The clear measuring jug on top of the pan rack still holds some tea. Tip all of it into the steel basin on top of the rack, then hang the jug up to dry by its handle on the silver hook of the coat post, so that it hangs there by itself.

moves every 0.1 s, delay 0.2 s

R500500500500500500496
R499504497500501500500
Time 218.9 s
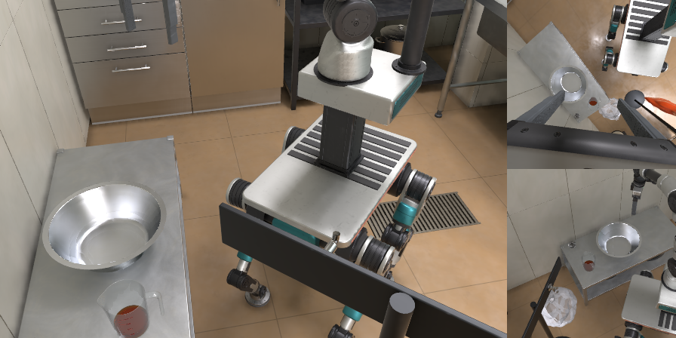C540 R436623522500600500583500444128e521534533

R497510493500503500490
R494523486499507500500
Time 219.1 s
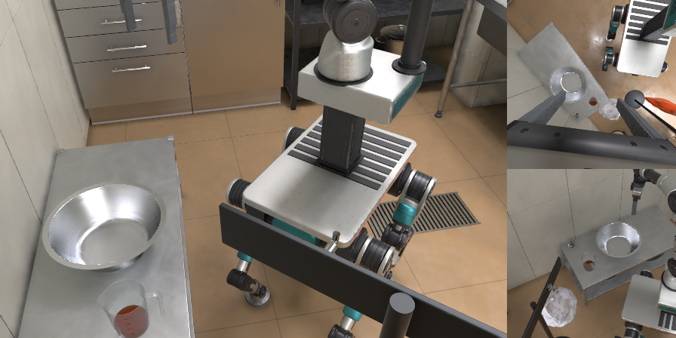C540 R436623522500600500582500443124e521534533

R490536478499511500487
R486548471499515500500
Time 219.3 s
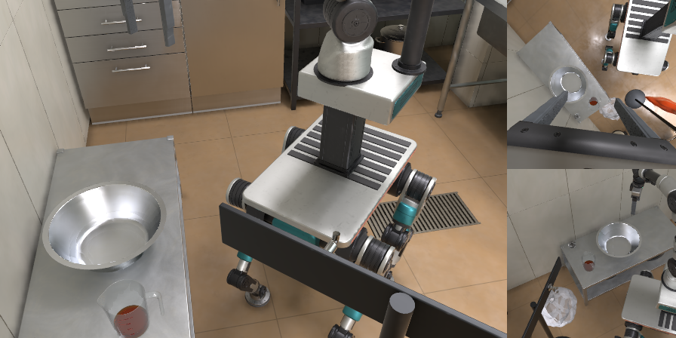C540 R435625521500600500581500442114e521535533

R484555466498517500487
R483559464498519501500
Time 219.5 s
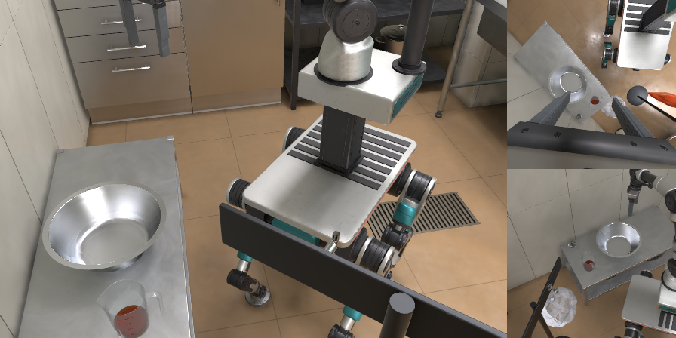C540 R434632517500600499577499436101e518536532

R482560463498519501487
R482560462498519501500
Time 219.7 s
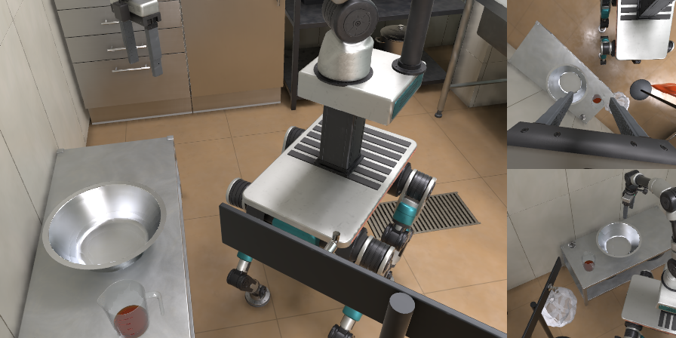C540 R431642510500600498569499428088e513539529

R482560462498519501488
R482561463498519501500
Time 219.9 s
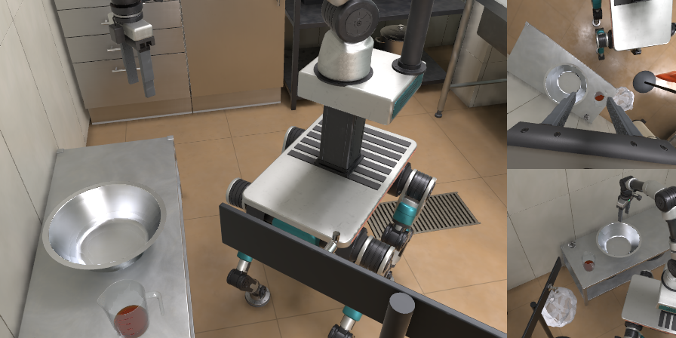C540 R428652504500600497560498420075e507543525

R482561462498519501494
R482561462498519501500
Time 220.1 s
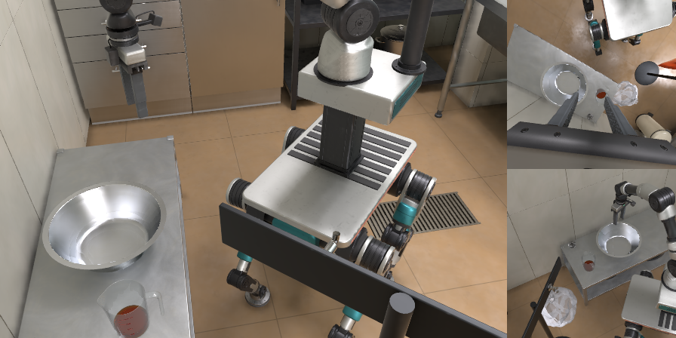C540 R425663497499600497551497414063e501548521

R483560462498519502500
R482560463499519502500
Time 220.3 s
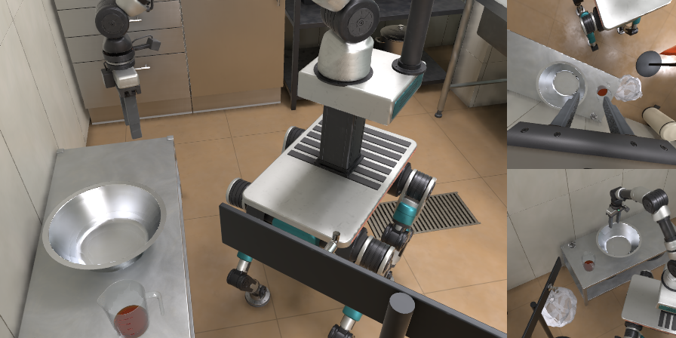C540 R421674491499600496540497408057e495555516

R482560463499519502500
R482561462498518502500
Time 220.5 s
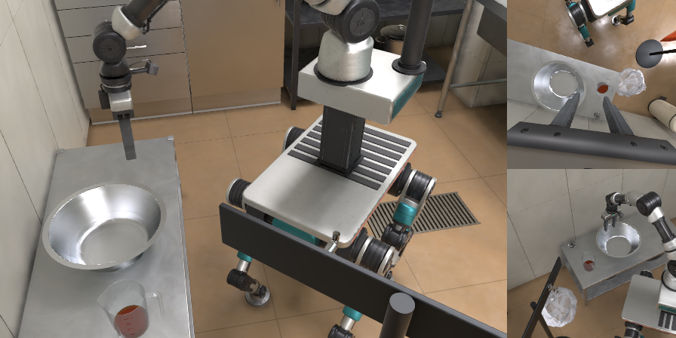C540 R418685484497600495529496404057e490562511

R482561462498518502500
R482558464498518502500
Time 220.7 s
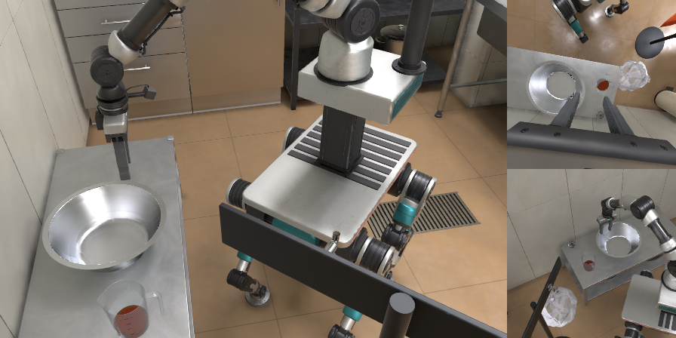C540 R415695477496600495518496402057e486571505

R484555466498517502500
R486545472499514502500
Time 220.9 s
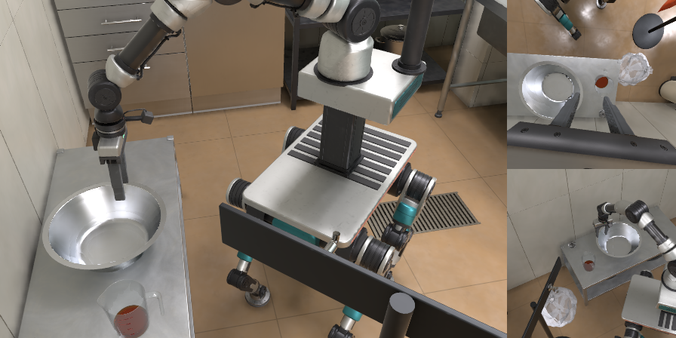C540 R412706471495600495507495400057e483580500

R490533480499510501500
R493519487499506501500
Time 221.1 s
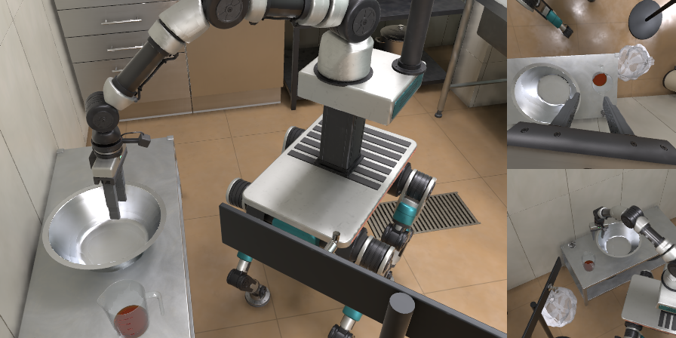C540 R410716465494600494496494400057e481591496

hold
hold
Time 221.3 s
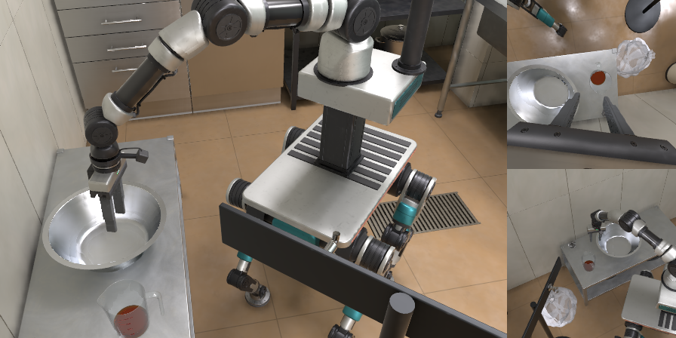C540 R408721461493600495491494401057e480599493

hold
hold
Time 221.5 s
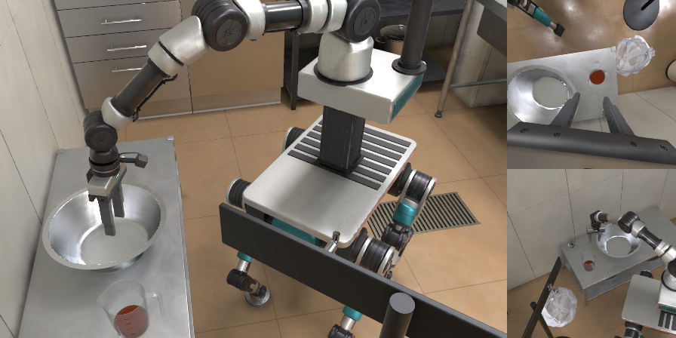C540 R407723461492600494489493401057e480602492

R500502500
R500506500e500505501
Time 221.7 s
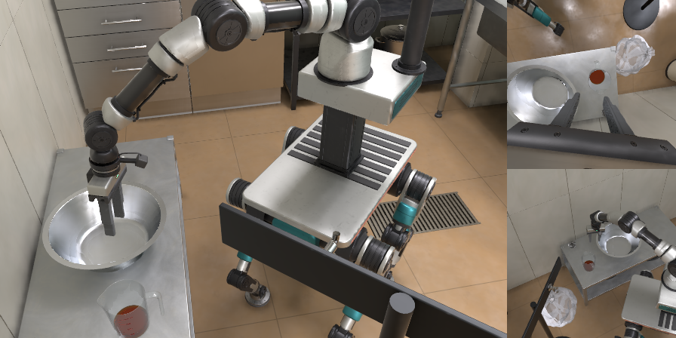C540 R407723460492600494489493401057e480602492

R500512500e500511501
R500518501e500518500
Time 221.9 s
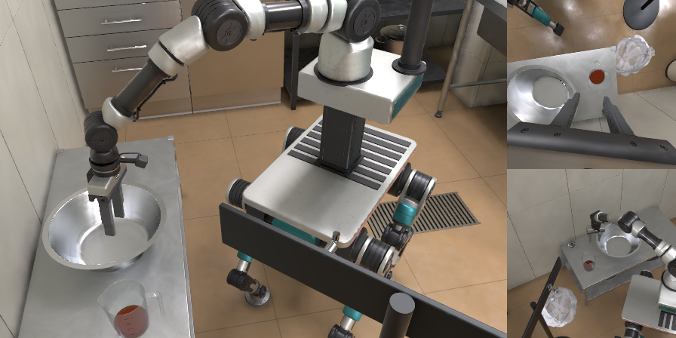C540 R407723460492600494489493401057e480602492

R500523501e500523500
R500529500e500528500
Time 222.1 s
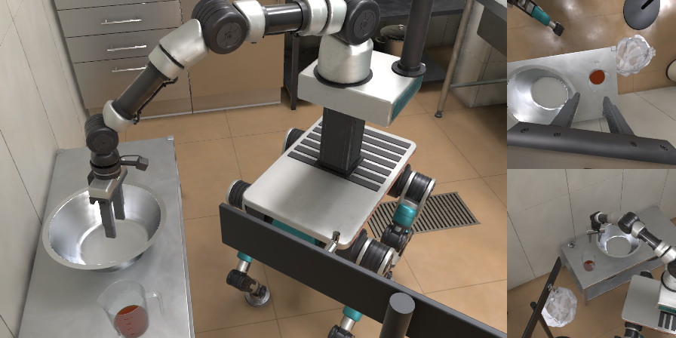C540 R407725460492600494489493401057e480604493

R500531500e499530500
R500529500e499528500
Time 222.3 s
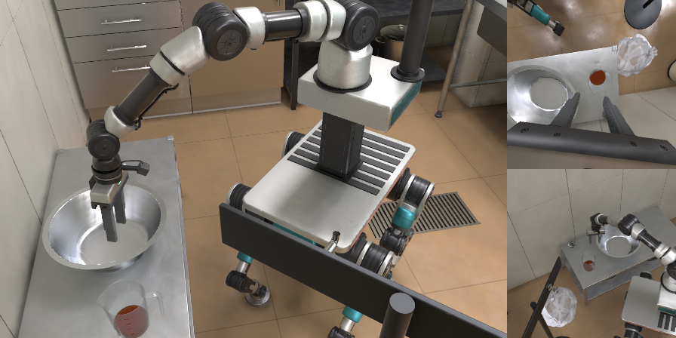C540 R407730461492600494489493401057e480608493

R500525500e500525500
R500525500e500525500
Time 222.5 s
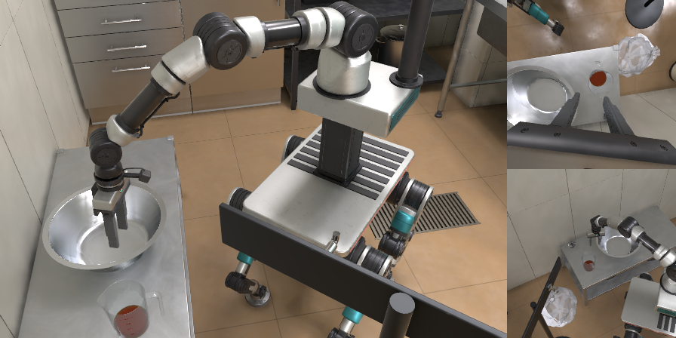C540 R407735461492600494489493401057e480613493

R500526500e500526500
R500525500e500526500
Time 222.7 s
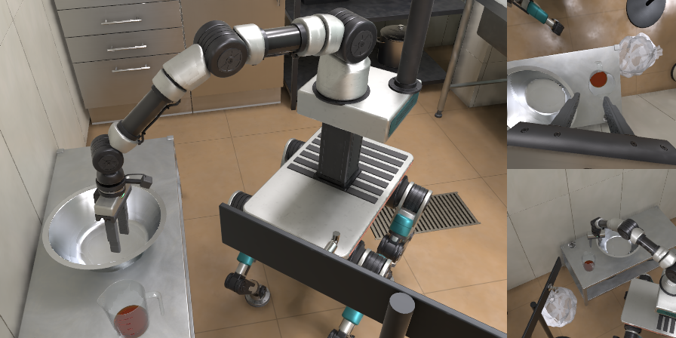C540 R407740461492600494489493401057e479618493

R500527500e500527500
R500527500e500527500
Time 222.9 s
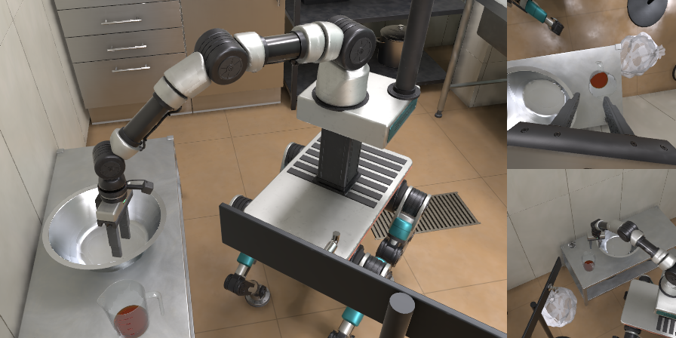C540 R407745461492600494489493401057e479622493

R500527500e500527500
R500526500e500527500
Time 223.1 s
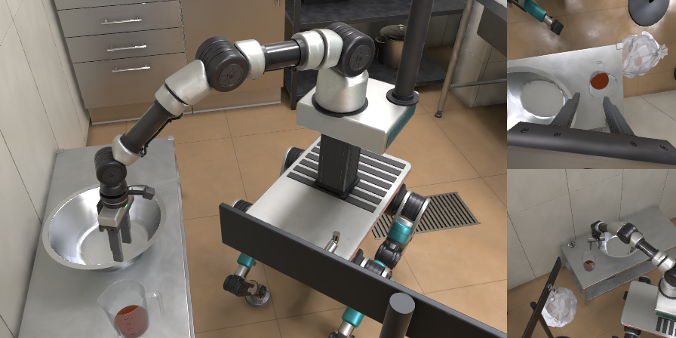C540 R407749461492600494489493401057e479627493

R500527500e500527500
R500527500e500528500
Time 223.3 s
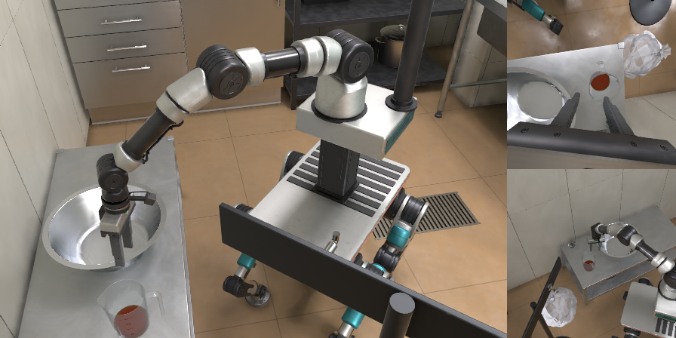C540 R407754461492600494489493401057e479632493

R500527500e500527500
R500526500e500527500
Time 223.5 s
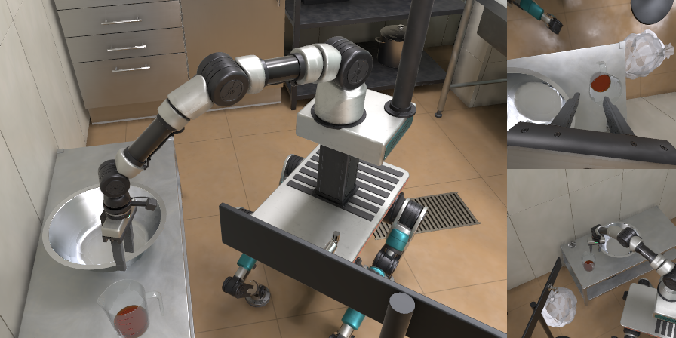C540 R407759461492600494489493401057e479636493

R500527500e500527500
R500525500e500526500
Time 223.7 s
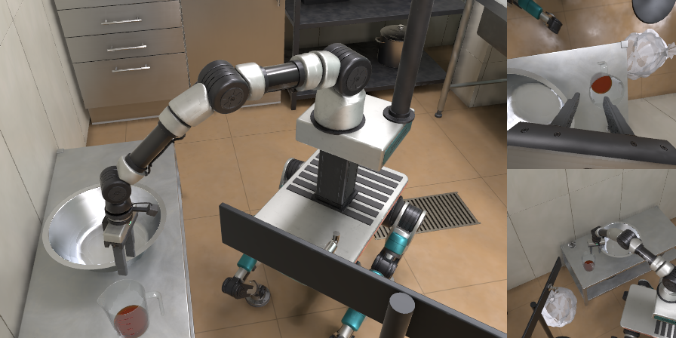C540 R407764461492600494489493401057e479641493

R500522500e501523500
R500515500e501516500
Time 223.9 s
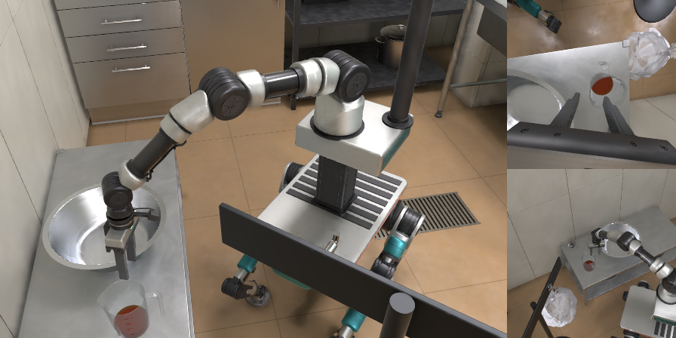C540 R407768461492600494489493401057e480646493

R500509500
hold
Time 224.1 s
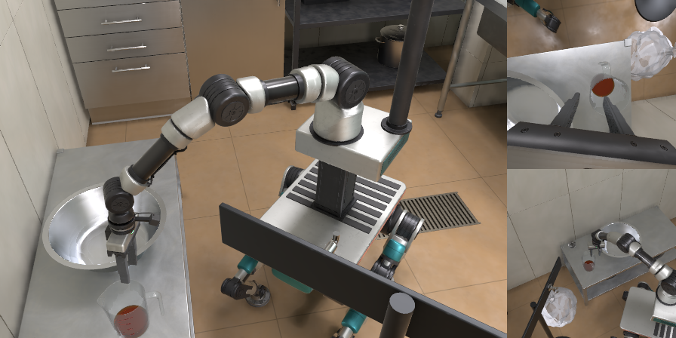C540 R407772461492600494489493401057e480650493

hold
hold
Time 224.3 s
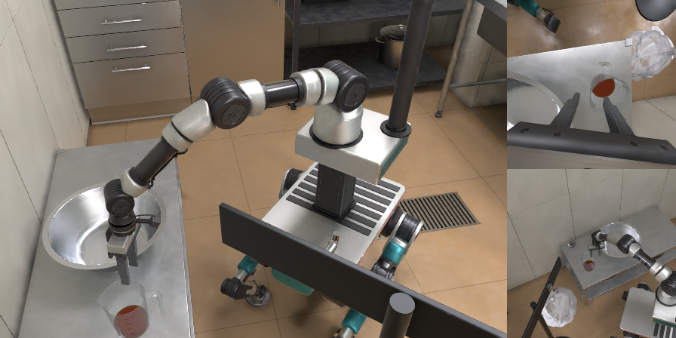C540 R407773461492600494489493401057e480652493

hold
R500509500500503500495
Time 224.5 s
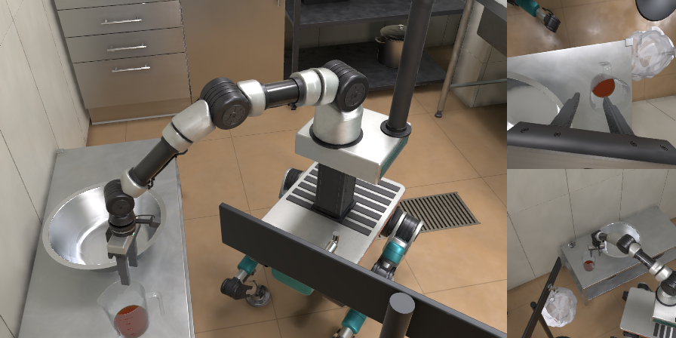C540 R407773461492600494489493401057e480653493

R500518499500505500483
R500532498500505500500
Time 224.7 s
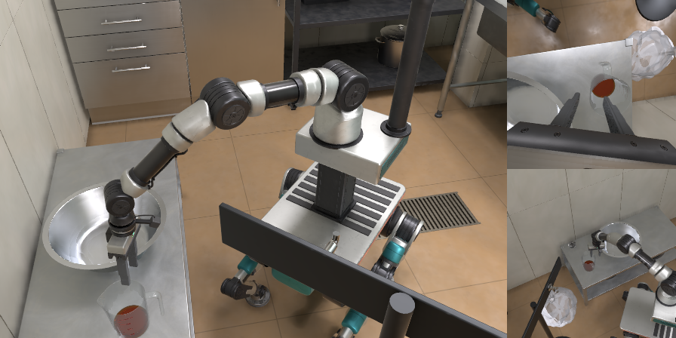C540 R407774461492600494489493401055e480653493

R498541497500504500488
R498546497
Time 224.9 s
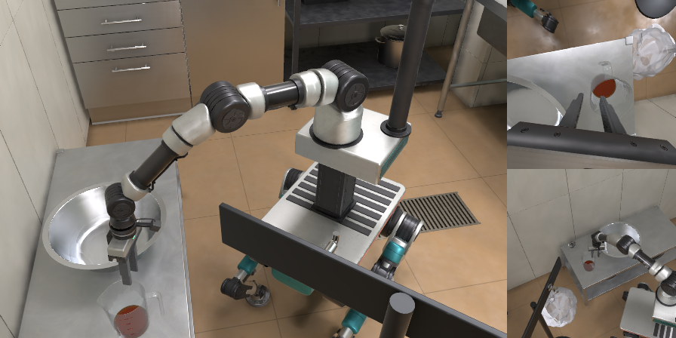C540 R407777461492600494486493401040e479655492

R497544498500501500496
R498533499
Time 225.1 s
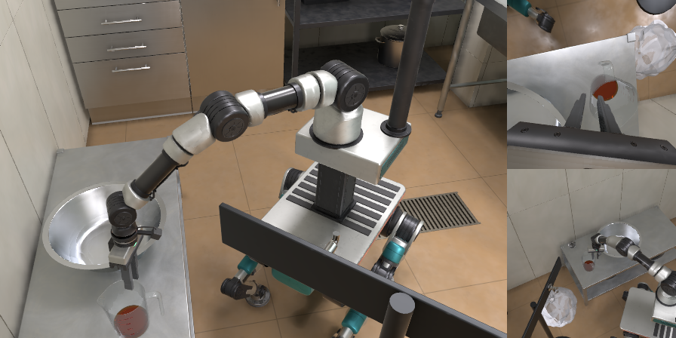C540 R407785460492600495483494402028e479661492

R498522499
hold
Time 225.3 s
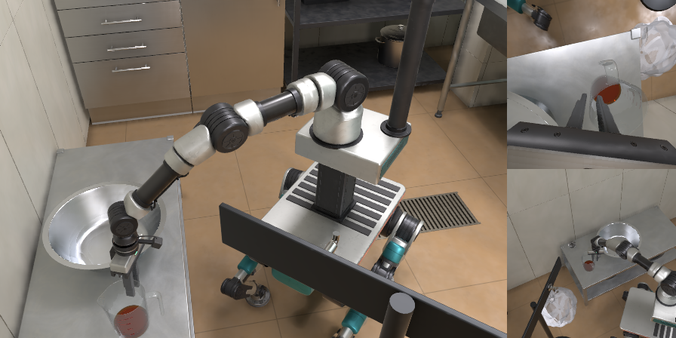C540 R407792460493600495483494402024e478670492

R499504500
hold
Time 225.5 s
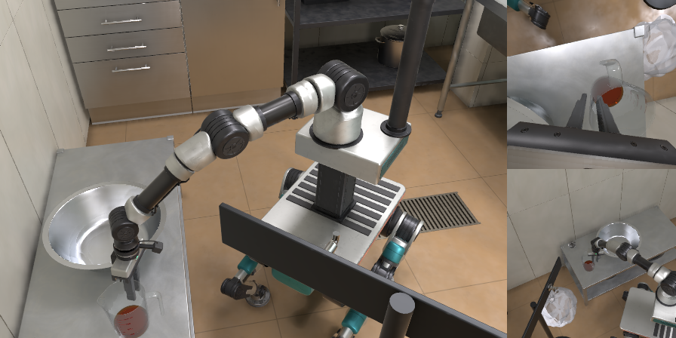C540 R406796459492600495483494402024e478675492

R500501500500500500476
hold
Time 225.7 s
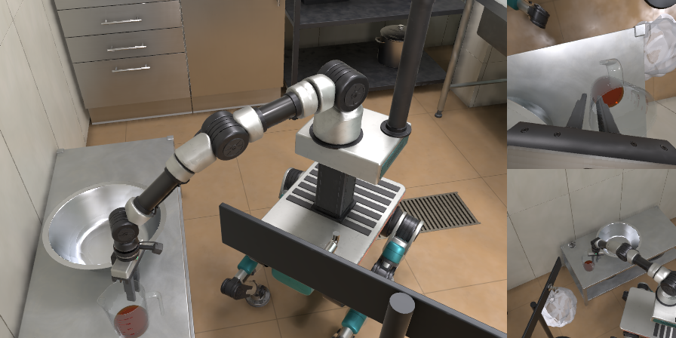C540 R406796459492600495483494402024e478676493

hold
hold
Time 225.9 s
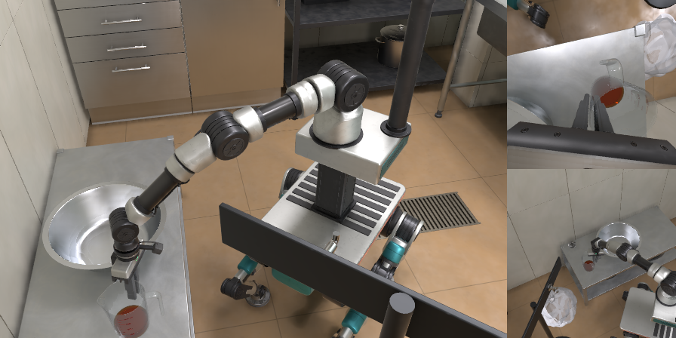C540 R406796459492600495483494402006e478676493

hold
hold
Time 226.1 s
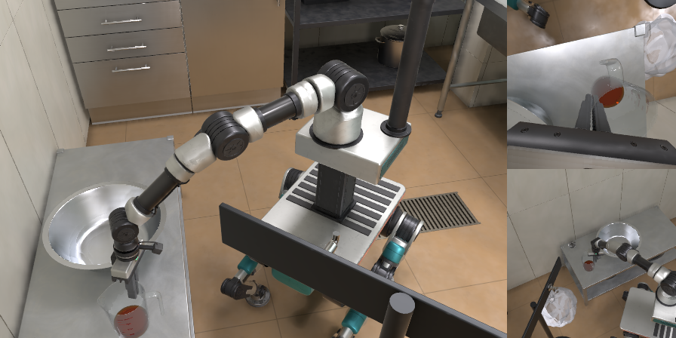C540 R406796459492600495483494402006e478676493

R500499500
R500494500
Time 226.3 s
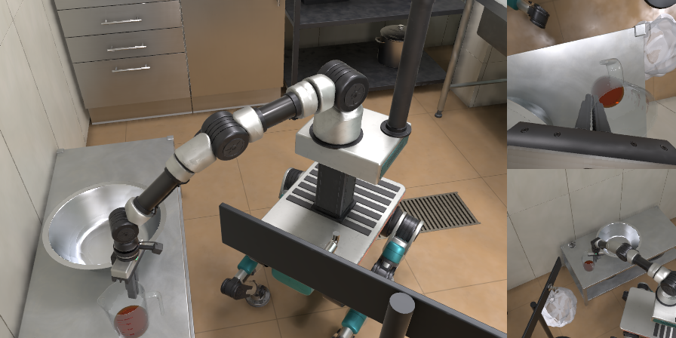C540 R406796459492600495483494402005e478676493

R500487500
R499473500
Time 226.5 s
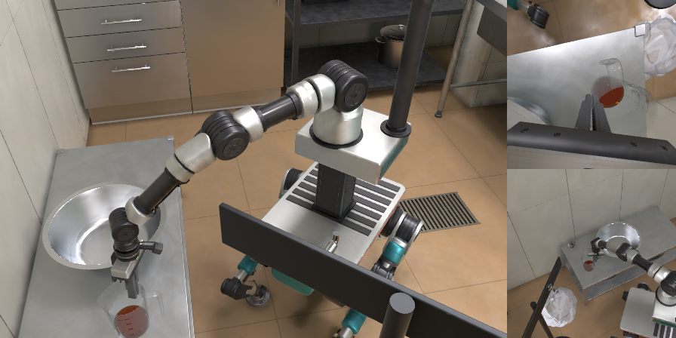C540 R406796459493600495483494402005e478676493

R498461501
R497450503
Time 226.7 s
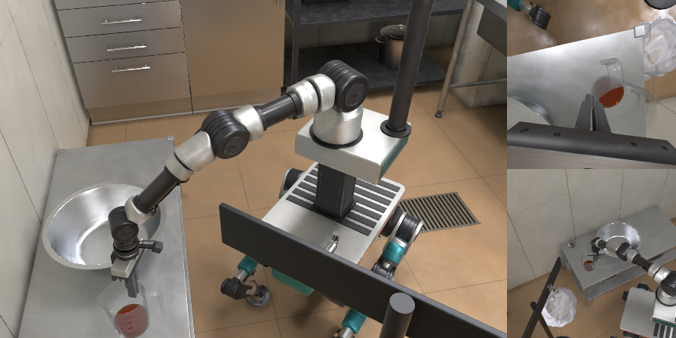C540 R406794460493600496483494402005e479675492

R497448506
R496455506
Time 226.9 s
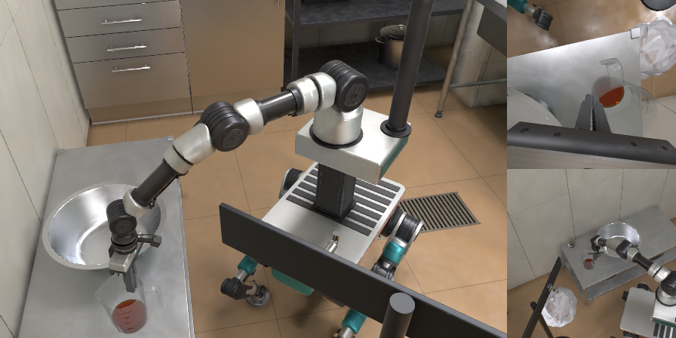C540 R406787460492600495483494402005e479669492

R497467506
R498481503
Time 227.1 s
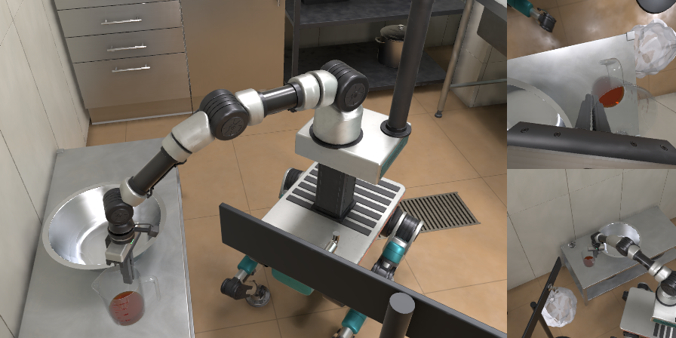C540 R405778461492600495483494402006e479660492

hold
hold
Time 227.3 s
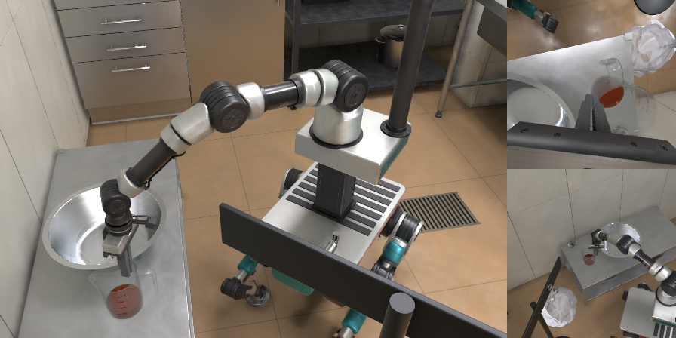C540 R405773462492600495483494402006e479655493

hold
R500494502499504500500
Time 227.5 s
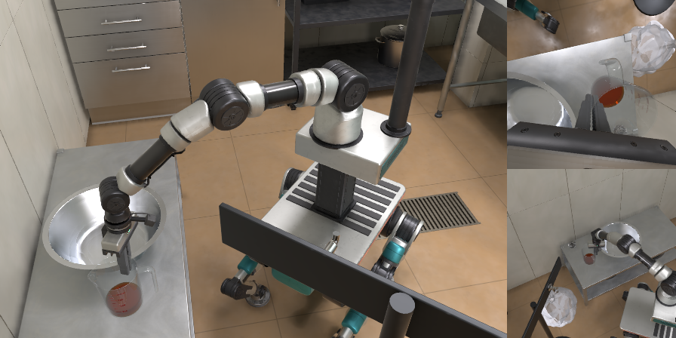C540 R405771462493600495483494402006e479654493

R500489504499508500500
R500479508499515500500
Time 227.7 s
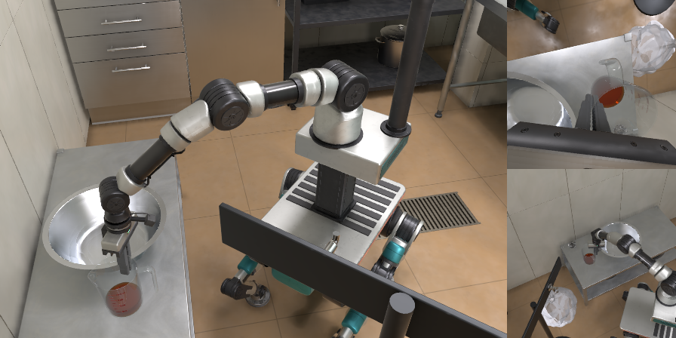C540 R405771462493600495483494402006e479654493

R500473512499521499500
R500468514499527498500
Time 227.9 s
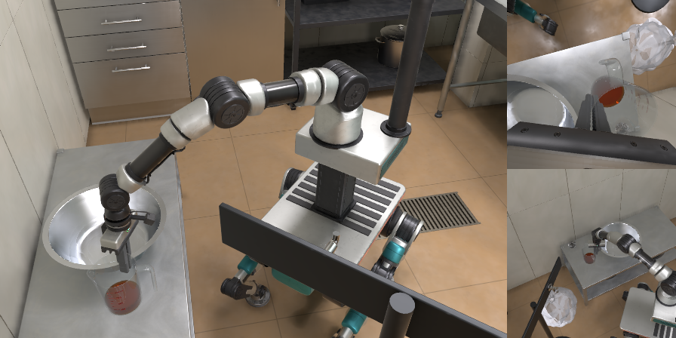C540 R405769463492600496477494403006e480652493

R500469515498530496500
R499473514498531495500
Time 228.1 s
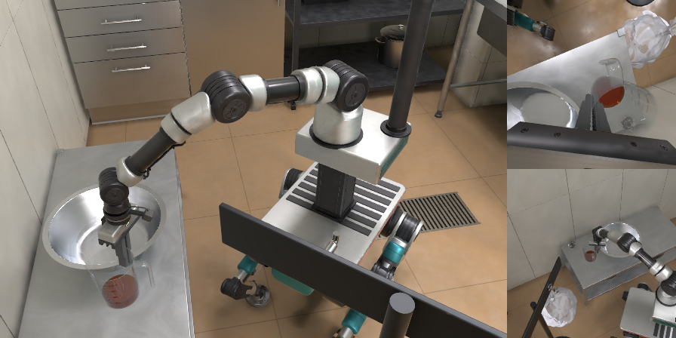C540 R405764465492600496464494407006e481648493

R497477514497531495500
R497482512497531494500
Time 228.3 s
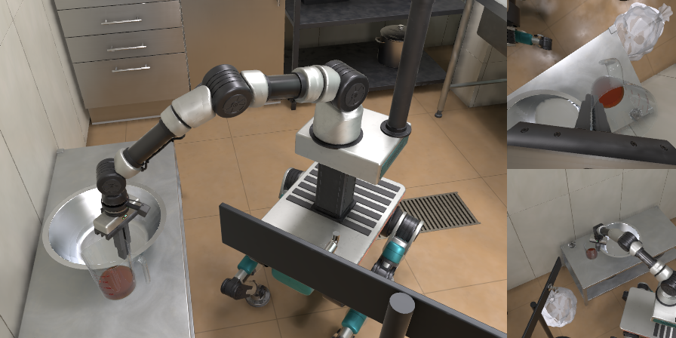C540 R405759468494600497447494415006e481645493

R496485512496530493500
R495488510494530492500
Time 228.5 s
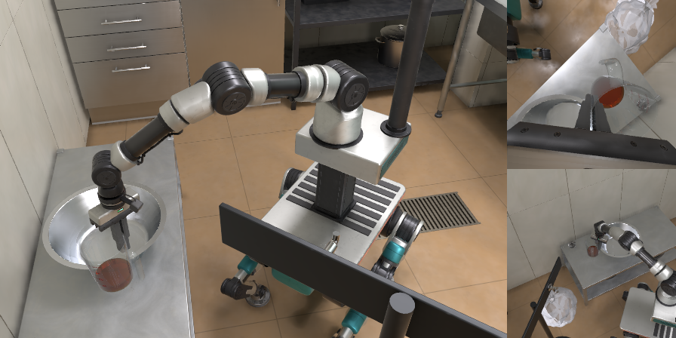C540 R404756470497600496432495427006e481643494

R494490511493529492500
R493492510491529492500
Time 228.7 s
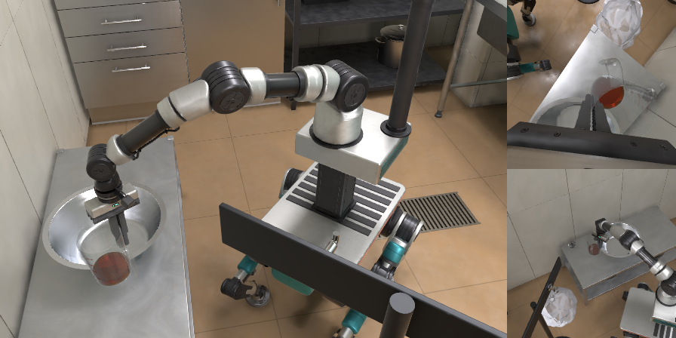C540 R404753472501600495419498441006e480644496

R492493509490529492500
R491494509489529493500
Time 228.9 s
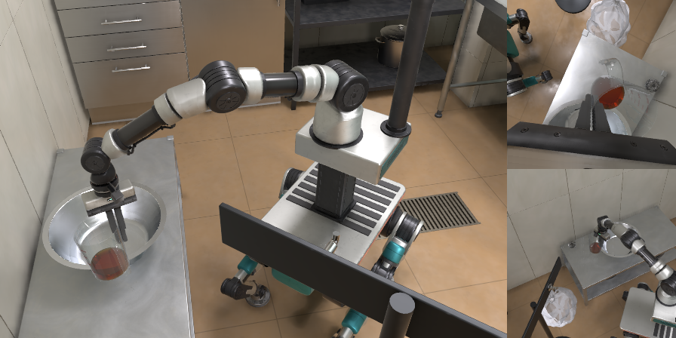C540 R403752474505599490410500457006e478645499

R490496508488528493500
R489498508486528494500
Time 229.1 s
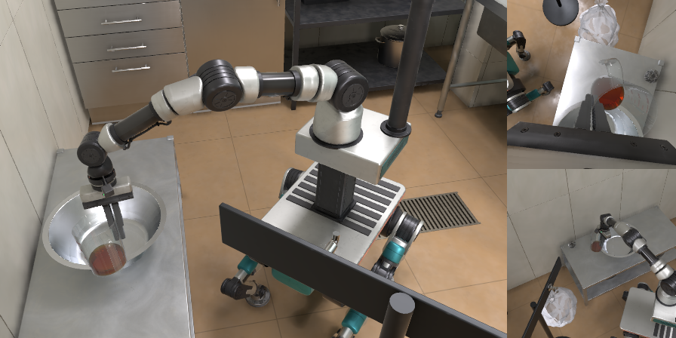C540 R401751476508598483404503474006e476646503

R488500508485528495500
R488501509485527496500
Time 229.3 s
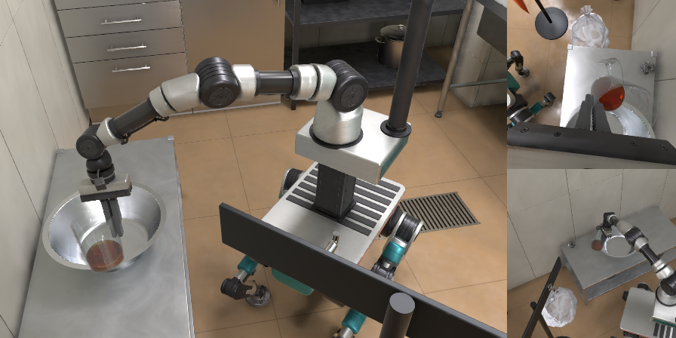C540 R400750477508596474401506491006e474647507

R488502508484527497500
R487503509484527498500
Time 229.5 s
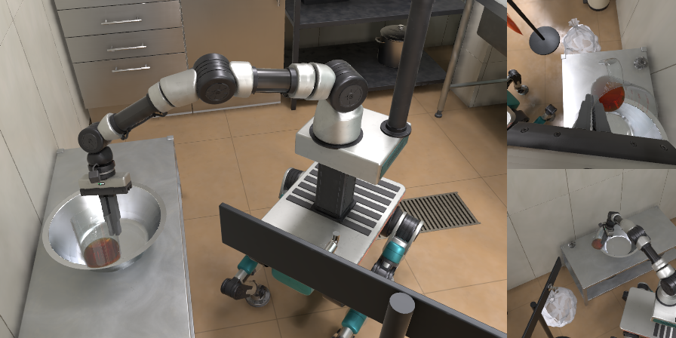C540 R398750479506593464401509507006e473647512

R486503509483527500500
R487503510483525501500
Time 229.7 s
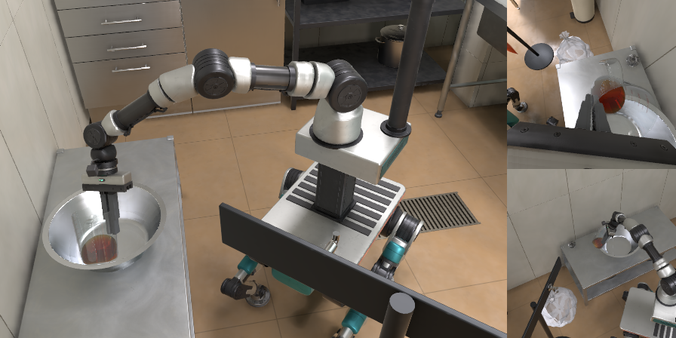C540 R395751480501589455403513522006e472646516

R488503510483523502500
R491503509482517502500
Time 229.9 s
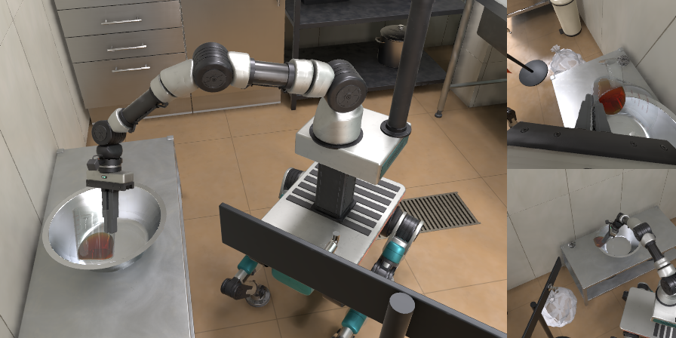C540 R393752481493584446408516537006e471644521

R495504508481511503500
R499504508480505504500
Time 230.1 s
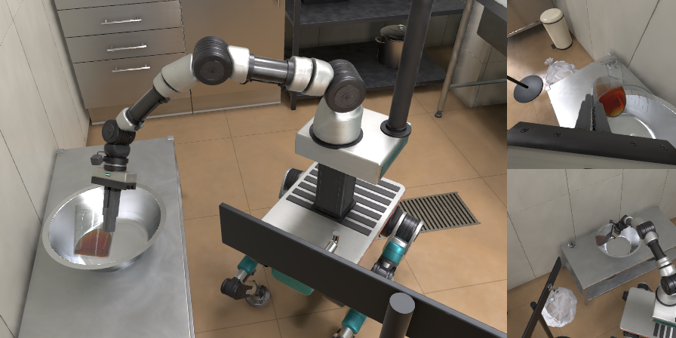C540 R391752483485578439414520547006e471642527

R501503508479502505500
R502502509480501506500
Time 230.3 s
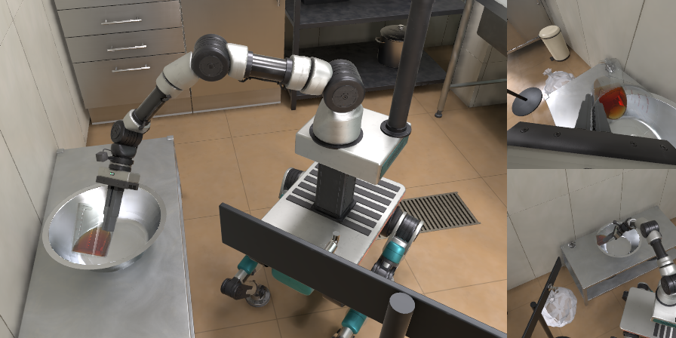C540 R390754484480570431416524549006e470644534

R501502509482501506500
R501500509484501505500
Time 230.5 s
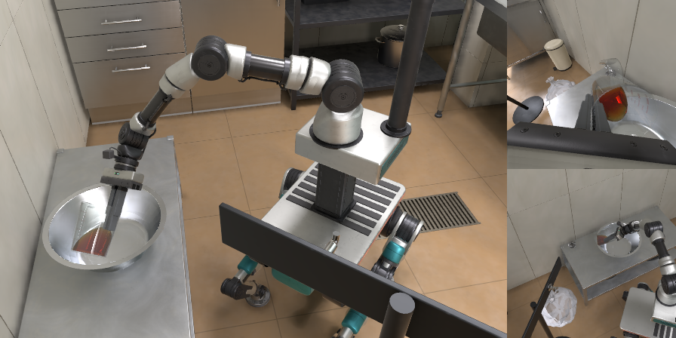C540 R390754486477560423416528547006e469648541

R502500509485500505500
R503500510486500504500
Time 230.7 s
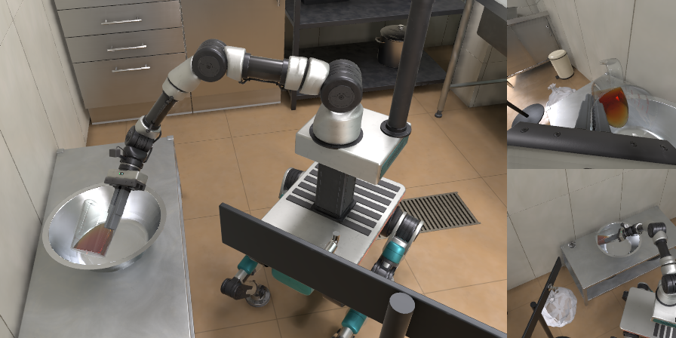C540 R390755487475550417415530544006e468653548

R503499511486500504500
R503498511486500504500
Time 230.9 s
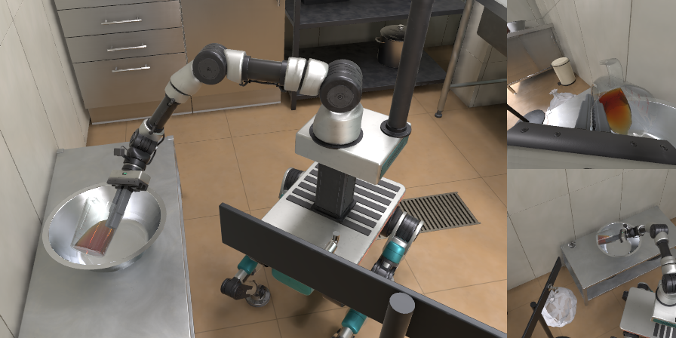C540 R391755489474542413415532541006e468658553

R503498512487500505500
R503497512487500505500
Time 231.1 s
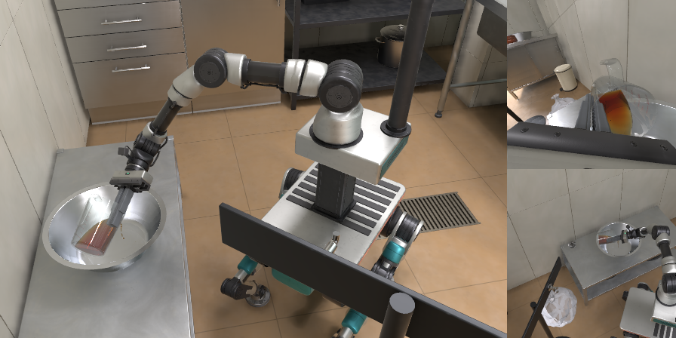C540 R391755491473534410414534538006e468663556

R504496512487500505500
R504495513486500504500
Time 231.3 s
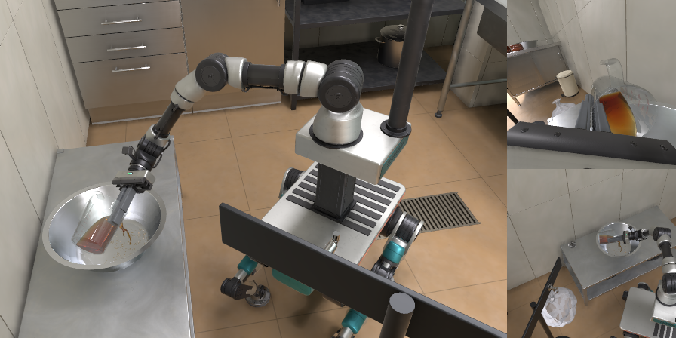C540 R392755493472526408413534536006e469668560

R504494514485500504500
R504491515484500504500
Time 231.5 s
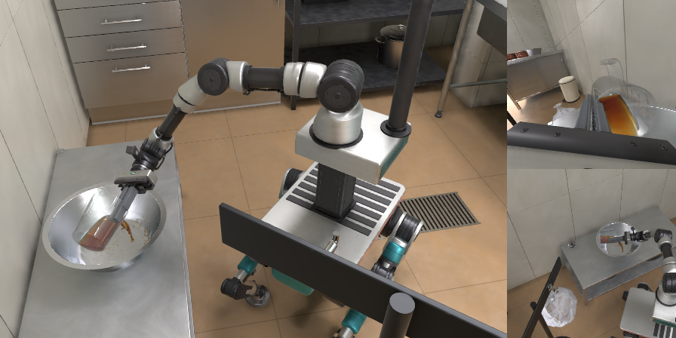C540 R392754495472518406412535533006e470673562

R504490515484501505500
R504488515484501505500
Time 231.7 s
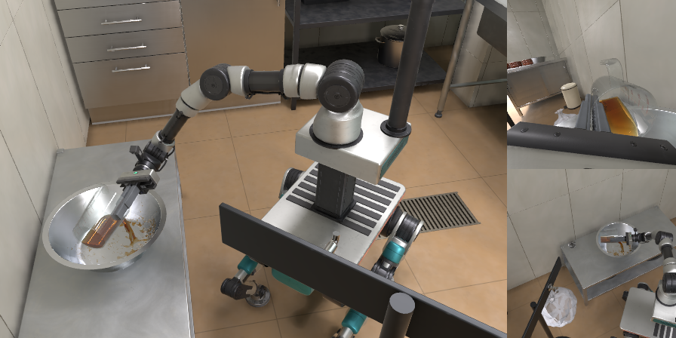C540 R393753497472509404411536529006e471679564

R504489514485500505500
R504491513488500504500
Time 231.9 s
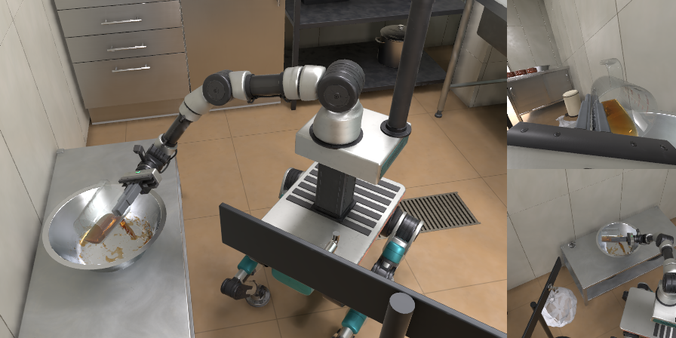C540 R394751500471498404411536526005e473685566

R503494509491500502500
R502496505495500501500
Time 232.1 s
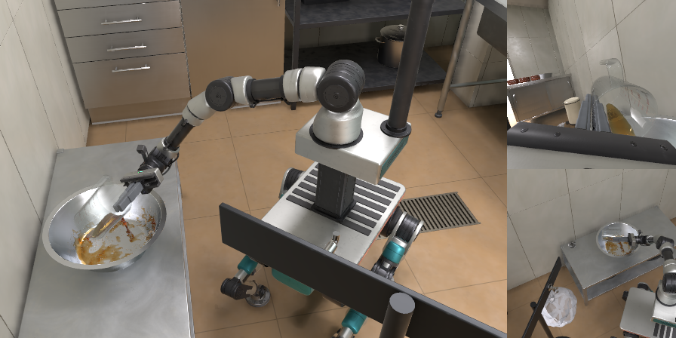C540 R394749503472489405409536523005e474691567

hold
hold
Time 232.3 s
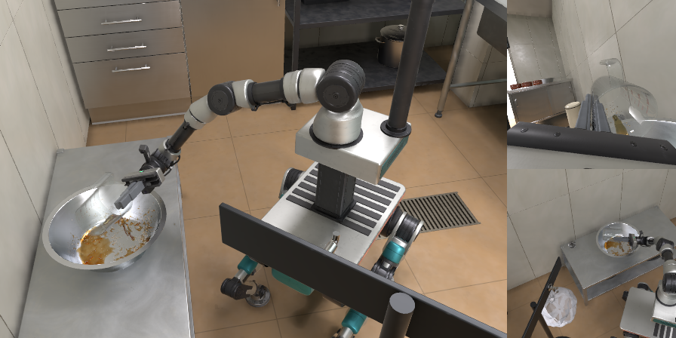C540 R395748504471484405409536521005e475695567

hold
hold
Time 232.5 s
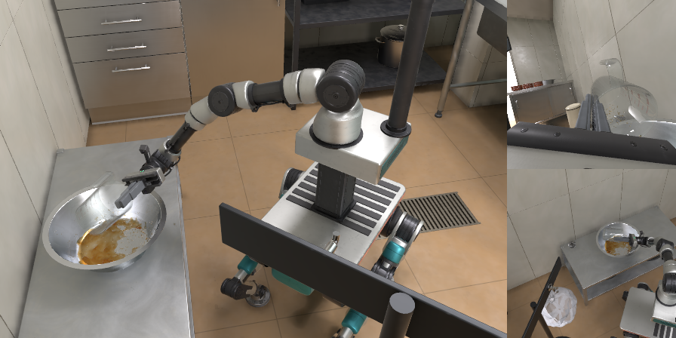C540 R395748504472483406409536521005e476696567

hold
R501493497503500499500
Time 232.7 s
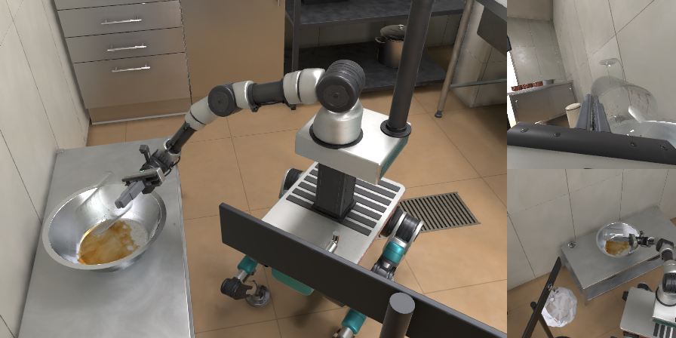C540 R395748504472483406409536521005e476696567

R504485495508500498500
R511474490514499497500
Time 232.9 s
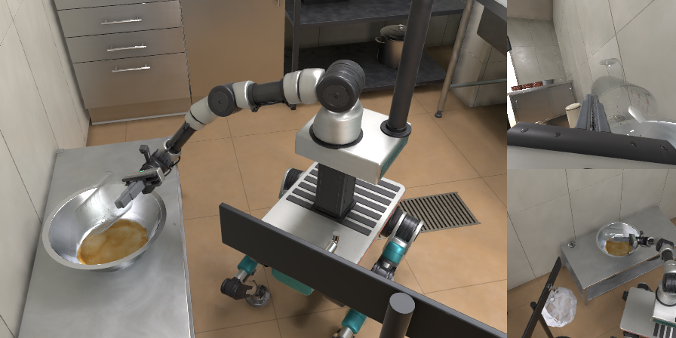C540 R395748504472483406409536521005e476696567

R520467486518498496500
R533464478520495495500
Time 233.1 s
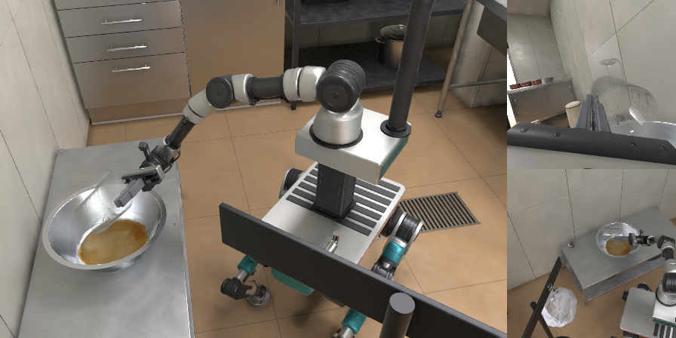C540 R396745503471489405410537523005e475690569

R545466471519493495500
R554470465518491496500e509410479
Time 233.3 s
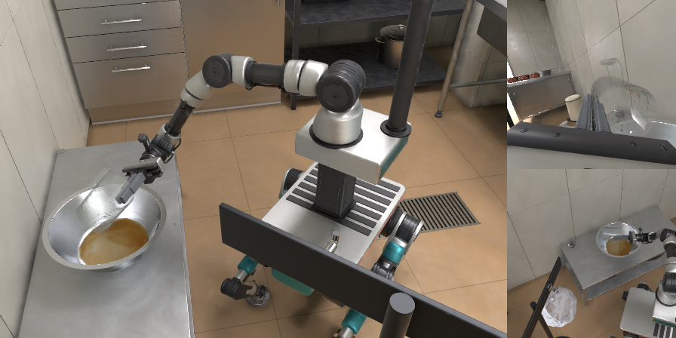C540 R399739501472501404411536527005e473673572

R560473461516490497500
R562474460515489498500
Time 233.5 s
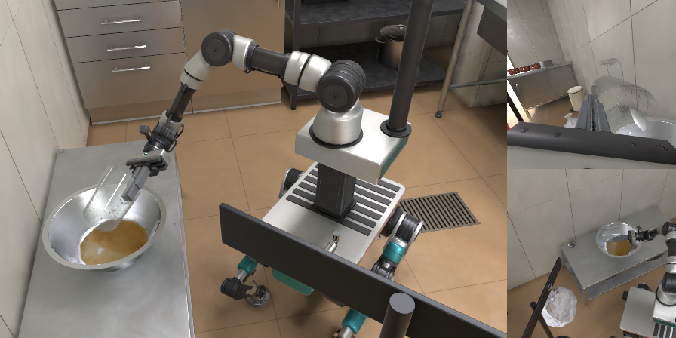C540 R407733495476513404411536528005e474655571

R563475459515489498500
R563475459515489499500
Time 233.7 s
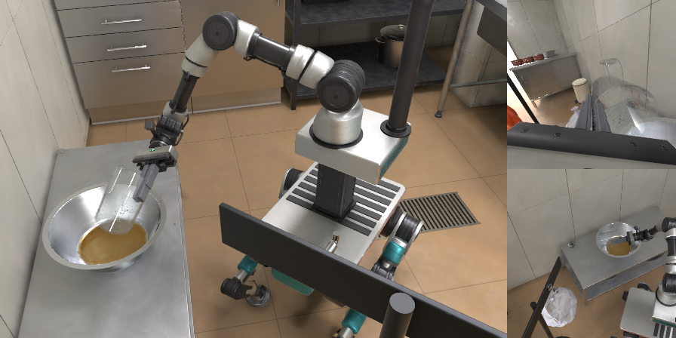C540 R418728489481523405410535526005e476640567

R563475459515489499500
R562475460515489499500
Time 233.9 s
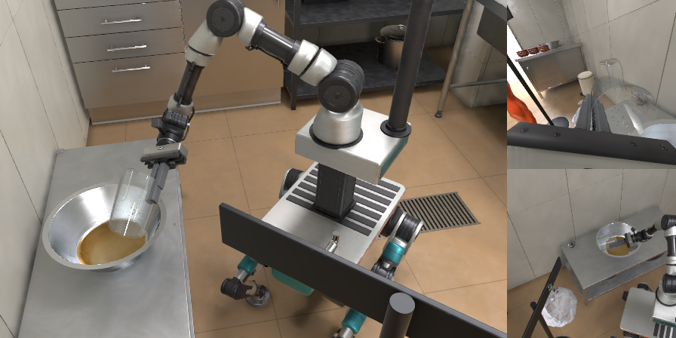C540 R429724482487532406409533524005e479628561

R562475460515489500500
R562474460514489500500
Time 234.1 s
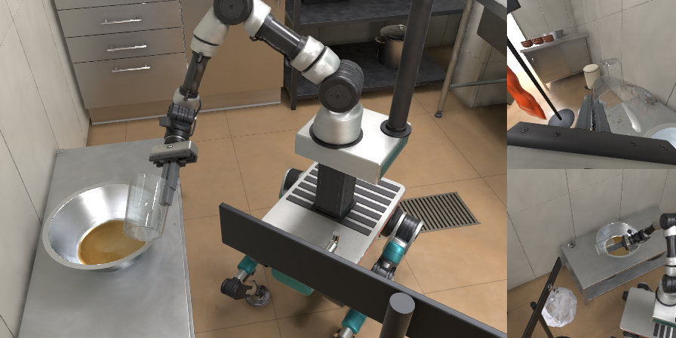C540 R440719475493541409408532521005e485616555

R562474461514490501500
R561474462515490501500
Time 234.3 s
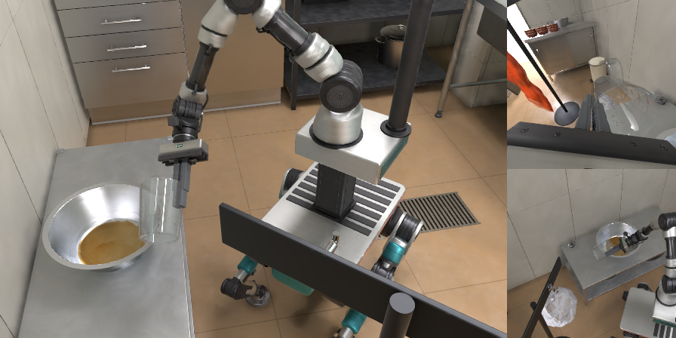C540 R451715468499549413406530518005e491607548

R560474462515490502500
R560474462515489502500
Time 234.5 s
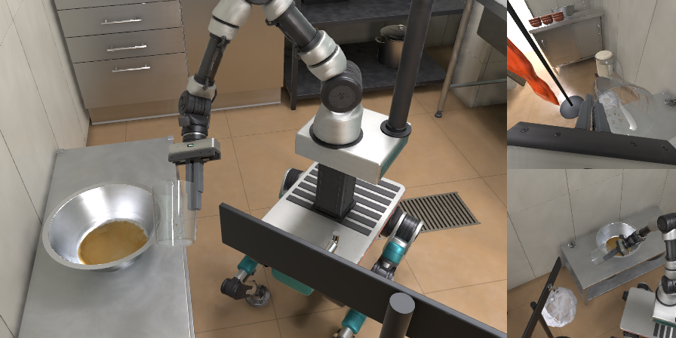C540 R462711461504557418405528515005e500598542

R560474462514490503500
R560474462514490503500
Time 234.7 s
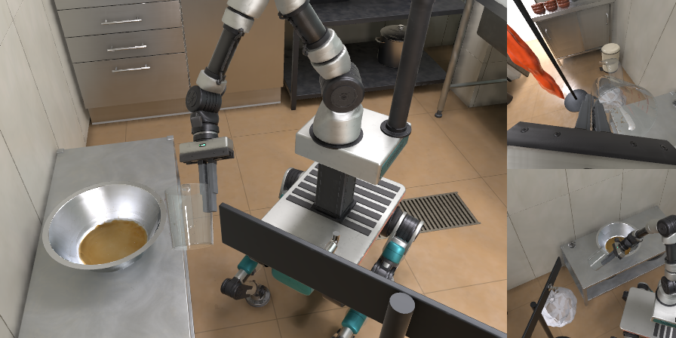C540 R472706454508565424404526512005e510591535

R560474462514490504500
R559473463514490504500
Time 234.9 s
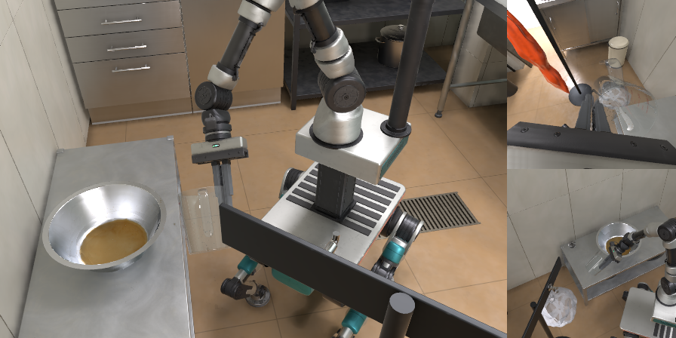C540 R483702448511572431403523508005e520586531

R559473463514490504500
R559472463513490504500
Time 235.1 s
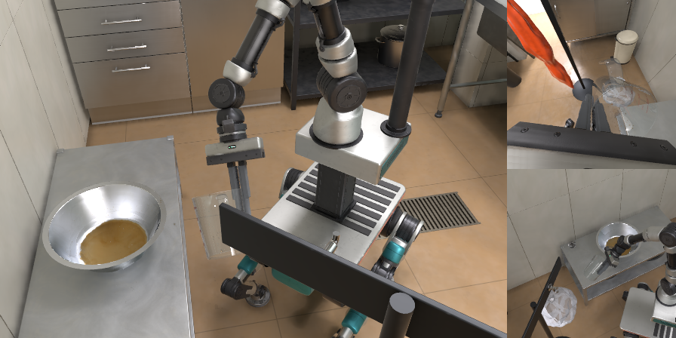C540 R494697441513578439402520504005e530582528

R558472463512490505500
R558472463511490505500
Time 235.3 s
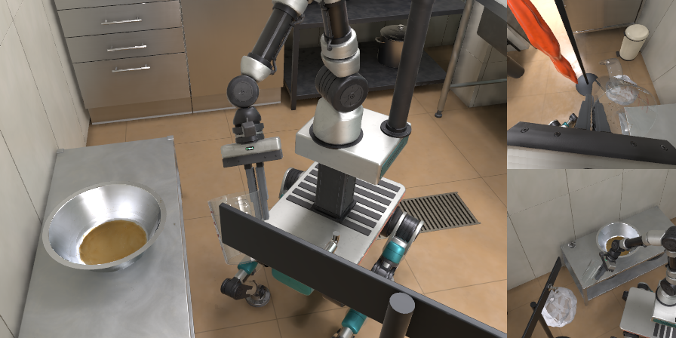C540 R504692435515583447402517499005e538580526

R558472462510491505500
R558472462509491504500
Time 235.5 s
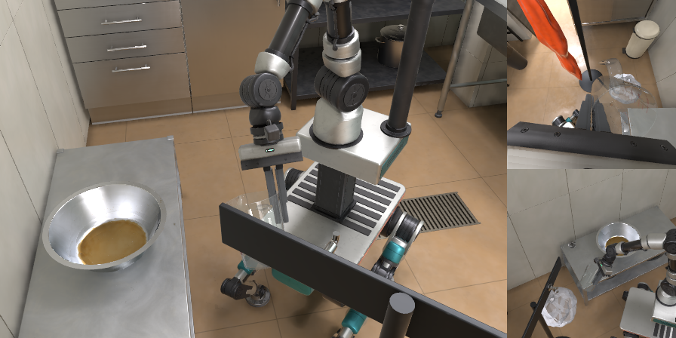C540 R515688428515588454401514494005e543580525

R558472462507491504500
R556473463506491503500
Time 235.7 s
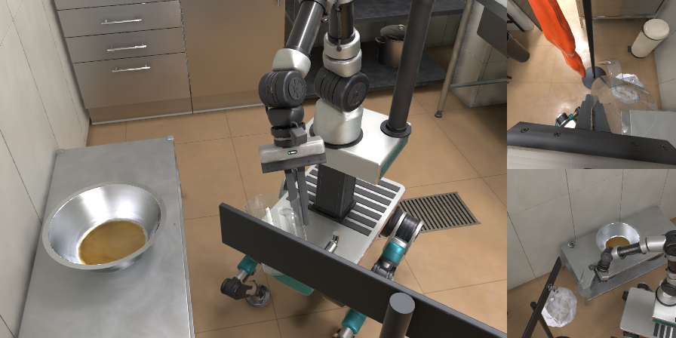C540 R525683422515591461401512489005e545580523

R552475465505492503500e492508474
R541480472504493502500e492508477
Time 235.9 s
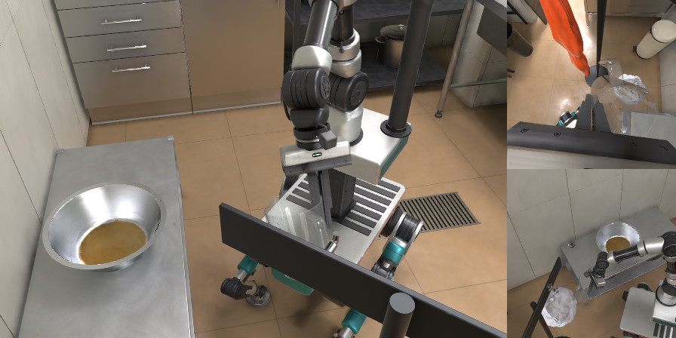C540 R535678415515593466402510484005e545580520

R529485480502495502500
R516491489
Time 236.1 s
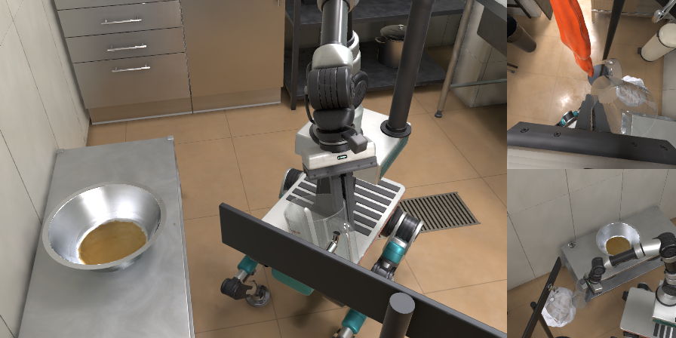C540 R544674409515594470402509480005e544582515

hold
hold
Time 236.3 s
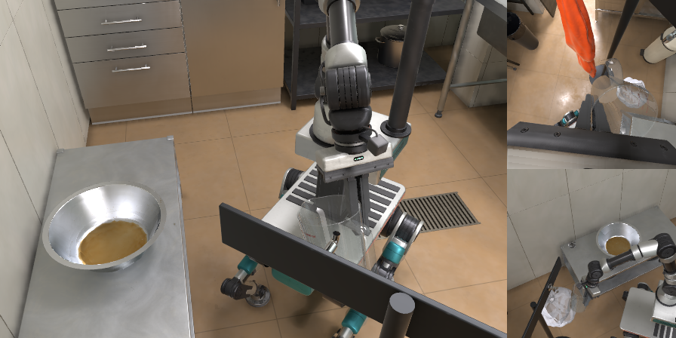C540 R549671406515595472403508477005e543583512

hold
hold
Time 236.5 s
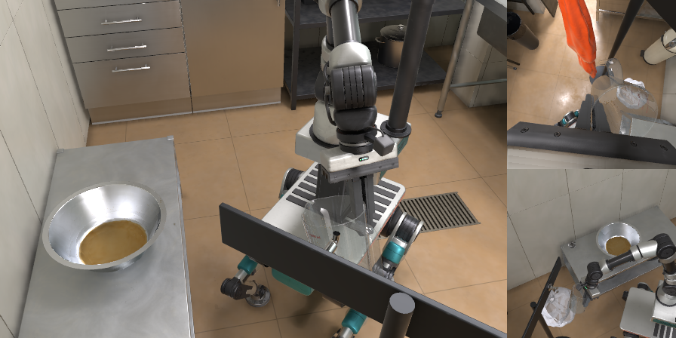C540 R550671405515595472403508477005e543583511

R500500500500500500500
R500499500
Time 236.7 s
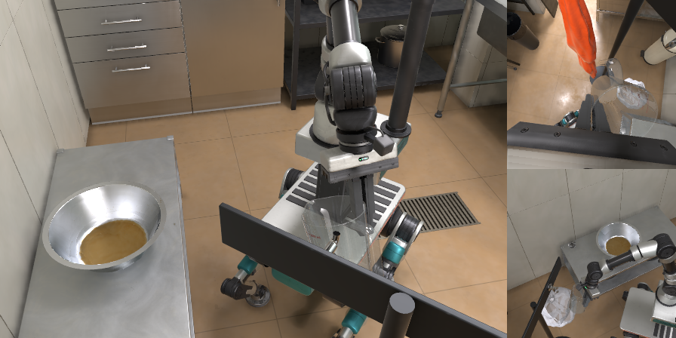C540 R550671405515595472403508477005e543583511

R500494500e500495499
R500486500e500486500
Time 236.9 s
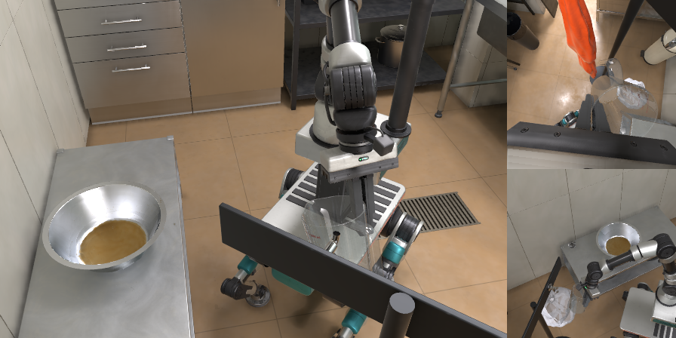C540 R550671405515595472403508477005e543583511

R500477500e500478500
R500470500e501474501
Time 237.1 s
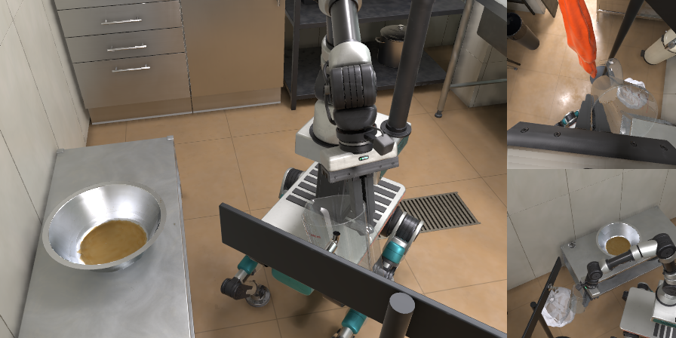C540 R550670405515595472403508477005e543583511

R500469500e501474501
R500471500e501474501
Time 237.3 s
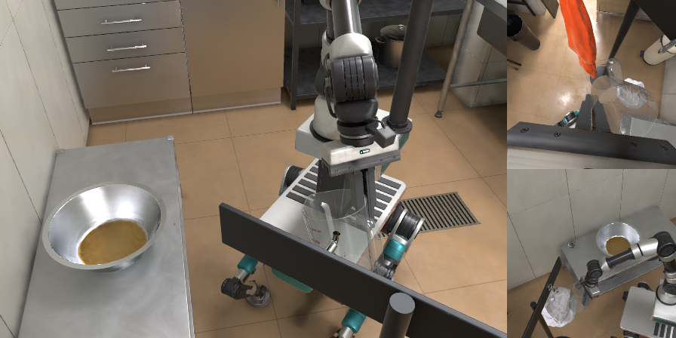C540 R550665405515595472403508477005e543579511

R500473500e501474500
R500474500e500474500
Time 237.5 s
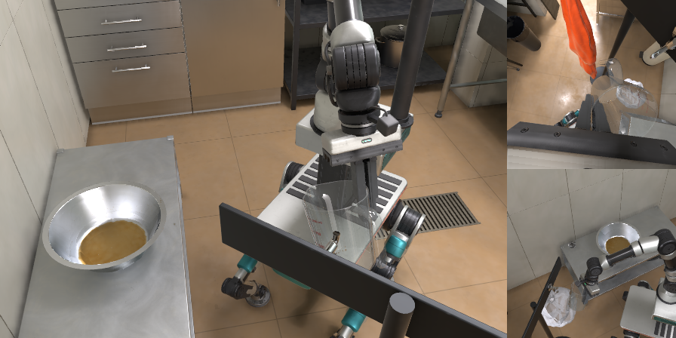C540 R550660405515595472403508477005e543575511

R500478500e500475499
Re499481499
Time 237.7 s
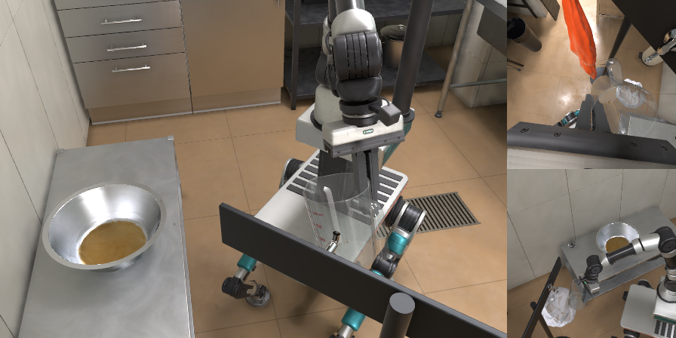C540 R550655405515595472403508477005e543570511

R500495500
hold
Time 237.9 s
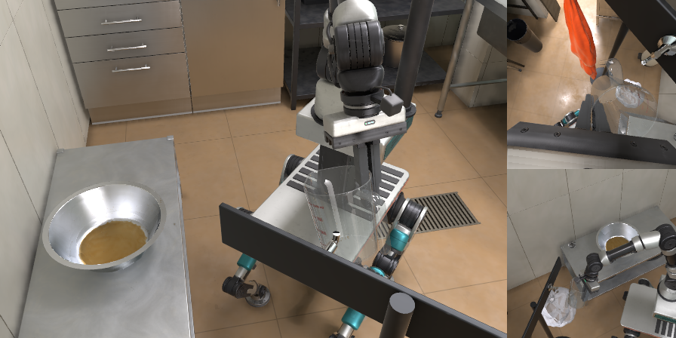C540 R550651405515595472403508477005e543566511

hold
hold
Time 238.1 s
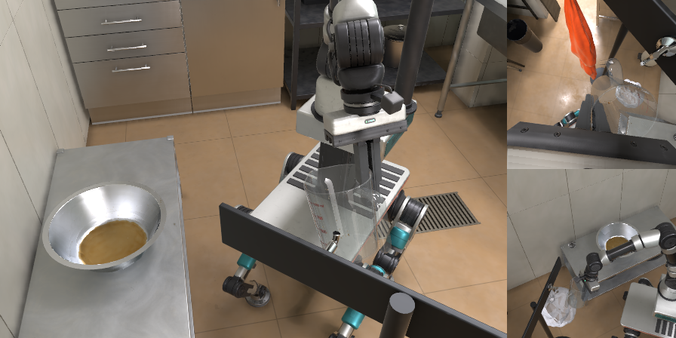C540 R550651405515595472403508477005e542563511

hold
hold
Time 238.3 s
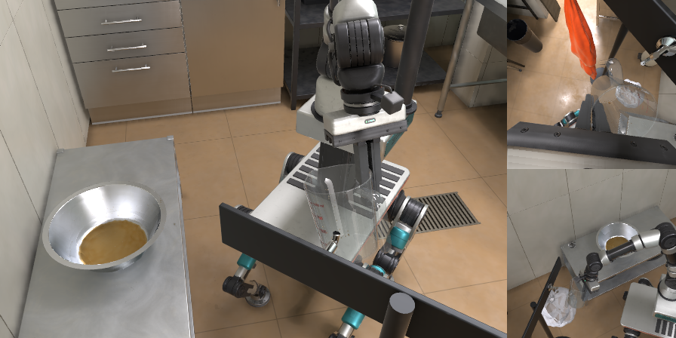C540 R550651405515595472403508477005e542563511

hold
R497498498502500500500
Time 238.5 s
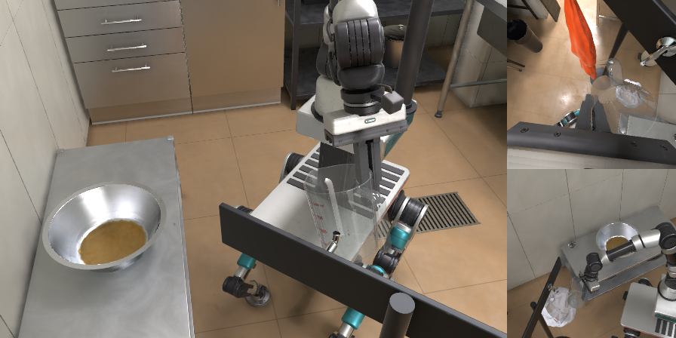C540 R550651405515595472403508477005e542563511

R494497496505500500500
R488496491509500500500
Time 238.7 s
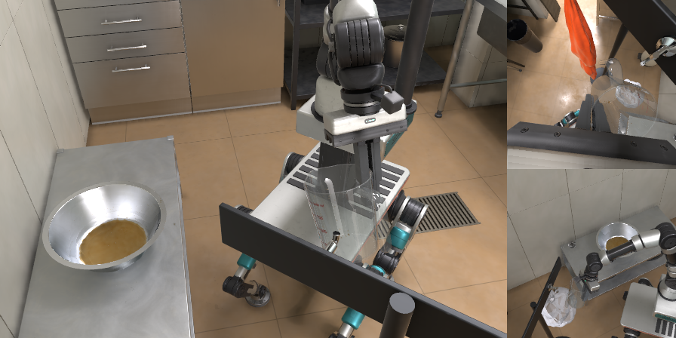C540 R550651405515595472403508477005e542563511

R484495487513500501500
R481494484515500501500
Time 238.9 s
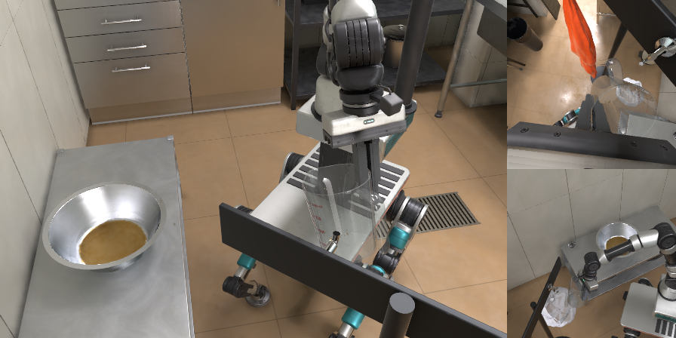C540 R549650404515596476403509477005e541564509

R480494484515501501500
R483494488512501501500
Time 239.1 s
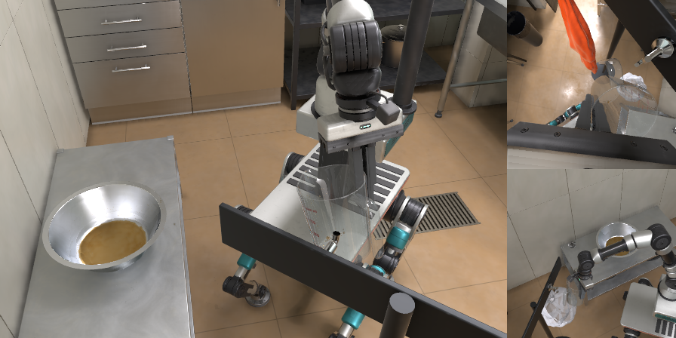C540 R546649402515598484403511478005e539567503

R488496491509500501500
R494497496
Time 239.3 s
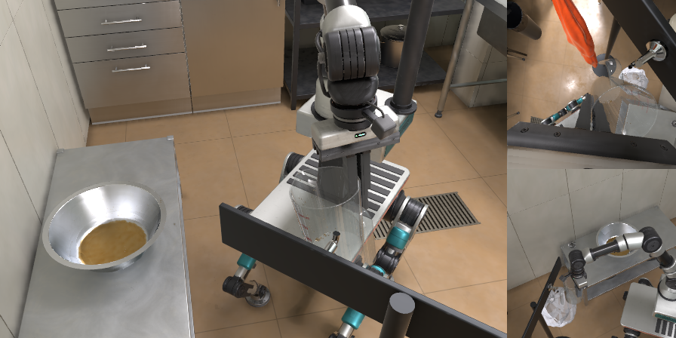C540 R542648399514599493403513480005e536572494

hold
R499499500
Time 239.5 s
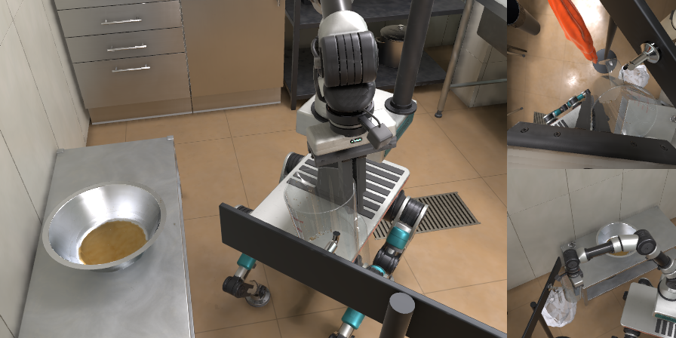C540 R541647398514599498403513480005e535576488

hold
hold
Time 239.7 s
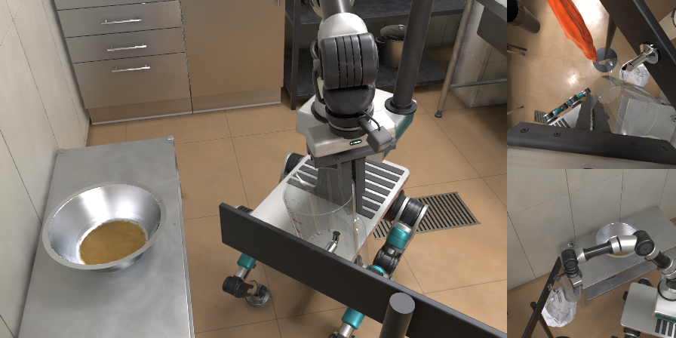C540 R540647398514599499403513480005e534577486

hold
hold
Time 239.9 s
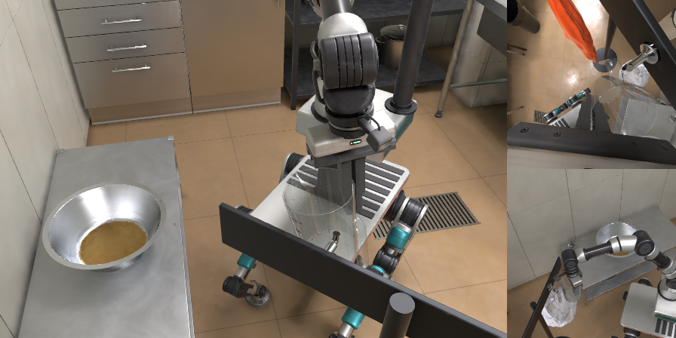C540 R540647398513599499403513480005e534577486

hold
hold
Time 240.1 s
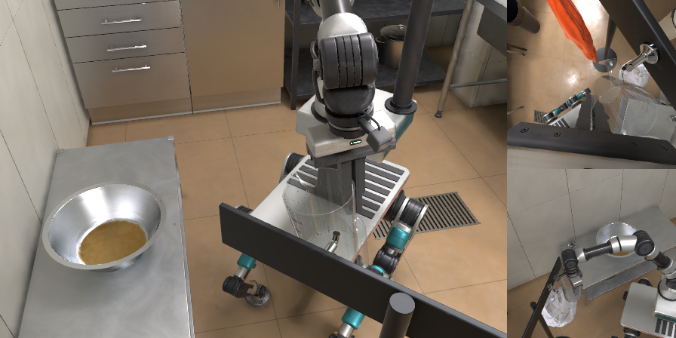C540 R540647398514599499403513480005e534577486

R498499499
R496500498
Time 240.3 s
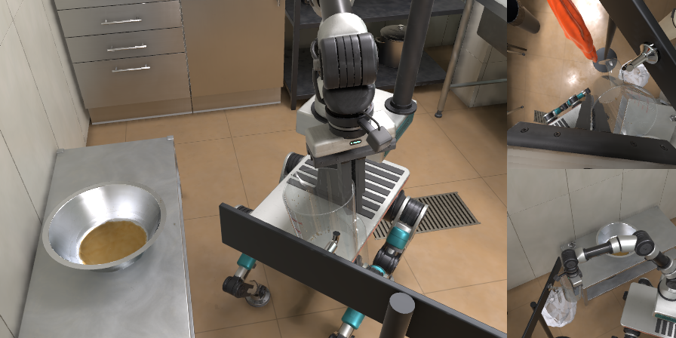C540 R540647398514599499403513480005e534577486

R495500496
R494500496
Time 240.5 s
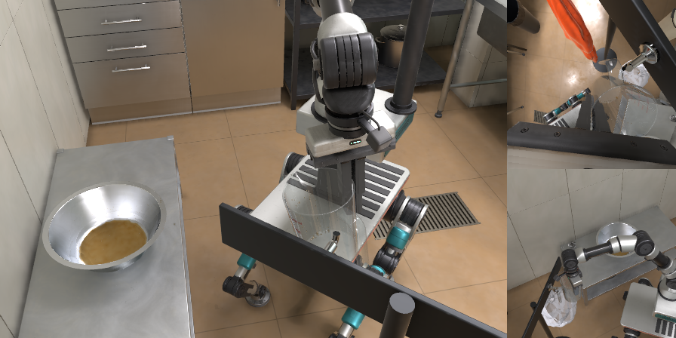C540 R540647397514599499403513480005e534577486

R495500495
R494500495
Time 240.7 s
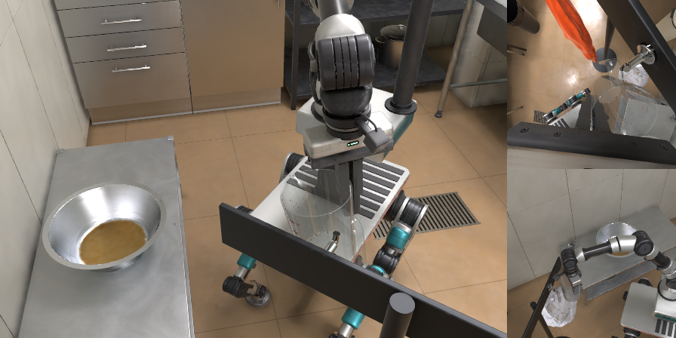C540 R539648397514599499403513480005e534578485

R495500495500501501500
R495500496
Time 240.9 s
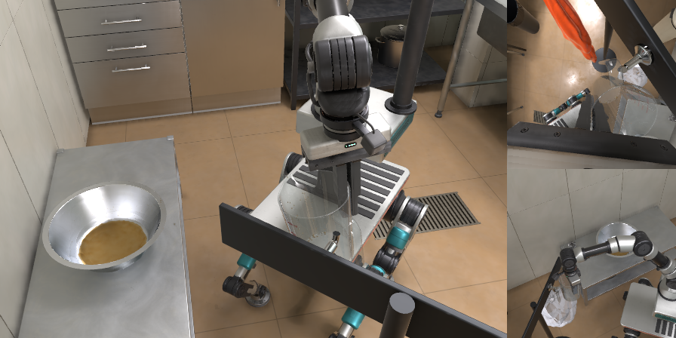C540 R538648396514599499403513480005e534579485

R495500496
R495500495499500500500
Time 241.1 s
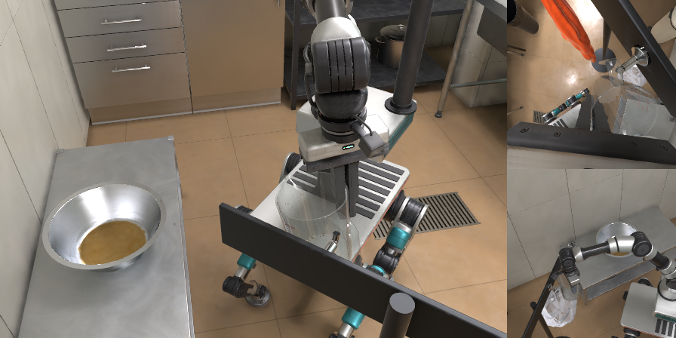C540 R537648395513599499403513481005e533580484

R495500495
R496500494
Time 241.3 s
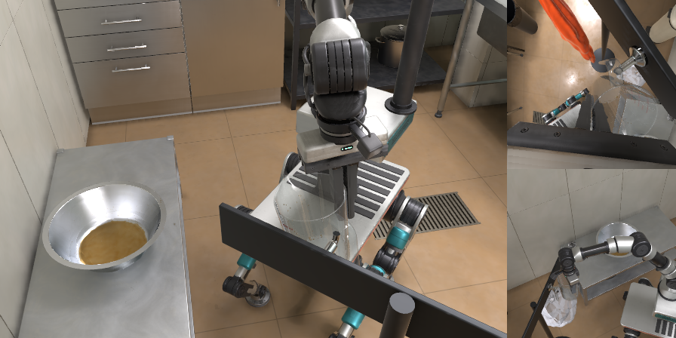C540 R536648394513599499403512481005e533580483

R496500495
R496500495
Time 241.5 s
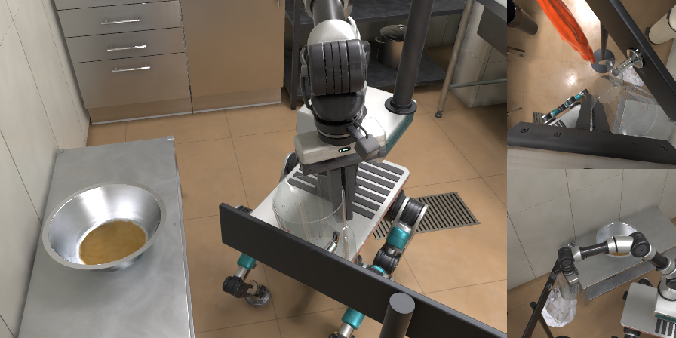C540 R535648393513599498403513481005e533581482

R495500495
R495500494
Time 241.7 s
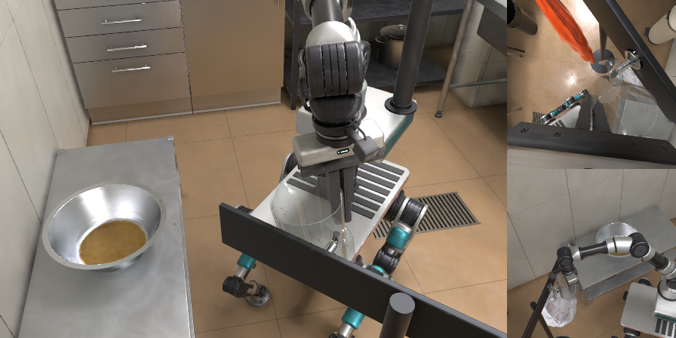C540 R535648392513599499403513481005e533582481

R495501494
R495501495
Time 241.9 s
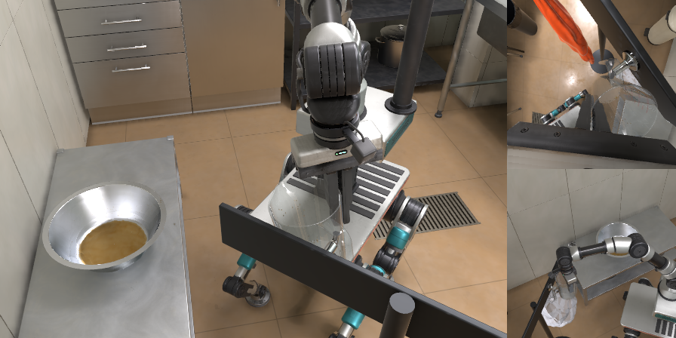C540 R534648391513599498403513481005e532583480

R496503496499500500500
R498504496498500499500
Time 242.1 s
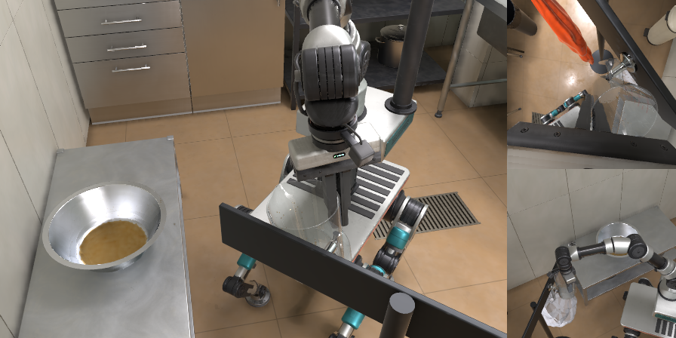C540 R533648390513599499403513481005e532584479

R499505497497500498500
R500505498497500498500
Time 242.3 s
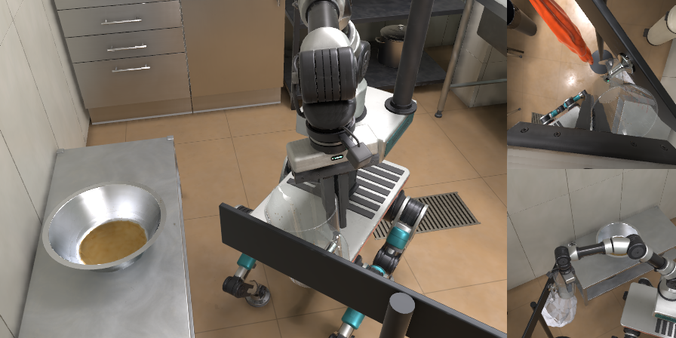C540 R533649390513599498403513481005e532585478

R500505498496500498500
R500505498496500498500
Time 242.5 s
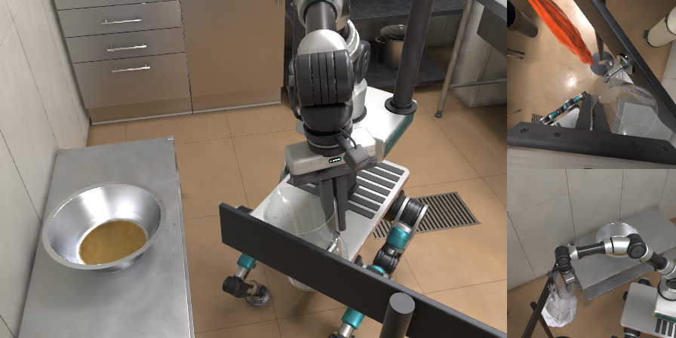C540 R532650389515599496403514480005e531584479

R499505498496500498500
R499506498496500499500
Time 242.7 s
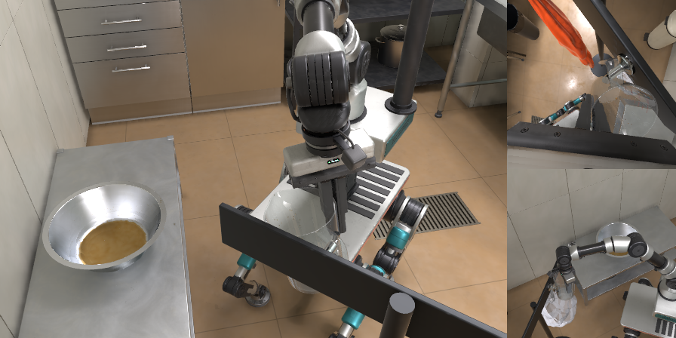C540 R533651389516599494403515480005e531584480

R500505499496499499500
R500504499496499500500
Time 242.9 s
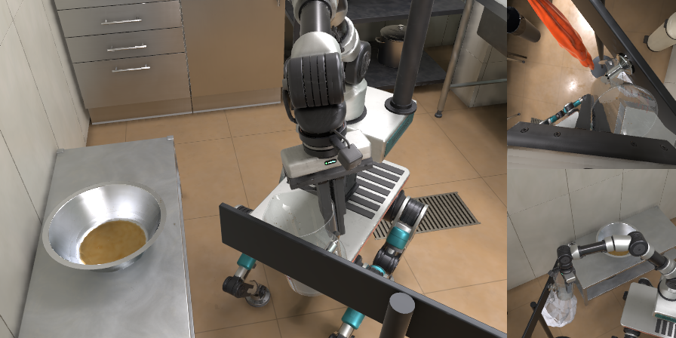C540 R532652388517598492403516480005e530583481

R500502499
hold
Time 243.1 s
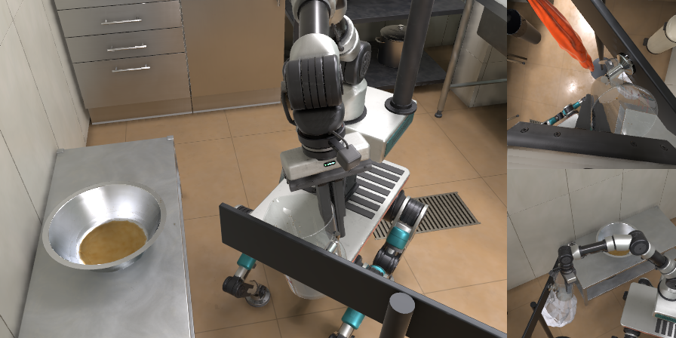C540 R532653388518598490404516479005e529582483

R500501500
hold
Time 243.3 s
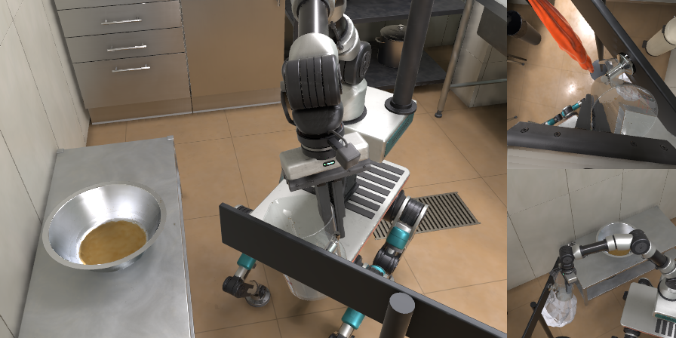C540 R532654388518598488404515478005e529581484

hold
hold
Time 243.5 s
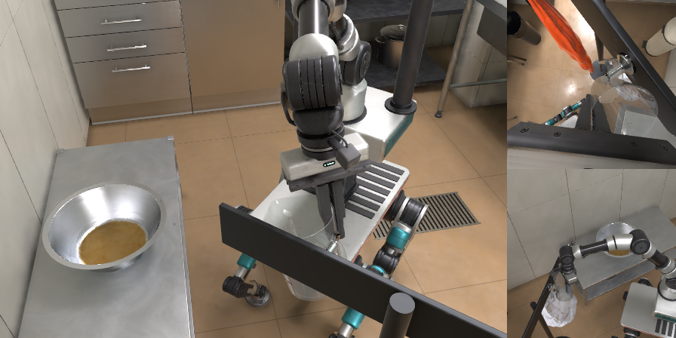C540 R532654388518598488404515478005e529581484

R500499500500500500537
hold
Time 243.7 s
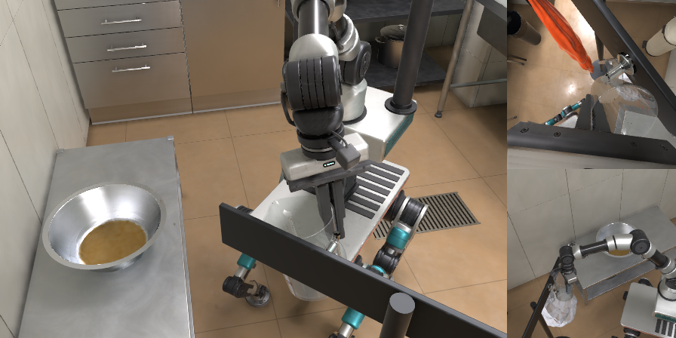C540 R532654388518598488404515478005e529581484

R500500500
hold
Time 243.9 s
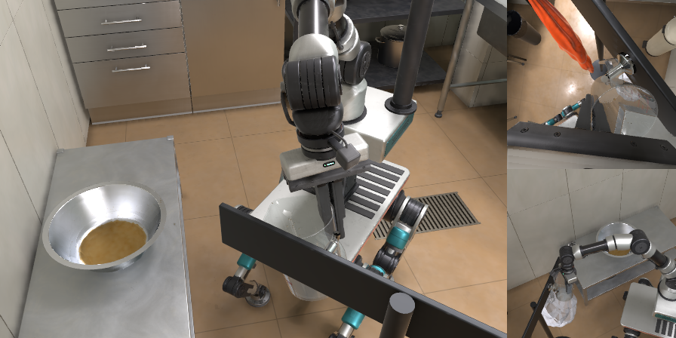C540 R532654388518598488404515478005e529581484

hold
hold
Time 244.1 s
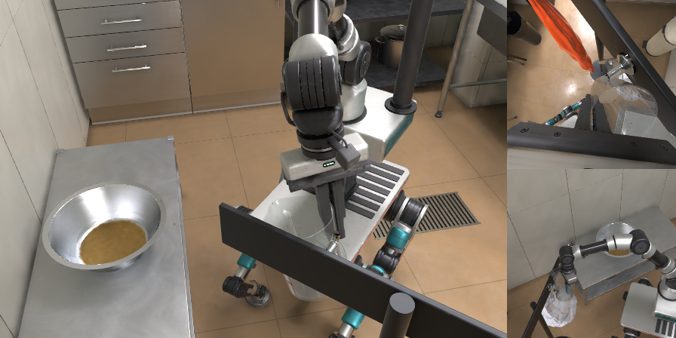C540 R532654388518598488404515478017e529581484

hold
R499496501
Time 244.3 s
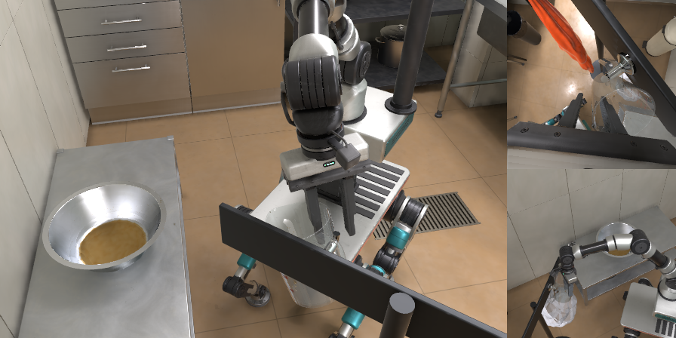C540 R532654388518598488404515478042e529581484

R498490501
R496480502
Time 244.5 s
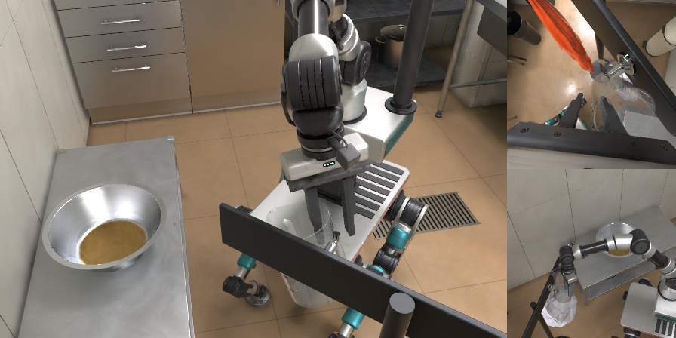C540 R532654388518598488404515478042e529581484

R495470504500500499504
R494462506
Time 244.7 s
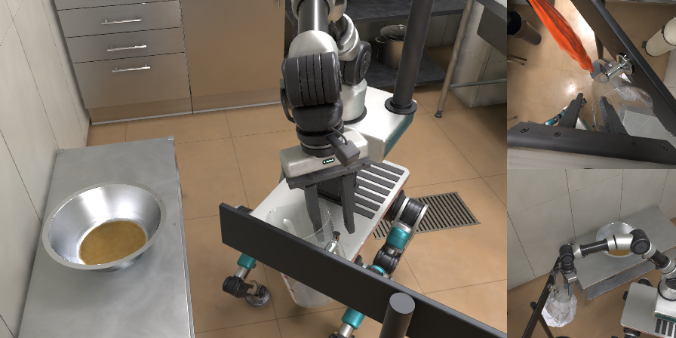C540 R532652388518598488404515478042e529581484

R494458508500500500508
R500462515e502491512
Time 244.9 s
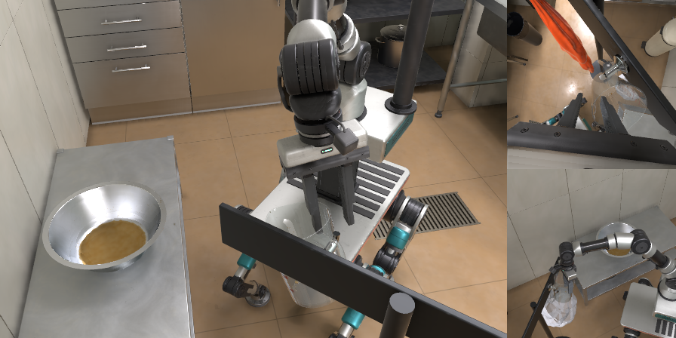C540 R531646389518598488404515478046e529580485

R509468525500500500506
R516476535
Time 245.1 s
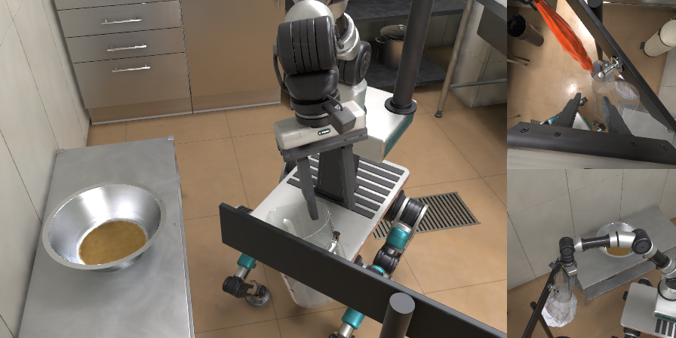C540 R530639390518598488404515478051e530580485

R522480540500500500503
R521486538
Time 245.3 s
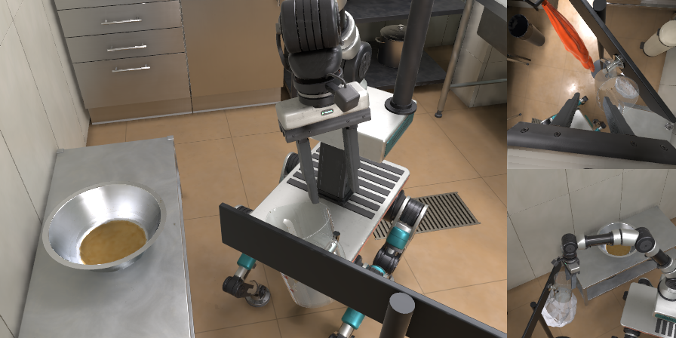C540 R532633395518598488404515478057e530577489

R518490530
R512494519
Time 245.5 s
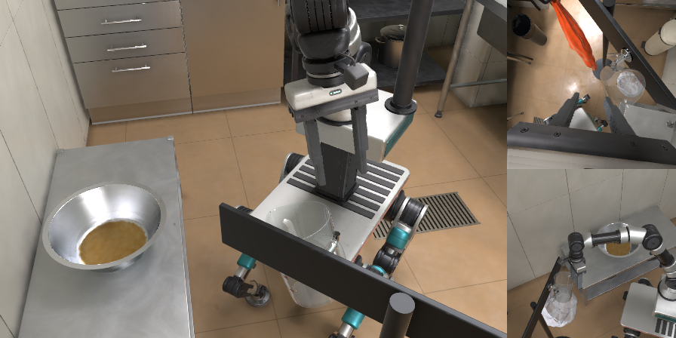C540 R535630402518598487404515478060e533572496

R506497509
hold
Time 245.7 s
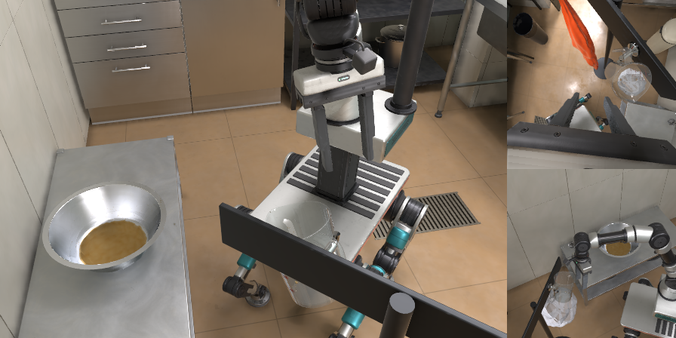C540 R538628407518598487404515478060e536568502

hold
hold
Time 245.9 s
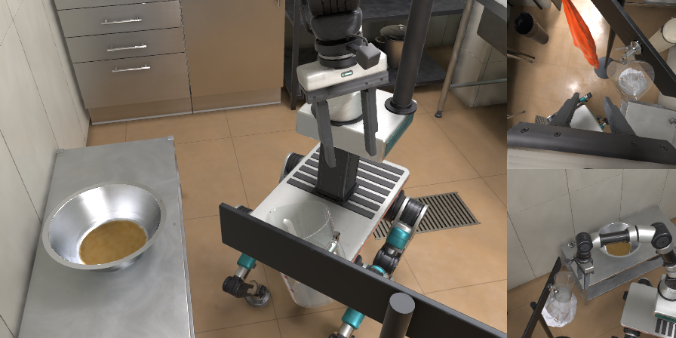C540 R539628409518598487404515478060e537566505

hold
hold
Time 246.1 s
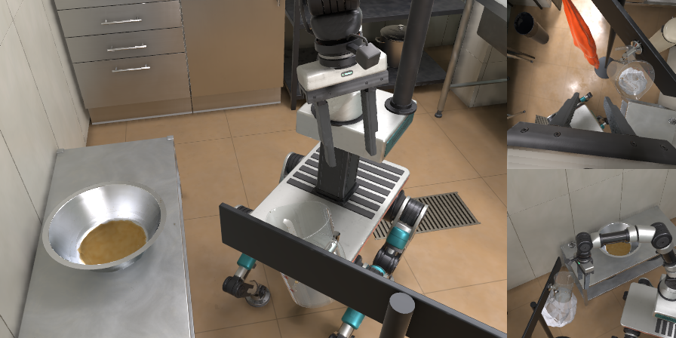C540 R539628409518598488404515478060e537566505

hold
hold
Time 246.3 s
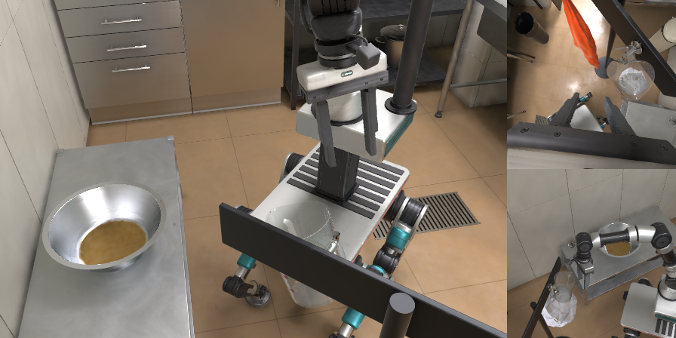C540 R539628409518598488404515478060e537566505

hold
hold
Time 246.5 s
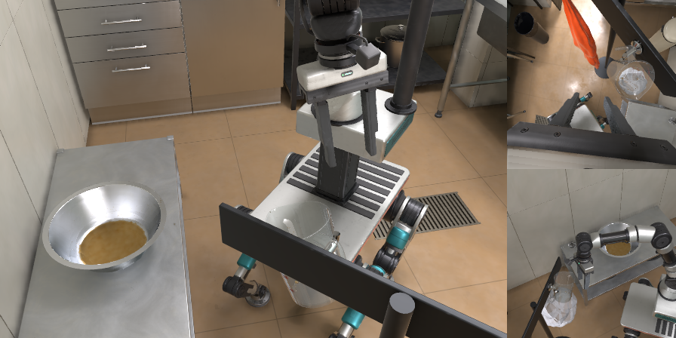C540 R539628409518598488404515478060e537566505

hold
hold
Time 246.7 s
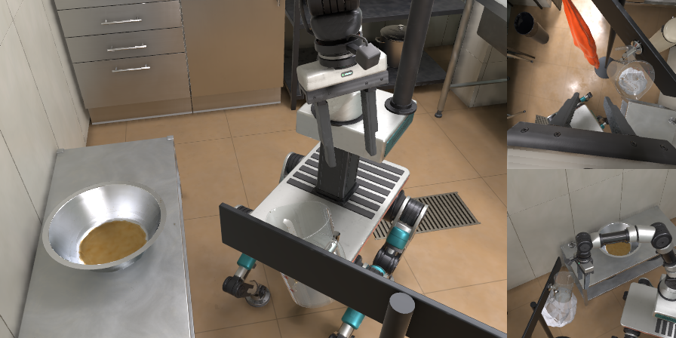C540 R539628409518598488404515478060e537566505

hold
hold
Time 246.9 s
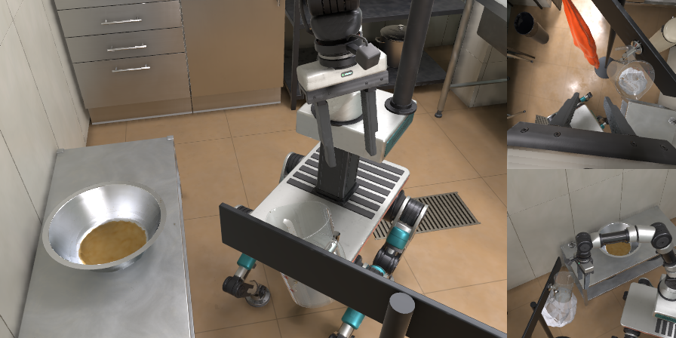C540 R539628409518598488404515478060e537566504

hold
hold
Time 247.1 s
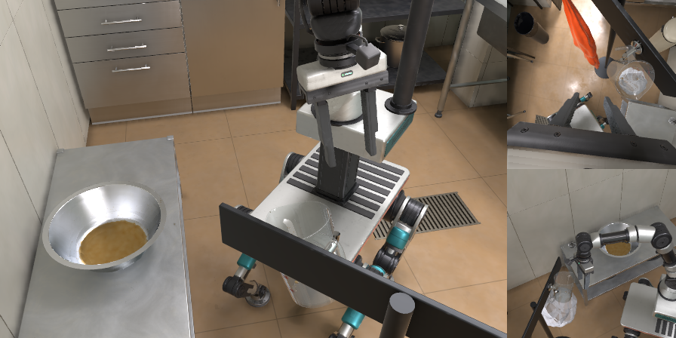C540 R539628409518598488404515478060e537566504

hold
hold
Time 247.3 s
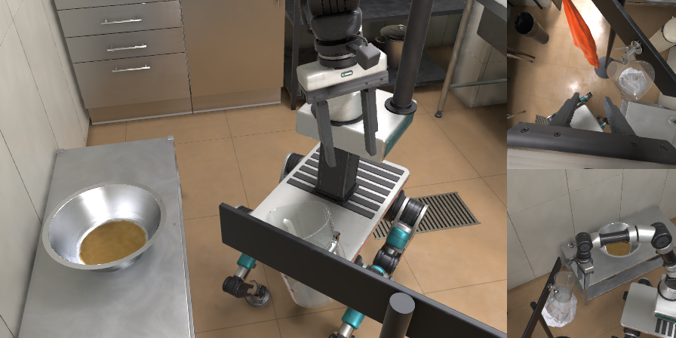C540 R539628409518598488404515478060e537566504

hold
hold
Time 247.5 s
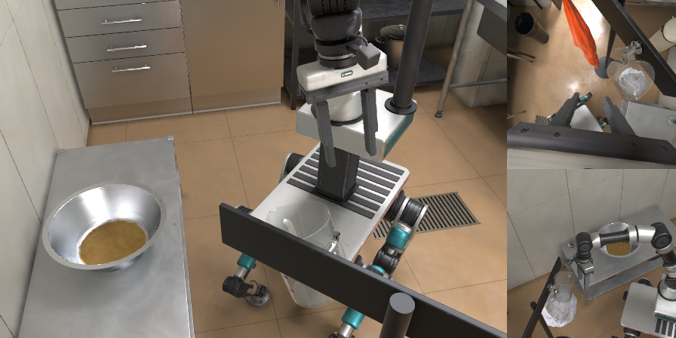C540 R539628409518598488404515478060e537566505

done
